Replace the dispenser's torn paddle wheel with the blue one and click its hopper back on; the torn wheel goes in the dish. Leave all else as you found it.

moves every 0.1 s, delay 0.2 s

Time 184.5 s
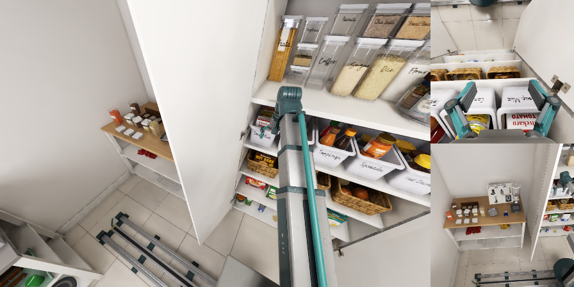C543 R570618381500600500411500545096e567572358

hold
R495499496501498500500
R488498490502495499500
R477496480504492499500
R466493471506489499500
R457492465507489500500
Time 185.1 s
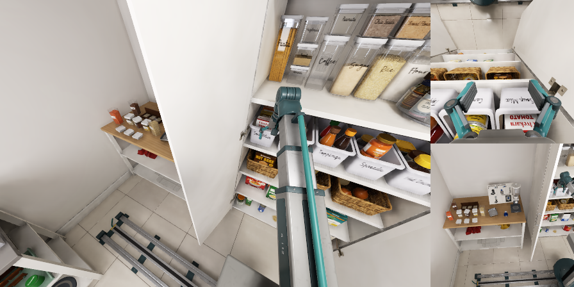C543 R567618379501600501409500542096e565572357

R452491462508489500500
R449490461507491501500
R448490460506493503500
R447490461505495504500
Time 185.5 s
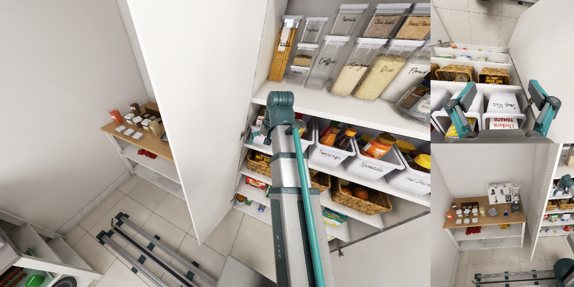C543 R553615367501599510405497530096e554570342

R447491461505497505500
R447491461504499506500
R447491460503501507500
R447491460502502508500
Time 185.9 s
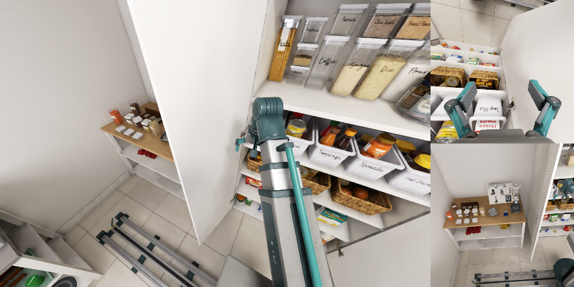C543 R534612353496598517403492524096e541569325

R448491460502504509500
R448491459501505510500
R448491459500506510500
R447491459498507511500
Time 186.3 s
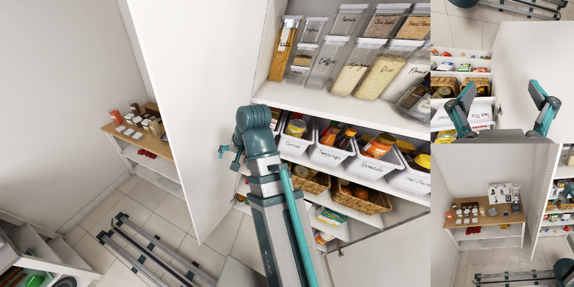C543 R516608339488597521405483526096e530568310

R447491459497508512500
R447491459496509513500
R447491460495510514500
R445490461494511514500
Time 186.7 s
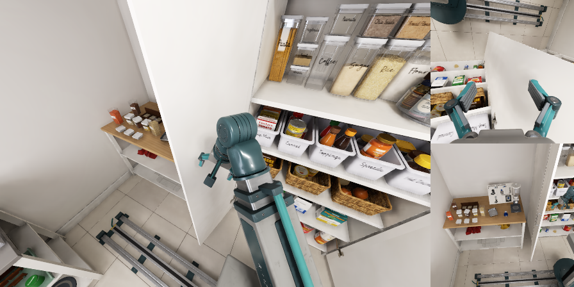C543 R498605325478595521411471535096e520567297

R444490463493512514500
R443490464492512515500
R442490465491512516500
R442491466490512516500
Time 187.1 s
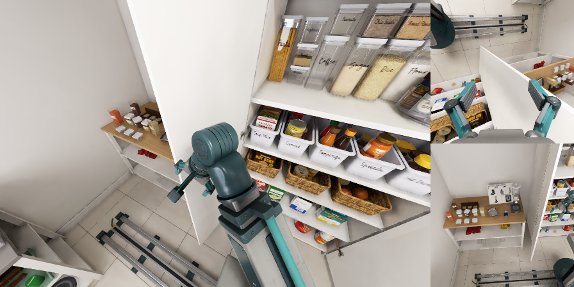C543 R479602311466592519422461548096e511567286

R441492467489513517500
R442493471489512516500
R445493475490511516500
R454494482491509513500
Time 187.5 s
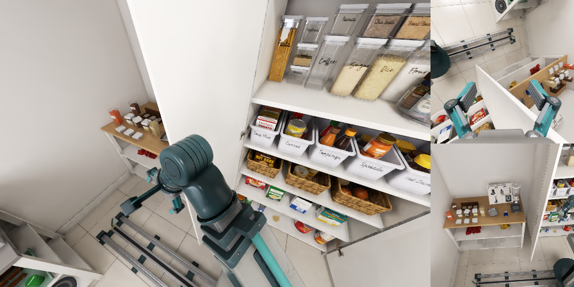C543 R459599299452586515438454563096e501567278

R466495488494506510500
R479497494496504506500
hold
hold
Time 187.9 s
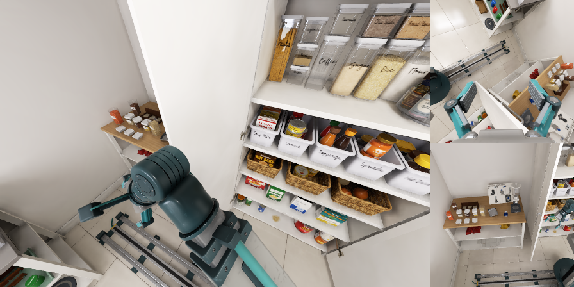C543 R445597293442580513451453573096e493568274

hold
hold
B500501500
B500508500
B500520500
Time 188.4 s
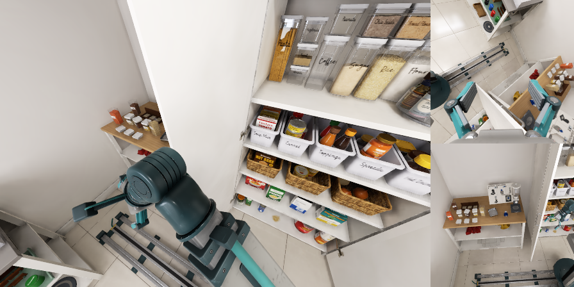C543 R443597292441579513453453574096e492568274

B500533500
B500544500
B500553500
B500559500
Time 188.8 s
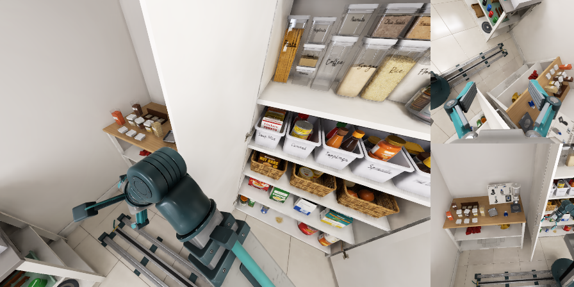C543 R443597292440579513453452574096e494568272

B499562500
B499562500
B500559499
B500553499
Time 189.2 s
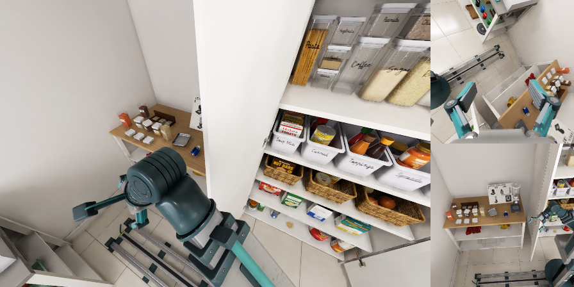C543 R443597292441579513453453574096e496568272

B500544500
B500533500
B500520500
B500508500
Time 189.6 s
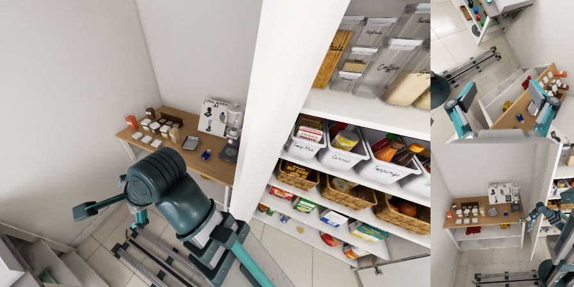C543 R443597292441580513453453574096e494568273

B500503498
R501499499 B500505495
B500511491
B500517487
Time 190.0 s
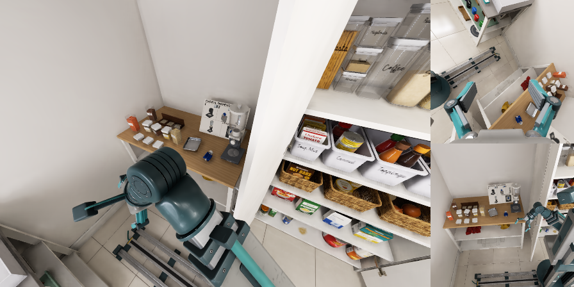C543 R443597292441579513453453574096e492568274

B499522484
B499526480
B499530477
B498534473
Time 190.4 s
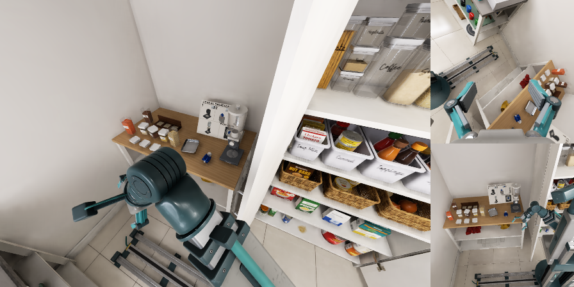C543 R443597292440579513453453574096e493568273

B497539470
B496543467
B494547465
B492550462
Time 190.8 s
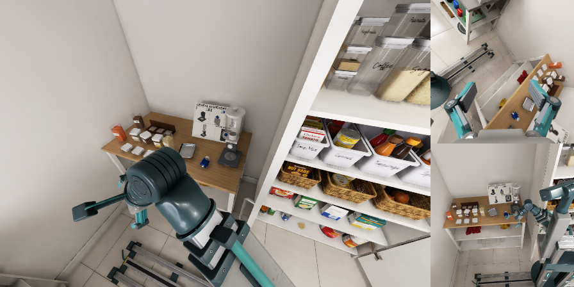C543 R443597292440579513453453574096e494568272

B490554459
B488557457
B486560456
B482563454
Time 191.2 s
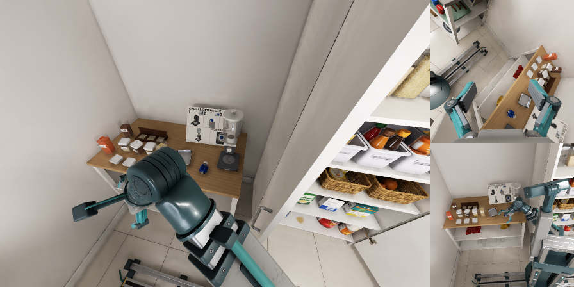C543 R443597292440579513453453574096e494568272

B479564452
B477565451
B474566450
B470566449
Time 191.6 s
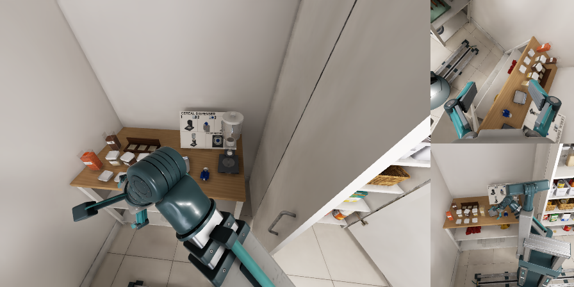C543 R443597292440579513453453574096e495568273

B467566449
B465565449
B462563449
B461560450
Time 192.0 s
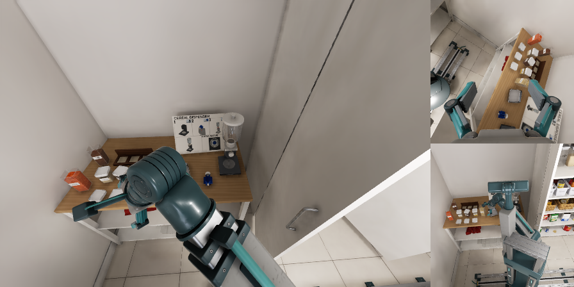C543 R443597292440579513453453574096e495568273

B459558451
B458555451
B457552452
B457547454
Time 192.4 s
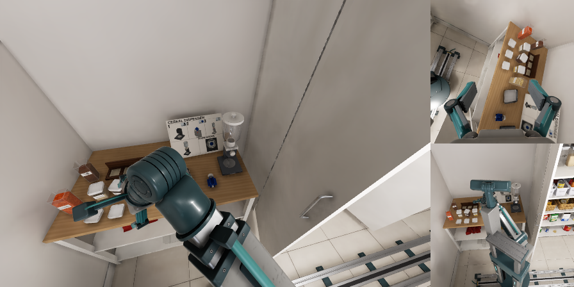C543 R443597292440579513453453574096e495568273

B458544456
B459540458
B459536461
B461533463
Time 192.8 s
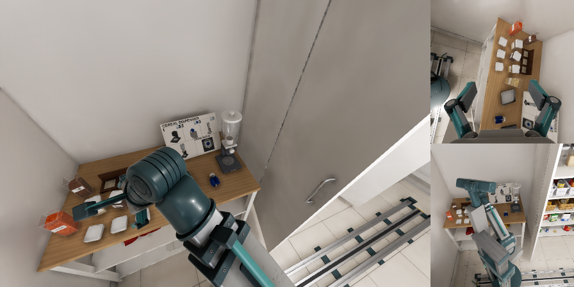C543 R443597292440579513453453574096e494568274

B464529465
B467525468
B470522471
B472518475
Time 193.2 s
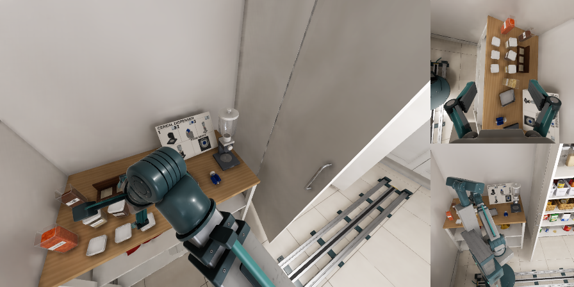C543 R443597292441579513453453574096e494568274

B475515478
B480513481
B484510485
B487507489
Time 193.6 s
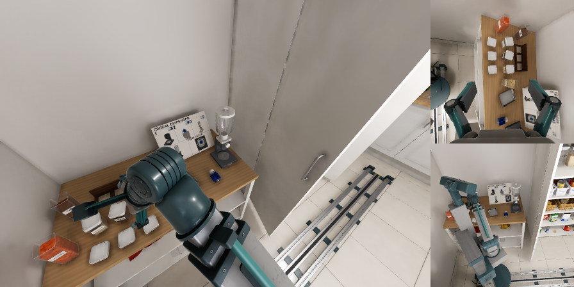C543 R443597292441579513453453574096e493568274

B491505492
hold
hold
hold
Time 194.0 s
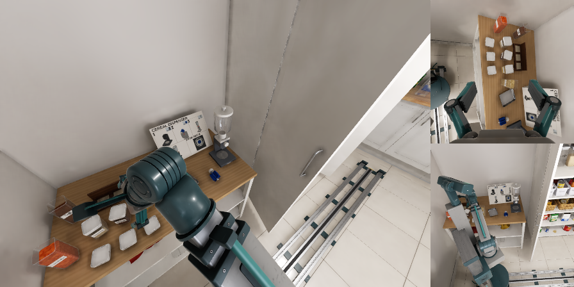C543 R443597292441579513453453574096e492568274

hold
hold
hold
hold
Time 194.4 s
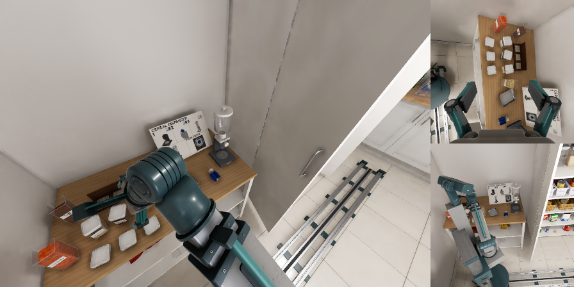C543 R443597292441579513453453574096e492568274

R505504508498502500500
R512508518497505501500
R521514532494510502500
R527518542492514502500
R531521551490517503500
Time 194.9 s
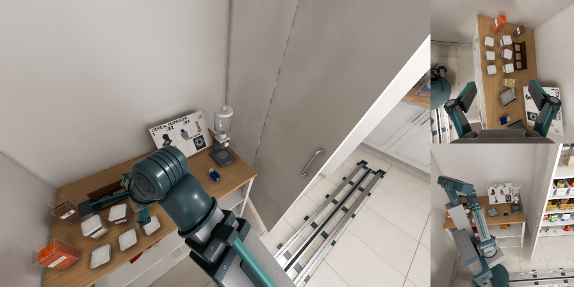C543 R445598295441579513455454576096e493569276

R532522555489518503500
R534523556489519504500
R534523555489520505500
R535523555490520506500
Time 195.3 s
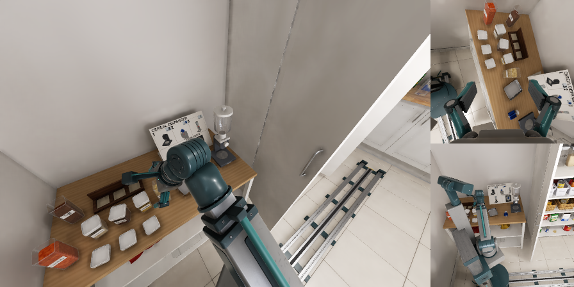C543 R454605311440579514471462588096e501575287

R535523556490520507500
R534523556491520507500
R534523556491520508500
R534523556492520508500
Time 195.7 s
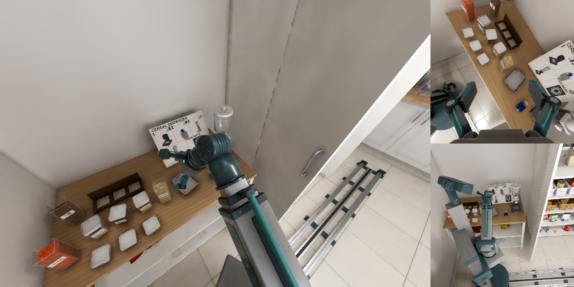C543 R466613330439577518495473596096e511582301

R535524556493520509500
R535524556494519509500
R535523556495519510500
R535523556496518510500
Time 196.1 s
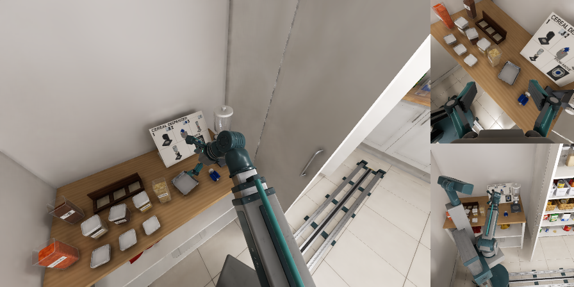C543 R478621350436573525520485597096e522590314

R534523556497518511500
R534523556498517511500
R535523556500517512500
R535523556502516511500
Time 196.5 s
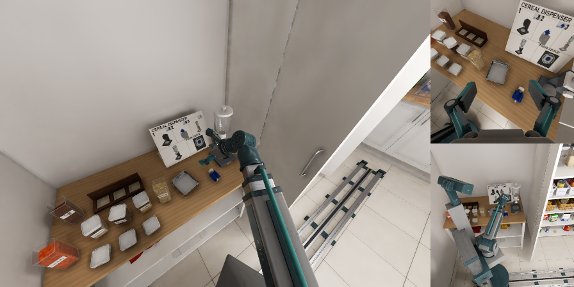C543 R490629370433566534541494591096e532599326

R535523556503516511500
R535522557505516511500
R535522557506516511500
R535522557508516510500
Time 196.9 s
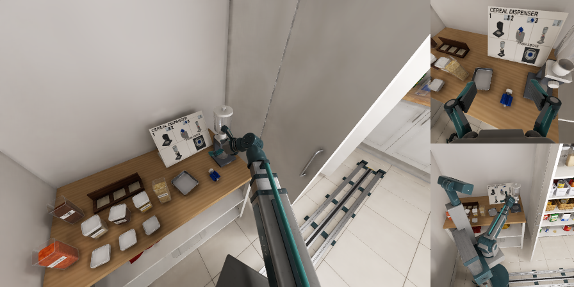C543 R502637389432556548558501581096e542610337

R534522556510517509500
R533521553511516507500
R530519548511515505500
R523515538509512503500
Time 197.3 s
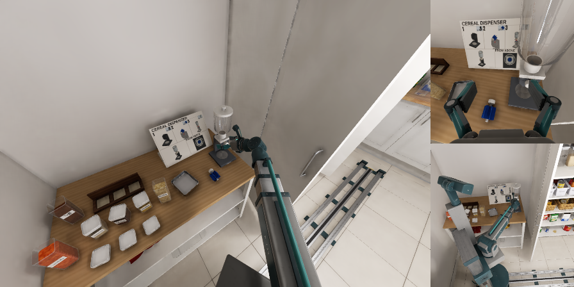C543 R514645409436543564572504569096e550622348

R516511526506509501500
R508506514
R503502505502503500500
hold
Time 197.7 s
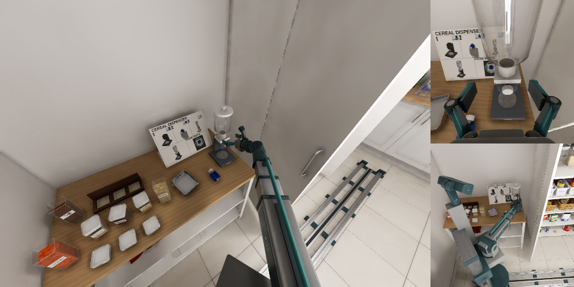C543 R523651423445532577582501558096e553632354

hold
hold
hold
R496504508500499500480
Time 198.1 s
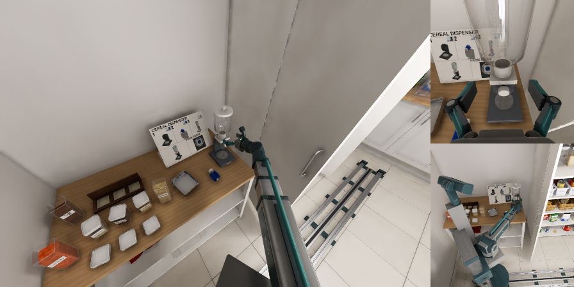C543 R524651425447531579583500556096e553633355

R491508516
R484512527
R481513532
R480512531
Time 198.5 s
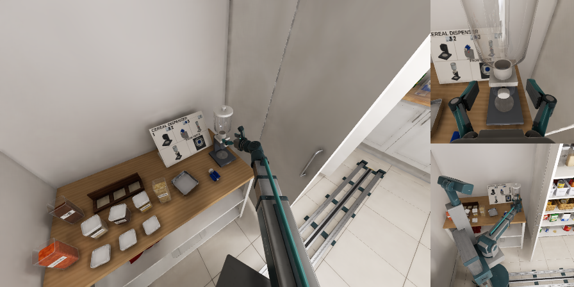C543 R522653428446531579583500556084e552634357

R482511527
R485509521
R488507517
R490505514
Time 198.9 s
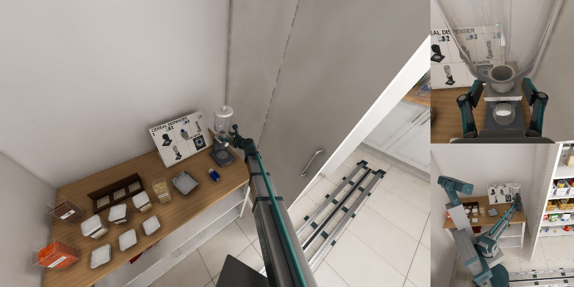C543 R515657438446531579583500556076e547638368

R492504512
hold
R498502503
hold
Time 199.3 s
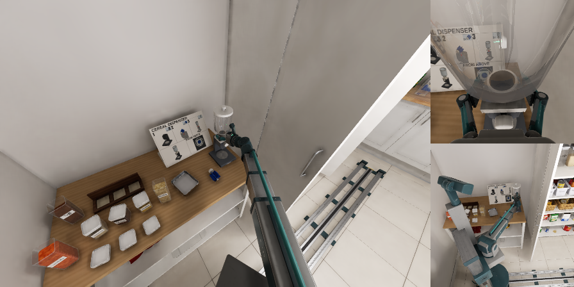C543 R512659443446531579583500556076e543640373

R500500500500500500464
hold
hold
hold
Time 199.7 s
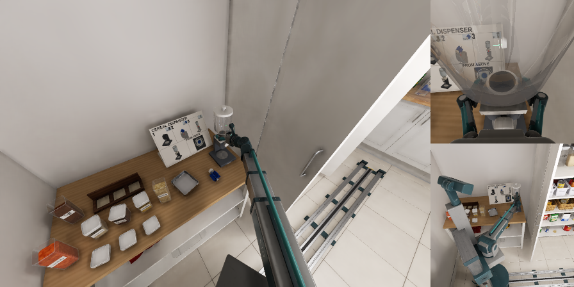C543 R511659443446531579583500556076e543640374

hold
hold
hold
hold
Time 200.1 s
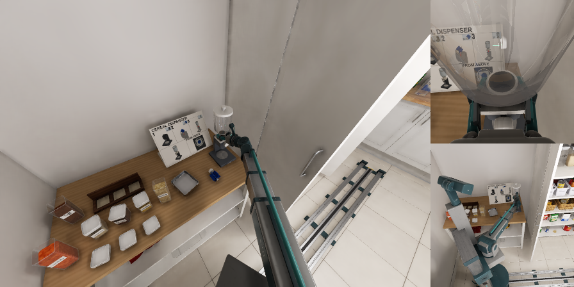C543 R511659444446531579583500556053e543640374

R500497500
R500494500
R500491500
R500490500
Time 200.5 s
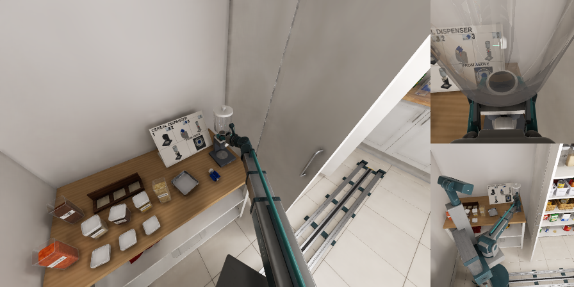C543 R511659443447531579583500556053e543640374

R500487500
R500484500
R500484500
R500486500
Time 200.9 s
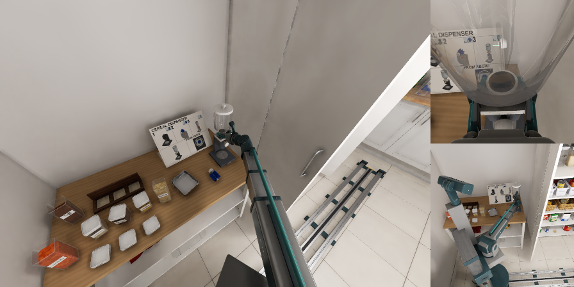C543 R511655443446531579583500556053e543637374

R500490500
hold
hold
hold
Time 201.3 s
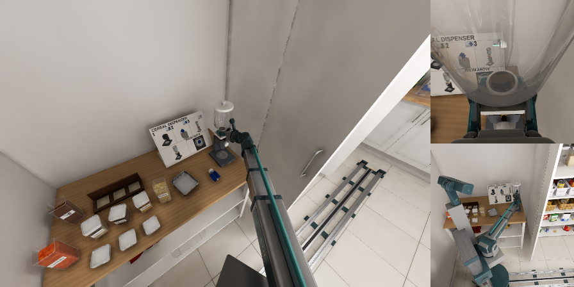C543 R511651444446531579583500556053e543633374

R505497491500499500500
R511495480
R520496464500499500500
R526501453500499500500
R529513447
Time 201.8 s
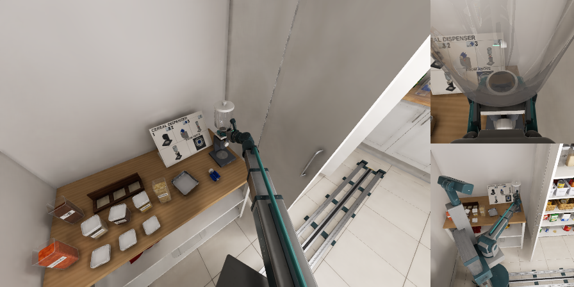C543 R513650441446531578582500557053e545632371

R529525446500499500500
R525537450
R523545454500498500500
R519552459
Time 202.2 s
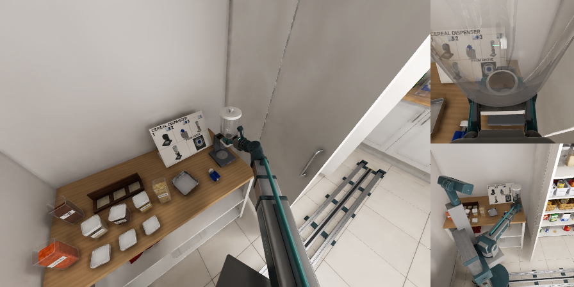C543 R522654424445531578582500558053e553635355

R518556462
R515558465499499500500
R514559467
R513559469499498499500
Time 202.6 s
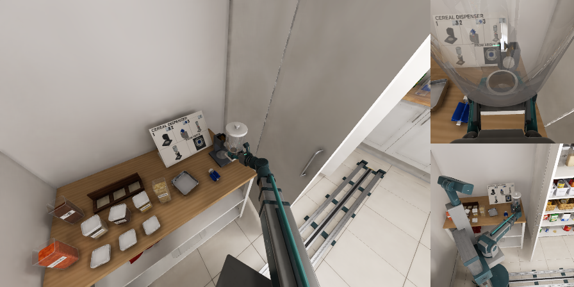C543 R530671409444530577581500559053e560649341

R512556471499498499500
R509548477499498499500
R505538485499498500500
R502528493
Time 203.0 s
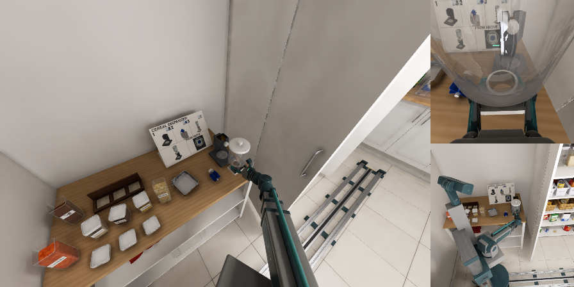C543 R535691398442530576580500560053e564666331

R501521497
R500514499
R500509500
hold
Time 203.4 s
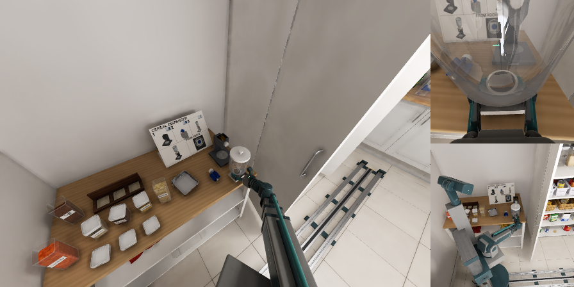C543 R536703394441530575579500562053e566675329

hold
R500501500
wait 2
R500501500500500500523
hold
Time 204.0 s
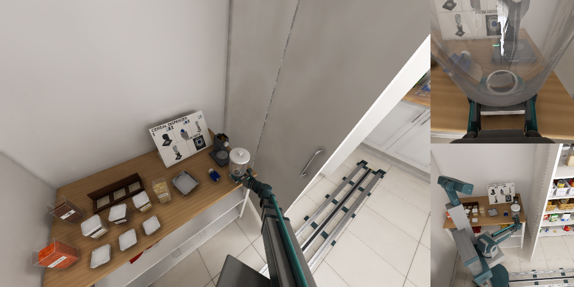C543 R536705394441531575579500562053e566677329

hold
hold
hold
hold
hold
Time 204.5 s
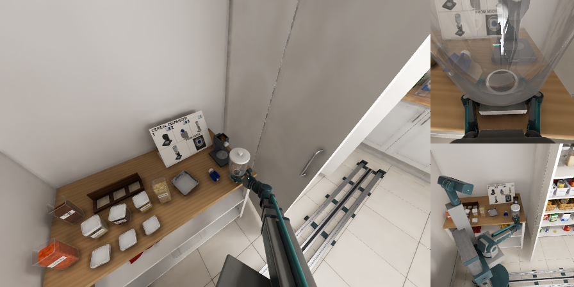C543 R536705394441531575579500562073e566677329

hold
R506497492
R514493482
R523487470499500499500
R531482463497500498500
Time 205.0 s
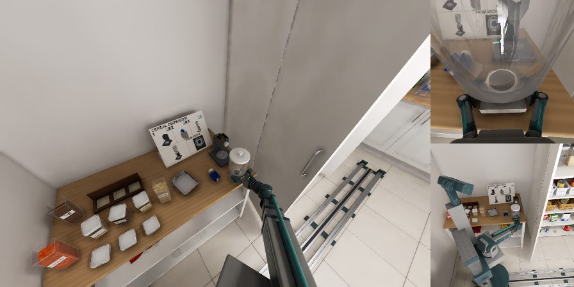C543 R537705393441531575579500562076e566677329

R536473463492501494500
R540464469487501490474
R539455482483501487500
R536450494482502487500
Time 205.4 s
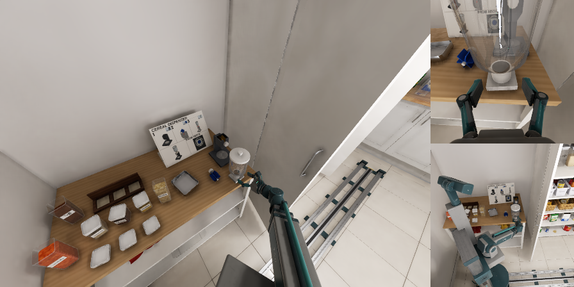C543 R548698381443537573579500562076e573669318

R531446504483502487500
R527444510483502487500
R522441516483502487500
R517439521483502488500
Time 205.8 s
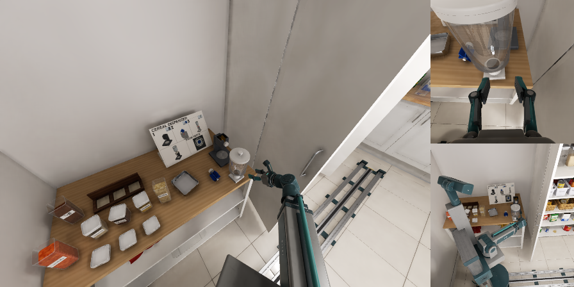C543 R560680379451559564579500561050e579646318

R509438527483502488500
R501439532483502488500
R490445538484502488500
R478454543484502489500
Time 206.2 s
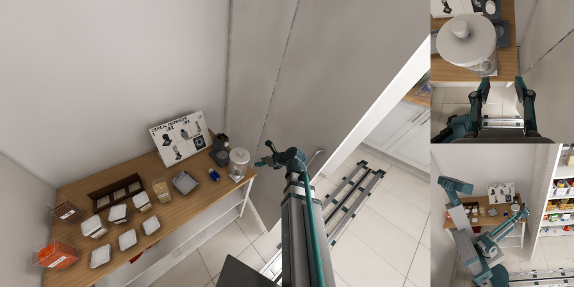C543 R565659386463578550581500559050e580621331

R465469546486501490500
R456484548489501492500
R450499547492501494500
R448509545494500496500
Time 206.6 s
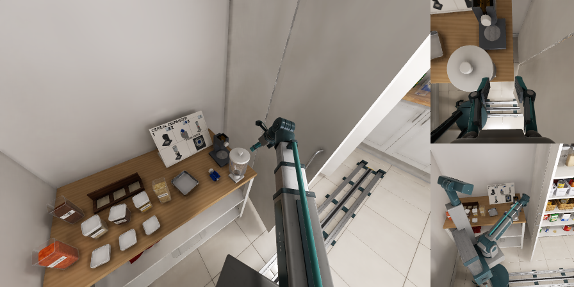C543 R557645400475590536582500557050e570600353

R447518543496500498500
R448523542498500498500
R451526539499500499500
R456526535
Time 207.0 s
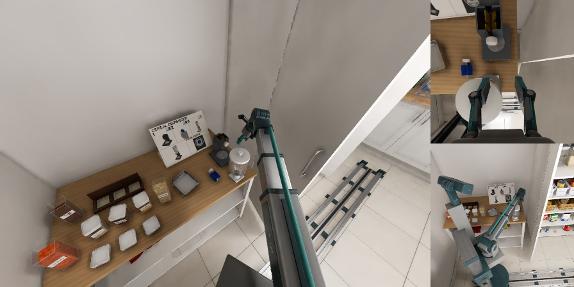C543 R539648416480594529582500557050e552599373

R463522528
R472518521500500500500
R482511513
R492506507
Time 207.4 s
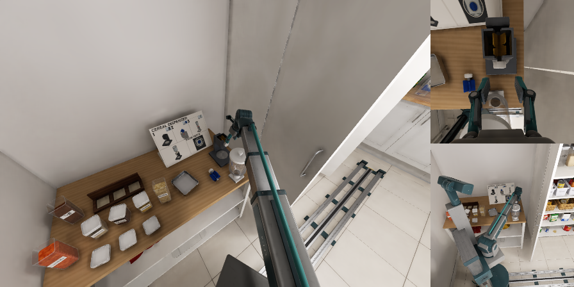C543 R524657427481594528582500557050e538606386

R497502502
hold
hold
hold
R499510503
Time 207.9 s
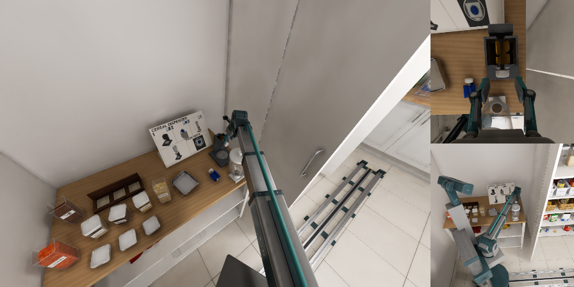C543 R521659430481594528582500557050e534609389

R497520505
R496530507
R496532506
R497528504
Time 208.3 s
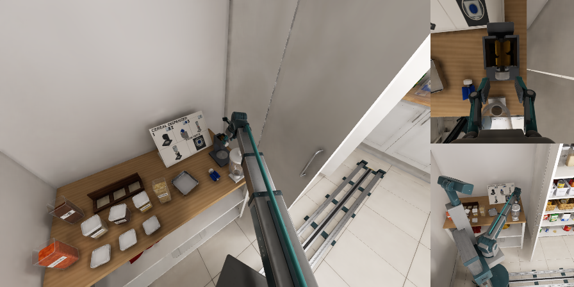C543 R520663431481594528582500557050e534611390

R498520503
R499511502
R500505501
hold
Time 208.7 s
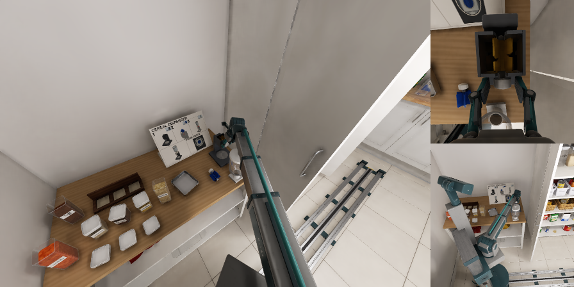C543 R519672432481594528582500557050e533619391

R500500500500500500472
hold
hold
hold
hold
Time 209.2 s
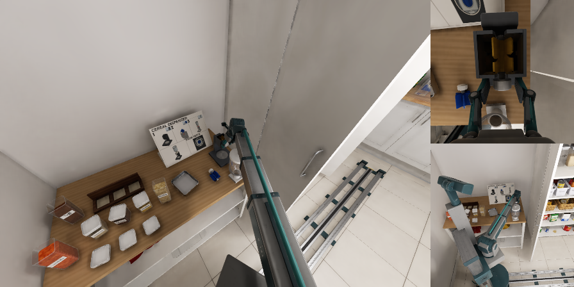C543 R519673433481594528582500557050e533621392

hold
hold
hold
R500490500
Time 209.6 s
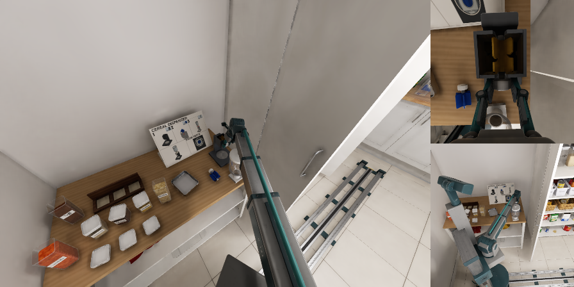C543 R519673433481594528582500557032e533621392

R500480500
R500469500
R499465499500499500500
R496466497500494500500
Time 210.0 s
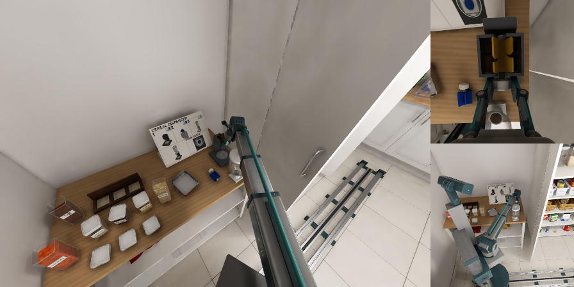C543 R519669433481594528582500557032e533618392

R490472493500487500500
R481484486500481500500
R472497480500478501500
R465509475500477501500
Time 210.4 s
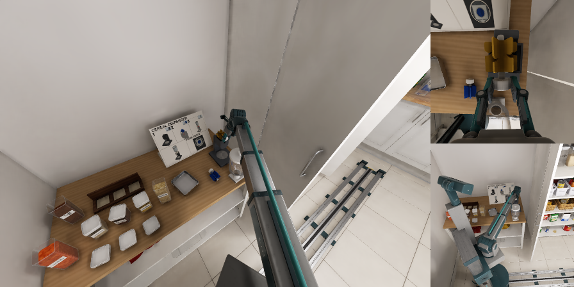C543 R517658431478594526577500564032e532608392

R461517472500476500500
R460522471500476500500
R460525471500476500500
R461525472500476501500
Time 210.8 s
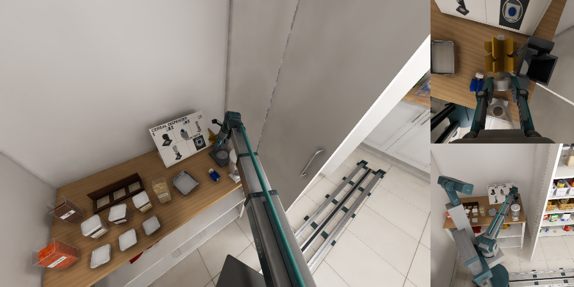C543 R505661422472594519556500583032e526609388

R462525473500476500500
R464525474500476500500
R466523476500476500500
R468522477499476501500
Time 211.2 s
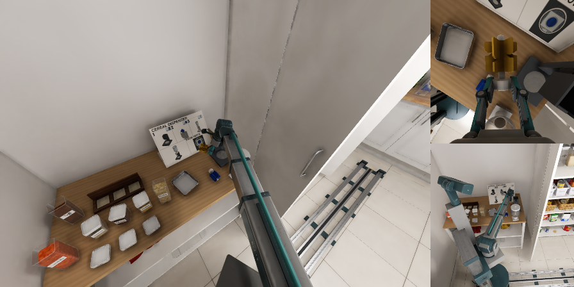C543 R492670413468594511530500595032e517617383

R470520479499476501500
R473518481500476500500
R476517482500476500500
R477515484500476500500
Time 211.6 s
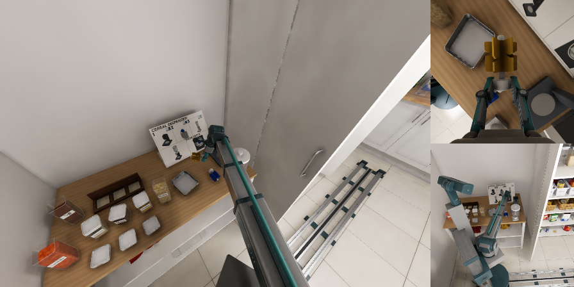C543 R481677405466594500501500600032e508624380

R479513485500476500500
R480512486500476500500
R481511486500476500500
R482511487499476500500
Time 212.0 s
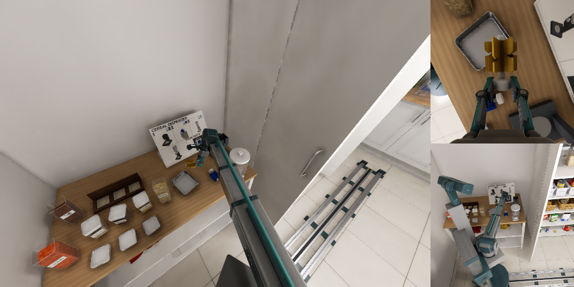C543 R473683399467594491472500596032e500629380

R481510487499476500500
R480511486500476500500
R479512485500477501500
R478514484500478501500
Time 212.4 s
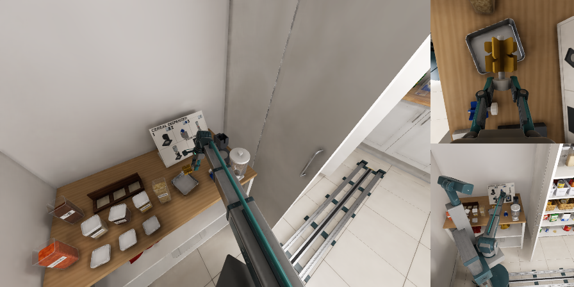C543 R466686394472594481446500584032e492632381

R478516484500480500500
R481514486500484500500
R485510489500489500500
R491506494499494500500
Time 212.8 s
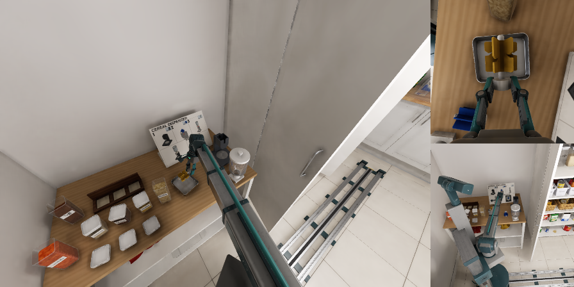C543 R459692389477594475426500567032e483636380

R496503497
hold
hold
hold
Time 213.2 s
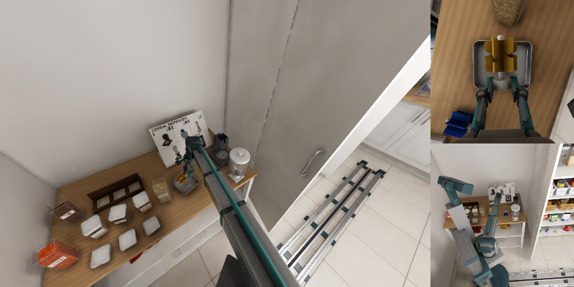C543 R456694386479594473421500561032e478639379

R501509500500503500500
R502519499500506500500
R502526499500506500500
R501527499
R501523500
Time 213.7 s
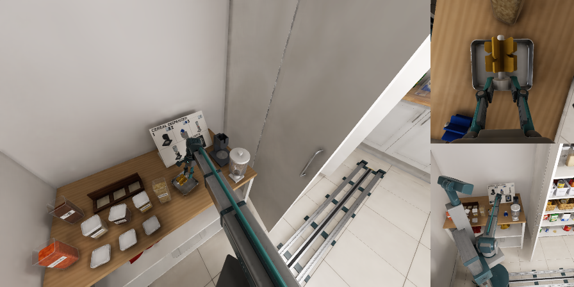C543 R456698386478594473423501564032e479641379

R500518500
R500510500
hold
hold
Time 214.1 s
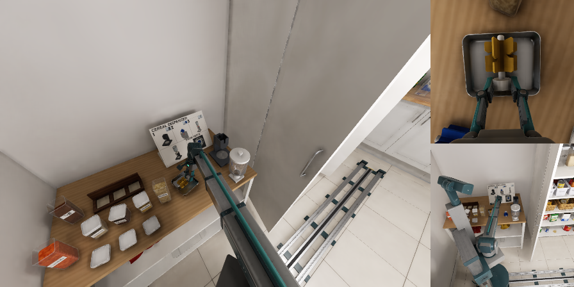C543 R456705386478594474425500566032e480648379

hold
R500500500500500500512
hold
hold
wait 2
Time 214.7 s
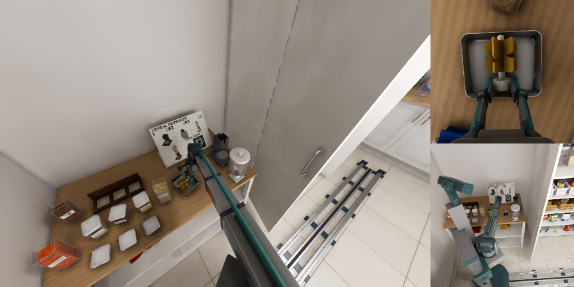C543 R456706386478594474425500566033e479649378

hold
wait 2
R500491500
R501480500500499500500
R502468501500496500500
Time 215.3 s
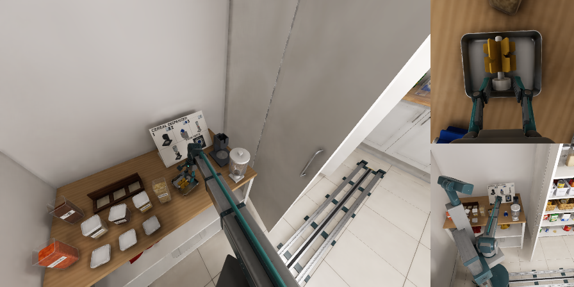C543 R456706386478594474425500566044e480649378

R505463502500492500506
R513467505500486500500
R521477509500481500500
R527488512500479500500
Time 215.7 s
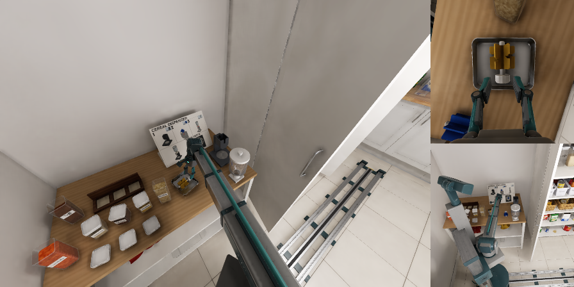C543 R457695387479594473421500561044e480642379

R530496514500478500500
R531501514500478500500
R530503513500477500500
R527504512500477500500
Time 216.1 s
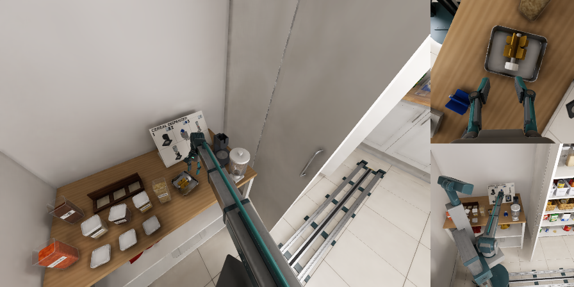C543 R467691391486594469408500539050e483636385

R525503511500477500500
R523502510500478499500
R521501509500478499500
R519501508500478499500
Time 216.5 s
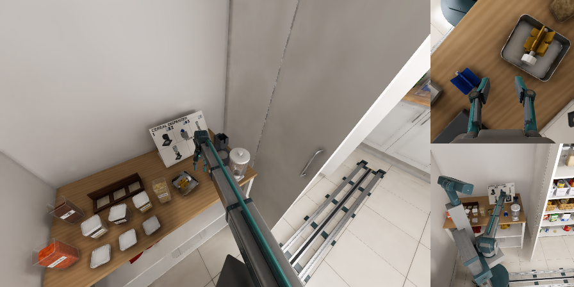C543 R476692395495594466401499513050e487637390

R517500508500477500500
R516499507500477500500
R515498507500477500500
R516499507500478500500
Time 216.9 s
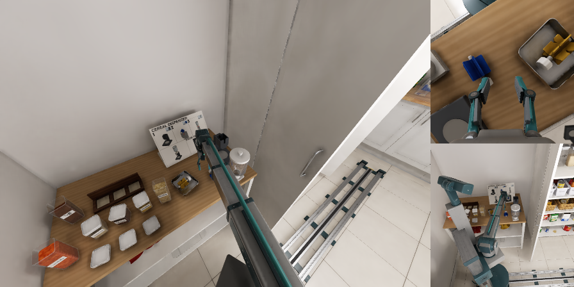C543 R482692398505594466401500486050e488638393

R516499508500478500500
R515500508500479500500
R514500507500481500500
R511501505501486499500
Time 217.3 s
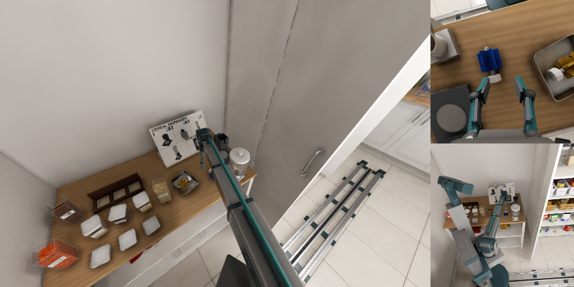C543 R488692400513594468408499460050e489637395

R508501504501490499500
hold
R502500501500498500500
hold
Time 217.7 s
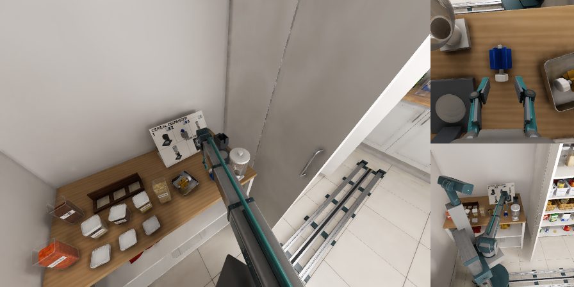C543 R492692402519594472416500445050e490637395

R500500500
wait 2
R499511502
R498523503
R499533502
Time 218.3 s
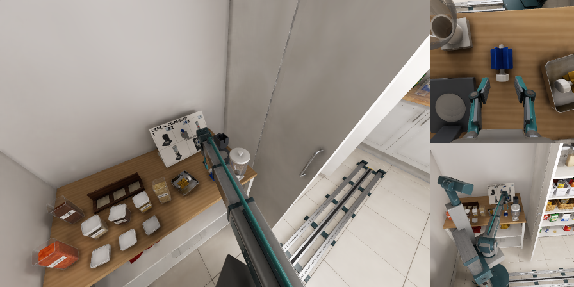C543 R492692402519594472417500444050e490637395

R500536499
R502531497
R502523497
R501513498
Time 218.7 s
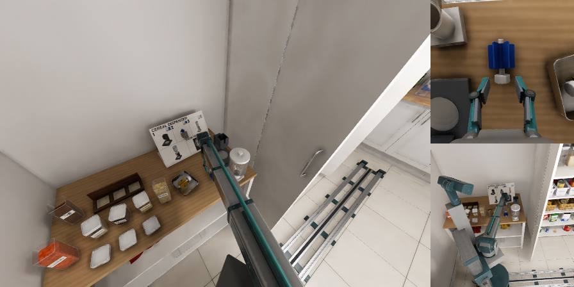C543 R492702403519594472417500444050e489646396

hold
hold
R500500500500500500472
hold
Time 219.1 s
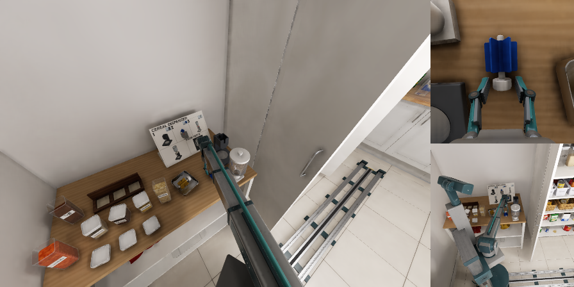C543 R492708402519594472417500444050e490651395

hold
hold
hold
hold
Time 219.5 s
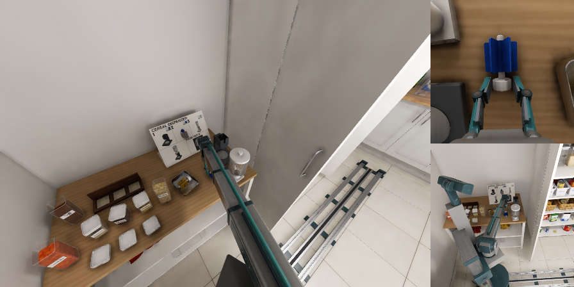C543 R492708402519594472417500444036e490651395

hold
hold
R500492500500501500500
R500485500500502500500
R501481500500507500500
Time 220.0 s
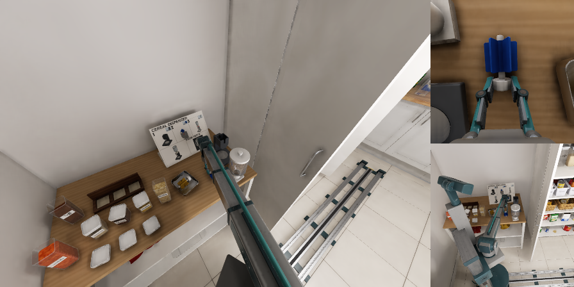C543 R492708402519594472417500444032e490651395

R502483501500513500500
R503484502500519500500
R504484503499522500500
R505484504499523500500
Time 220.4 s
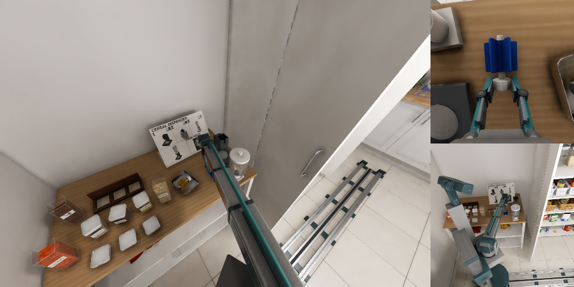C543 R492702402517594471413500451032e491646395

R506484505500523500500
R506484505500523500500
R507483505500523500500
R508484506500524500500
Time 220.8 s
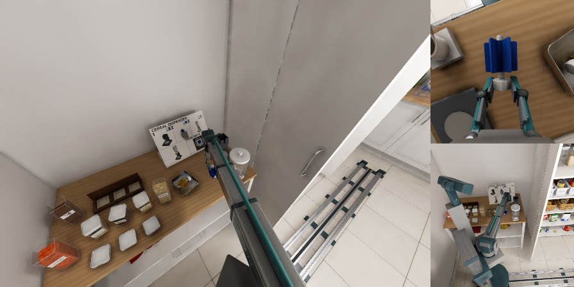C543 R494697403508594467403500476032e497642398

R508484507500524500500
R507484507500523500500
R507483507500523500500
R507484506500523501500
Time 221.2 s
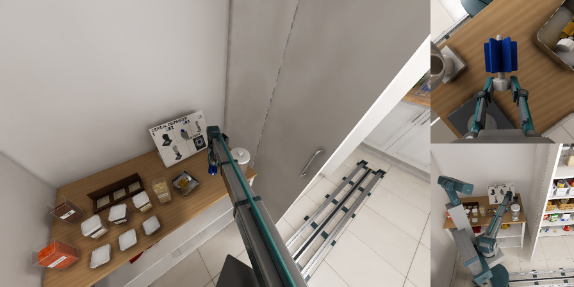C543 R496691405499594466400500504032e503637401

R507484506500523500500
R508484506500524500500
R507483507500524500500
R507483507500523500500
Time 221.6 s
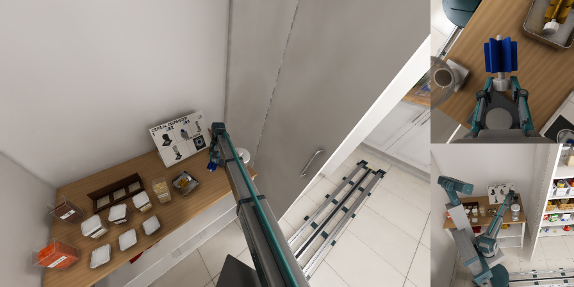C543 R499686408489594468405500531032e510632402

R506484507500523501500
R507484506500523501500
R506484506500523501500
R506484506500523500500
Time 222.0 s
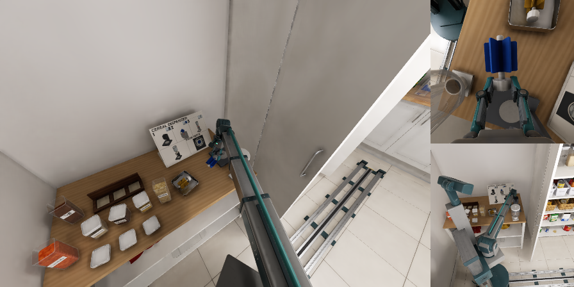C543 R501680410481594472418500557032e517627401

R506484507500524500500
R506485507500524500500
R505484506500523500500
R504484506500523500500
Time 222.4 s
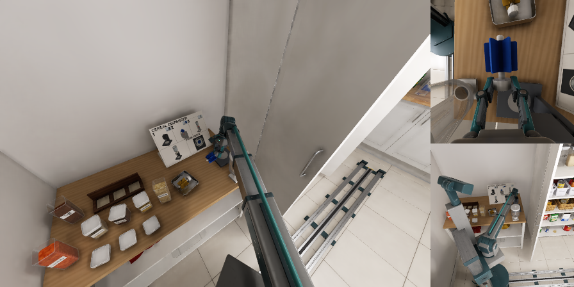C543 R503674412473594479437500578032e522622400

R505484506500523500500
R505485506500524500500
R505485506500523501500
R504485506500523501500
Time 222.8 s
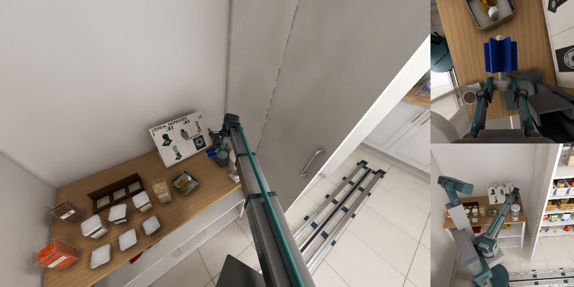C543 R505669415469594487461500592032e526617397

R504485506500523500500
R504486506500524500500
R505487507500524500500
R505487507500523500500
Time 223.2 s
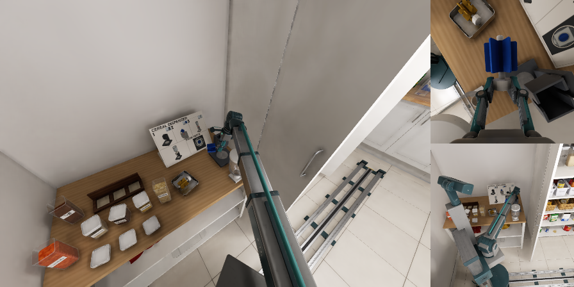C543 R507663417466594496489500599032e529613394

R505487507500523500500
R505488507500523500500
R505489507500523500500
R506490508500523500500
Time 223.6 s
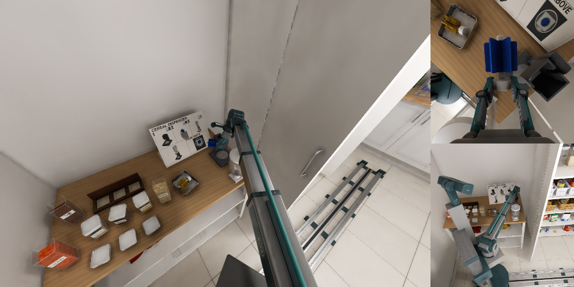C543 R508659419466594506517500598032e530609391

R506491509500523500500
R507492510501524500500
R508494511501524500500
R510496512500524500500
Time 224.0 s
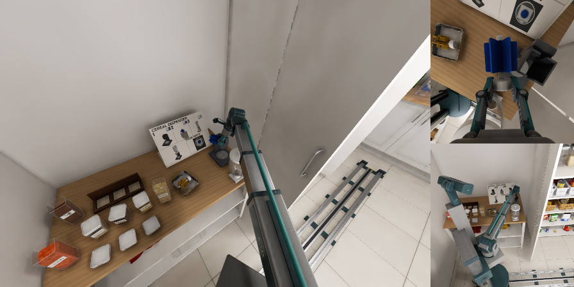C543 R510655422469594515544500590032e531605389

R512499514500523500500
R515503516500521500500
R516506517500519500500
R515507515500515500500
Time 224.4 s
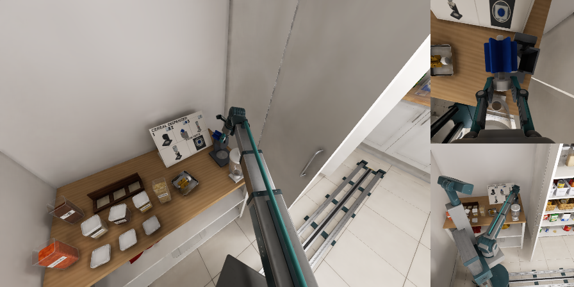C543 R513654426475594523568500573032e531604388

R512506511500511500500
R507503507501506500500
hold
hold
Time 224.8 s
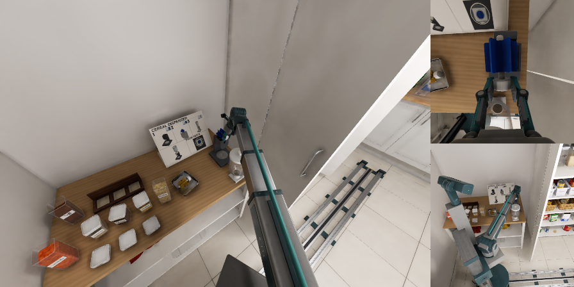C543 R518656431480594527581500559032e533606391

hold
R500507500500501500500
R500514500
R499520500
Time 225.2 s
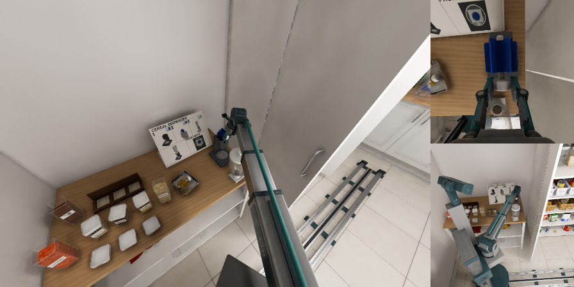C543 R519656432480594529582500557032e533606391

R499521500
R500520500
R500519500
R500519500
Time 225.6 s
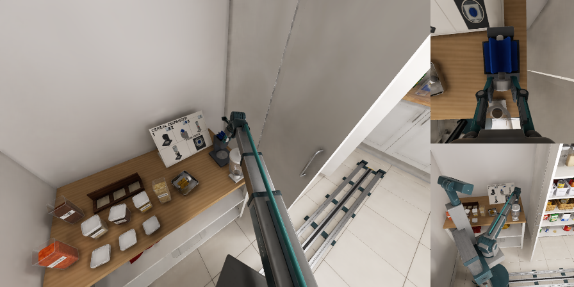C543 R519663432481594529583500556032e533611391

R500519500
R500516500
R500513500
R500509500
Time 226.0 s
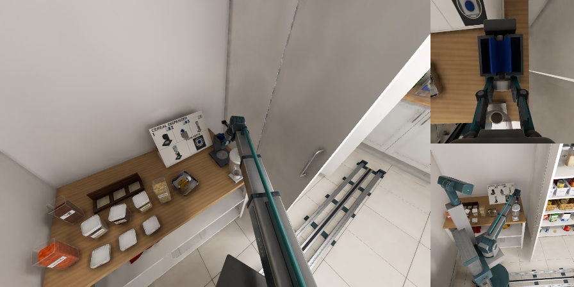C543 R519670432481594529583500556032e533617391

R500507500499500500500
hold
hold
hold
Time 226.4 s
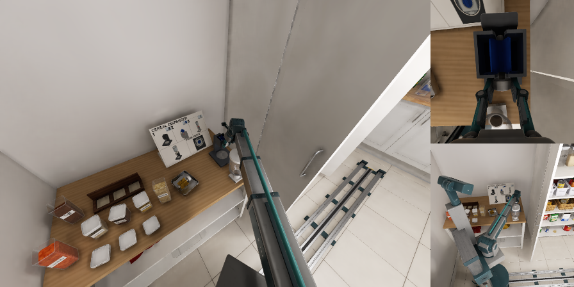C543 R519673432481594528583500556032e533621391

R500501500500500500516
hold
hold
hold
hold
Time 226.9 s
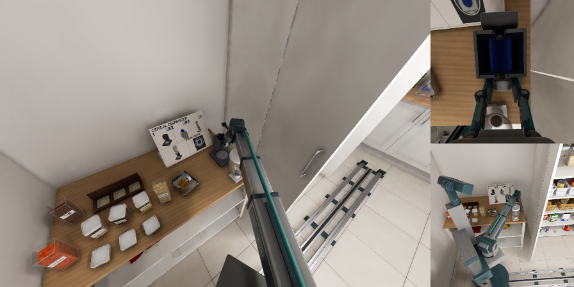C543 R519673432481594528583500556040e533621391

hold
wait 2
R504493494
R509484487501500500500
R515470479504500503500
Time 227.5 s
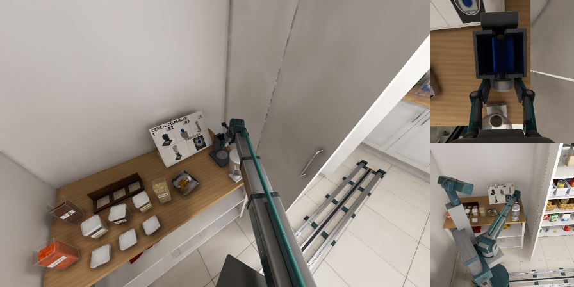C543 R519673432481594528583500556048e533621392

R518459475509499506528
R522452472513499509500
R526450469516498510500
R532453466517498512500
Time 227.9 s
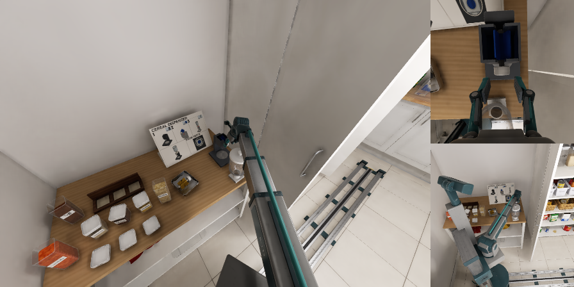C543 R523664427478592532583500556048e538614383

R537460463518498513500
R541469460519498513500
R544480458519499513500
R546491455518499513500
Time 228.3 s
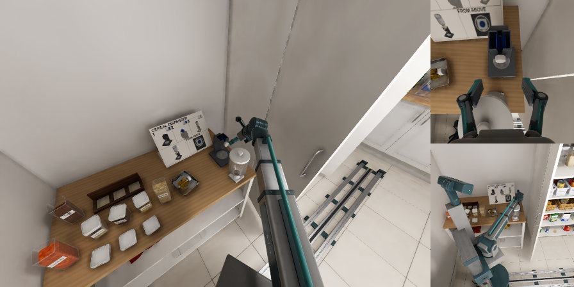C543 R534648415465580548581500558076e553606363

R546501454517499512500
R544513454515498511500
R540523455514499511500
R534534458513499510500
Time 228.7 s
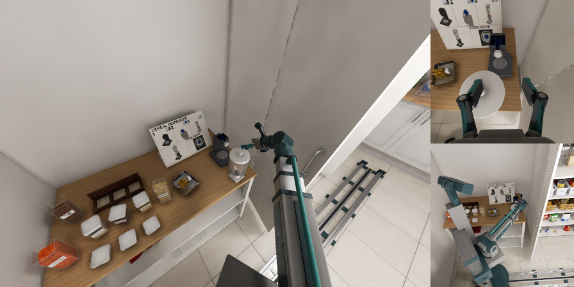C543 R549643400453562563580500560076e571612340

R527543461512499509500
R517551467510499507500
R507557474508499506500
R495561483506500505500
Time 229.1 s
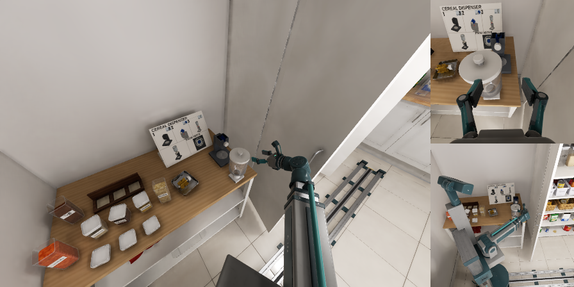C543 R562654385445544571579500561076e584629321

R485563490505500503500
R476561496503500502500
R470558501502499501500
R469552505
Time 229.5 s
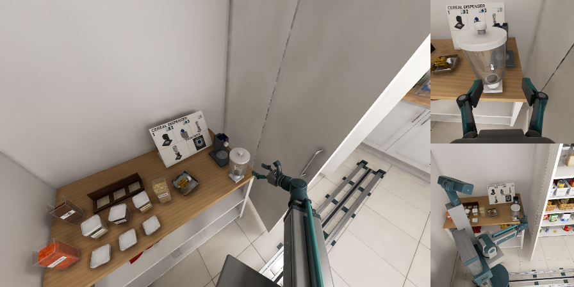C543 R562674378442533574579500561076e585650313

R470545507
R475534507500500500500
R481524506
R488514504
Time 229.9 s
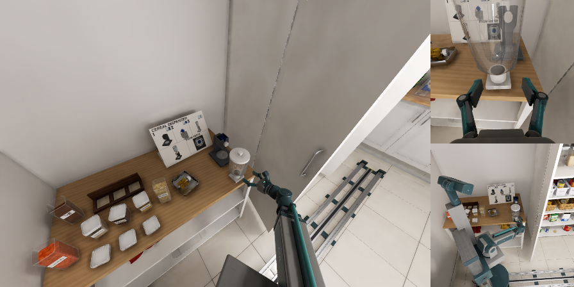C543 R552693379441531575579500562076e578666315

hold
hold
hold
R494503508
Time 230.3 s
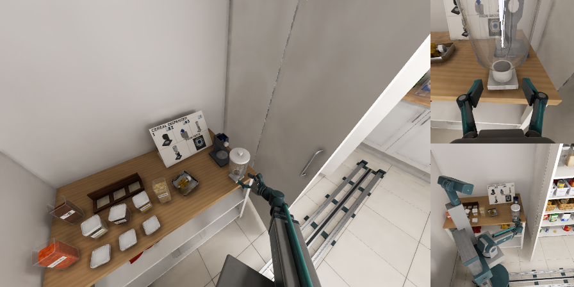C543 R546699381441530575579500562076e574671316

R488506516
R483509523499499500500
R481510525
R483510523
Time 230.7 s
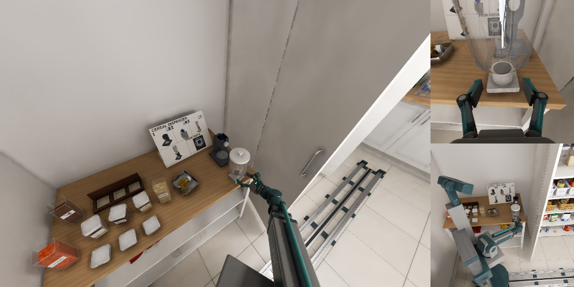C543 R544701384441531575578500562076e572672319

R485508519
R488506515
R490505512
R494503508
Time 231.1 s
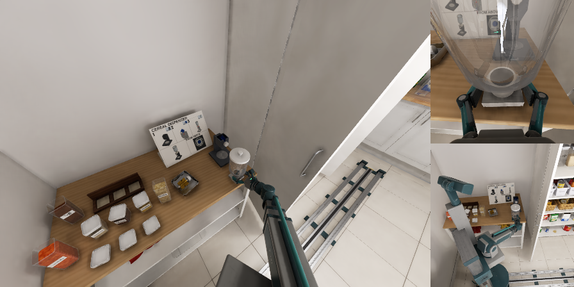C543 R538704392441531574578500562076e568675327

R497502504
hold
R500500500500500500464
R500500500
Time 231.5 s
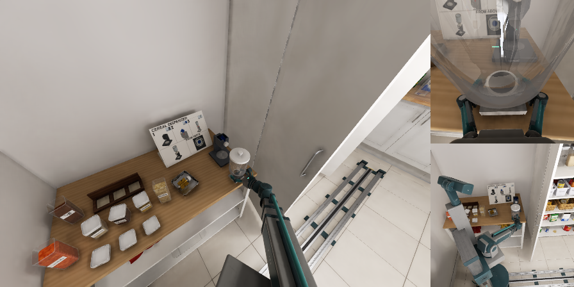C543 R536705394441531574578500562076e566676330

hold
hold
hold
hold
hold
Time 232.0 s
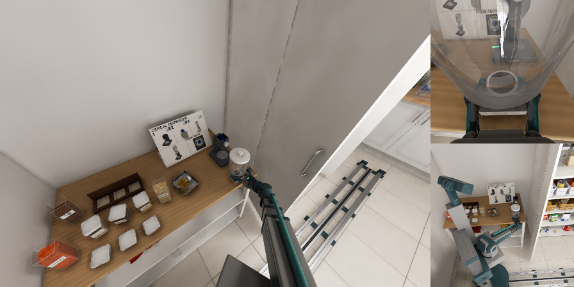C543 R536705394441531574578500562055e566676330

hold
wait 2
R500491500
R499481502500501500500
R496467509500502500500
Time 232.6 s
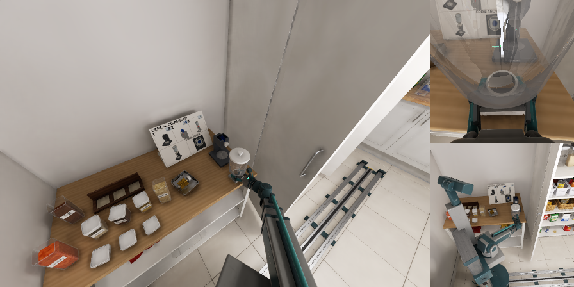C543 R536705394441531574578500562053e566676330

R493456518
R490449525501503500500
R489444528
R488442529501503501500
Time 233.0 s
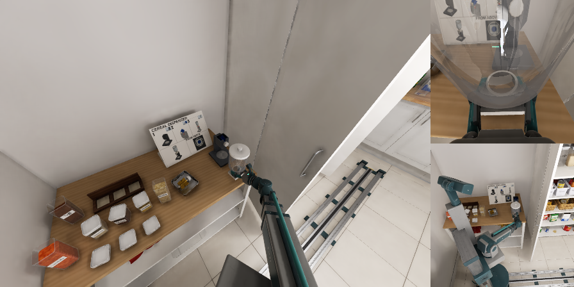C543 R535696397442532575579500561053e564668331

R488441530
R487442531
R485443533501501501500
R483447537
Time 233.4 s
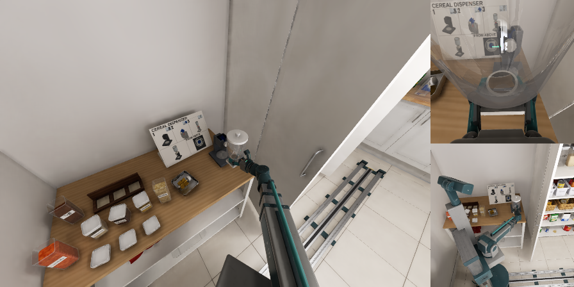C543 R531676407444532576581500559053e560653339

R480452541501501500500
R476462546501501500500
R473472550
R472485551
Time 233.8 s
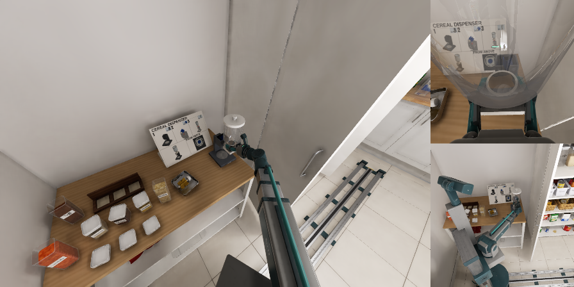C543 R525658420445532577581500558053e555638351

R474495547
R479502536
R486504524
R492503512
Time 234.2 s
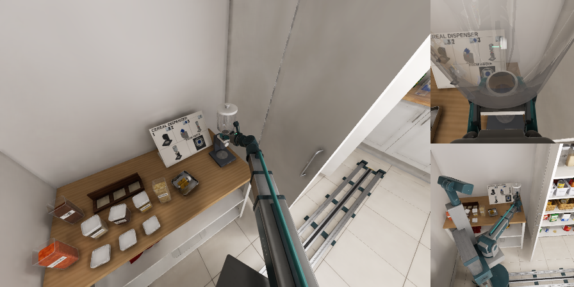C543 R515651437445532577582500558053e547632368

R497501505
hold
hold
R501505500500501500500
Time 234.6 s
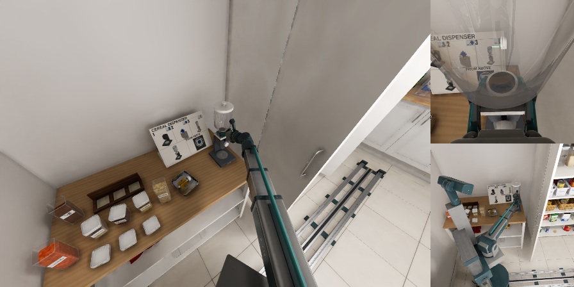C543 R511652443445531578582500558053e543633374

R501511500
R500514500
R500514500
R500512500
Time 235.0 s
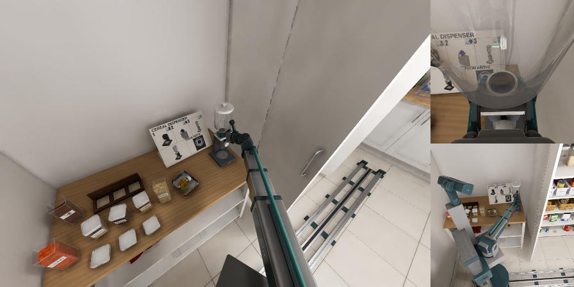C543 R512654443446531578582500557053e543635374

R500511500
R501510500
R500509500
R500509499
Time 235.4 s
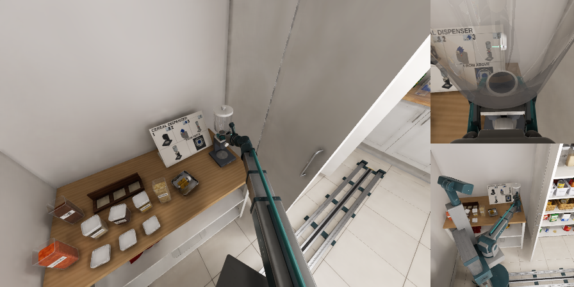C543 R511659444446531578582500557053e543639374

R500511500
R500511500
hold
R501507499
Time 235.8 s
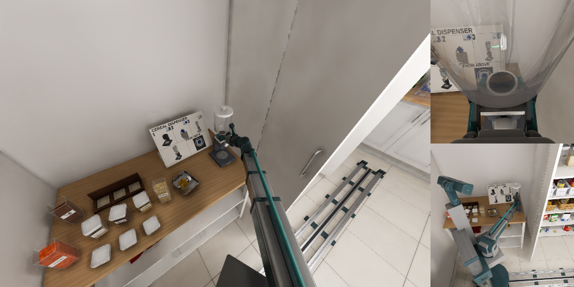C543 R511659444446530579582500557053e543640375

R500503499
R500500499
R501498499
hold
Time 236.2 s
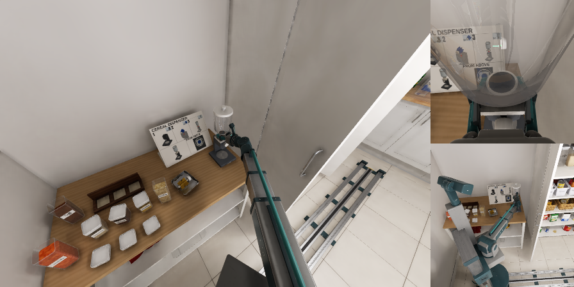C543 R511659444446530579582500557053e543640374

hold
hold
R501499499
R501500499499500500532
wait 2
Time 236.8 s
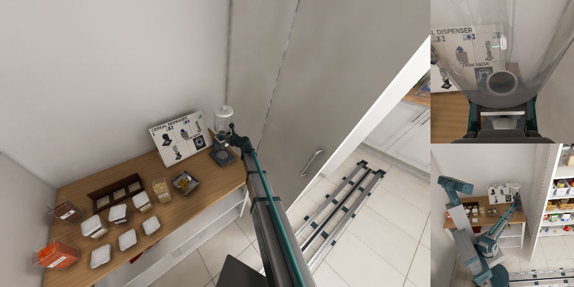C543 R511659443446531578582500557053e543640374

hold
hold
hold
R500500499
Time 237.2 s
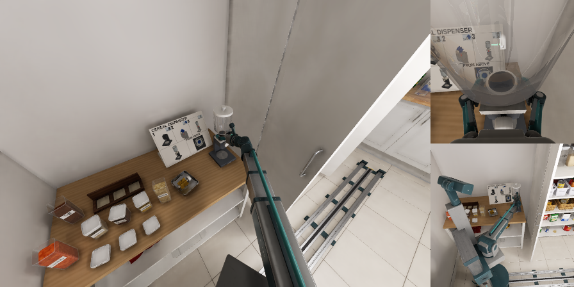C543 R512659443446531578582501557078e543640374

R504497493
R510494485
R518490474
R523487466
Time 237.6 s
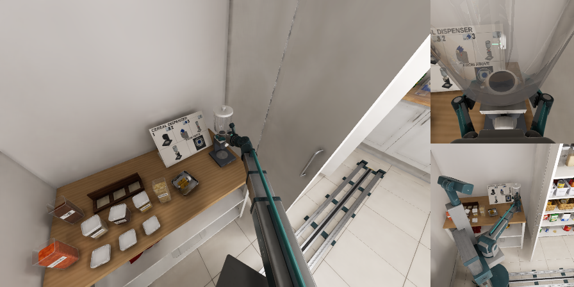C543 R512659443446531578582501557085e544639373

R525485462
R525485464
R520488471
R514492480
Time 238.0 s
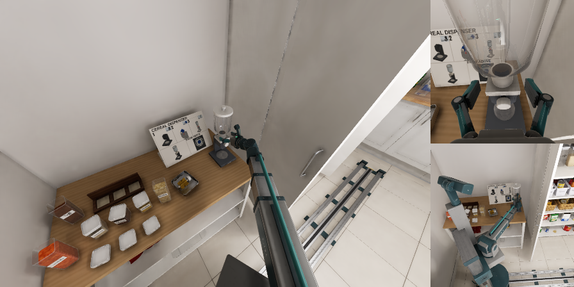C543 R519655433446531578582501557085e550636363

R507496489
hold
hold
hold
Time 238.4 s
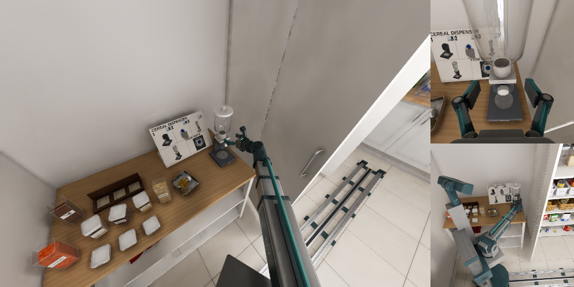C543 R525651424446531578582501557085e554633355

hold
hold
hold
hold
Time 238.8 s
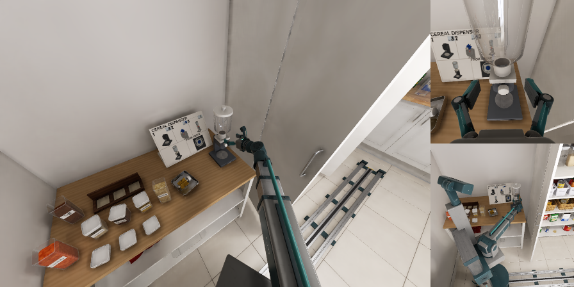C543 R525651424446531578582501557085e555633355

hold
hold
hold
hold
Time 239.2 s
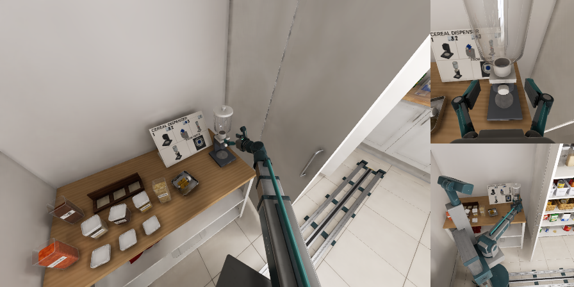C543 R525651424446531578582501557085e555633355

done
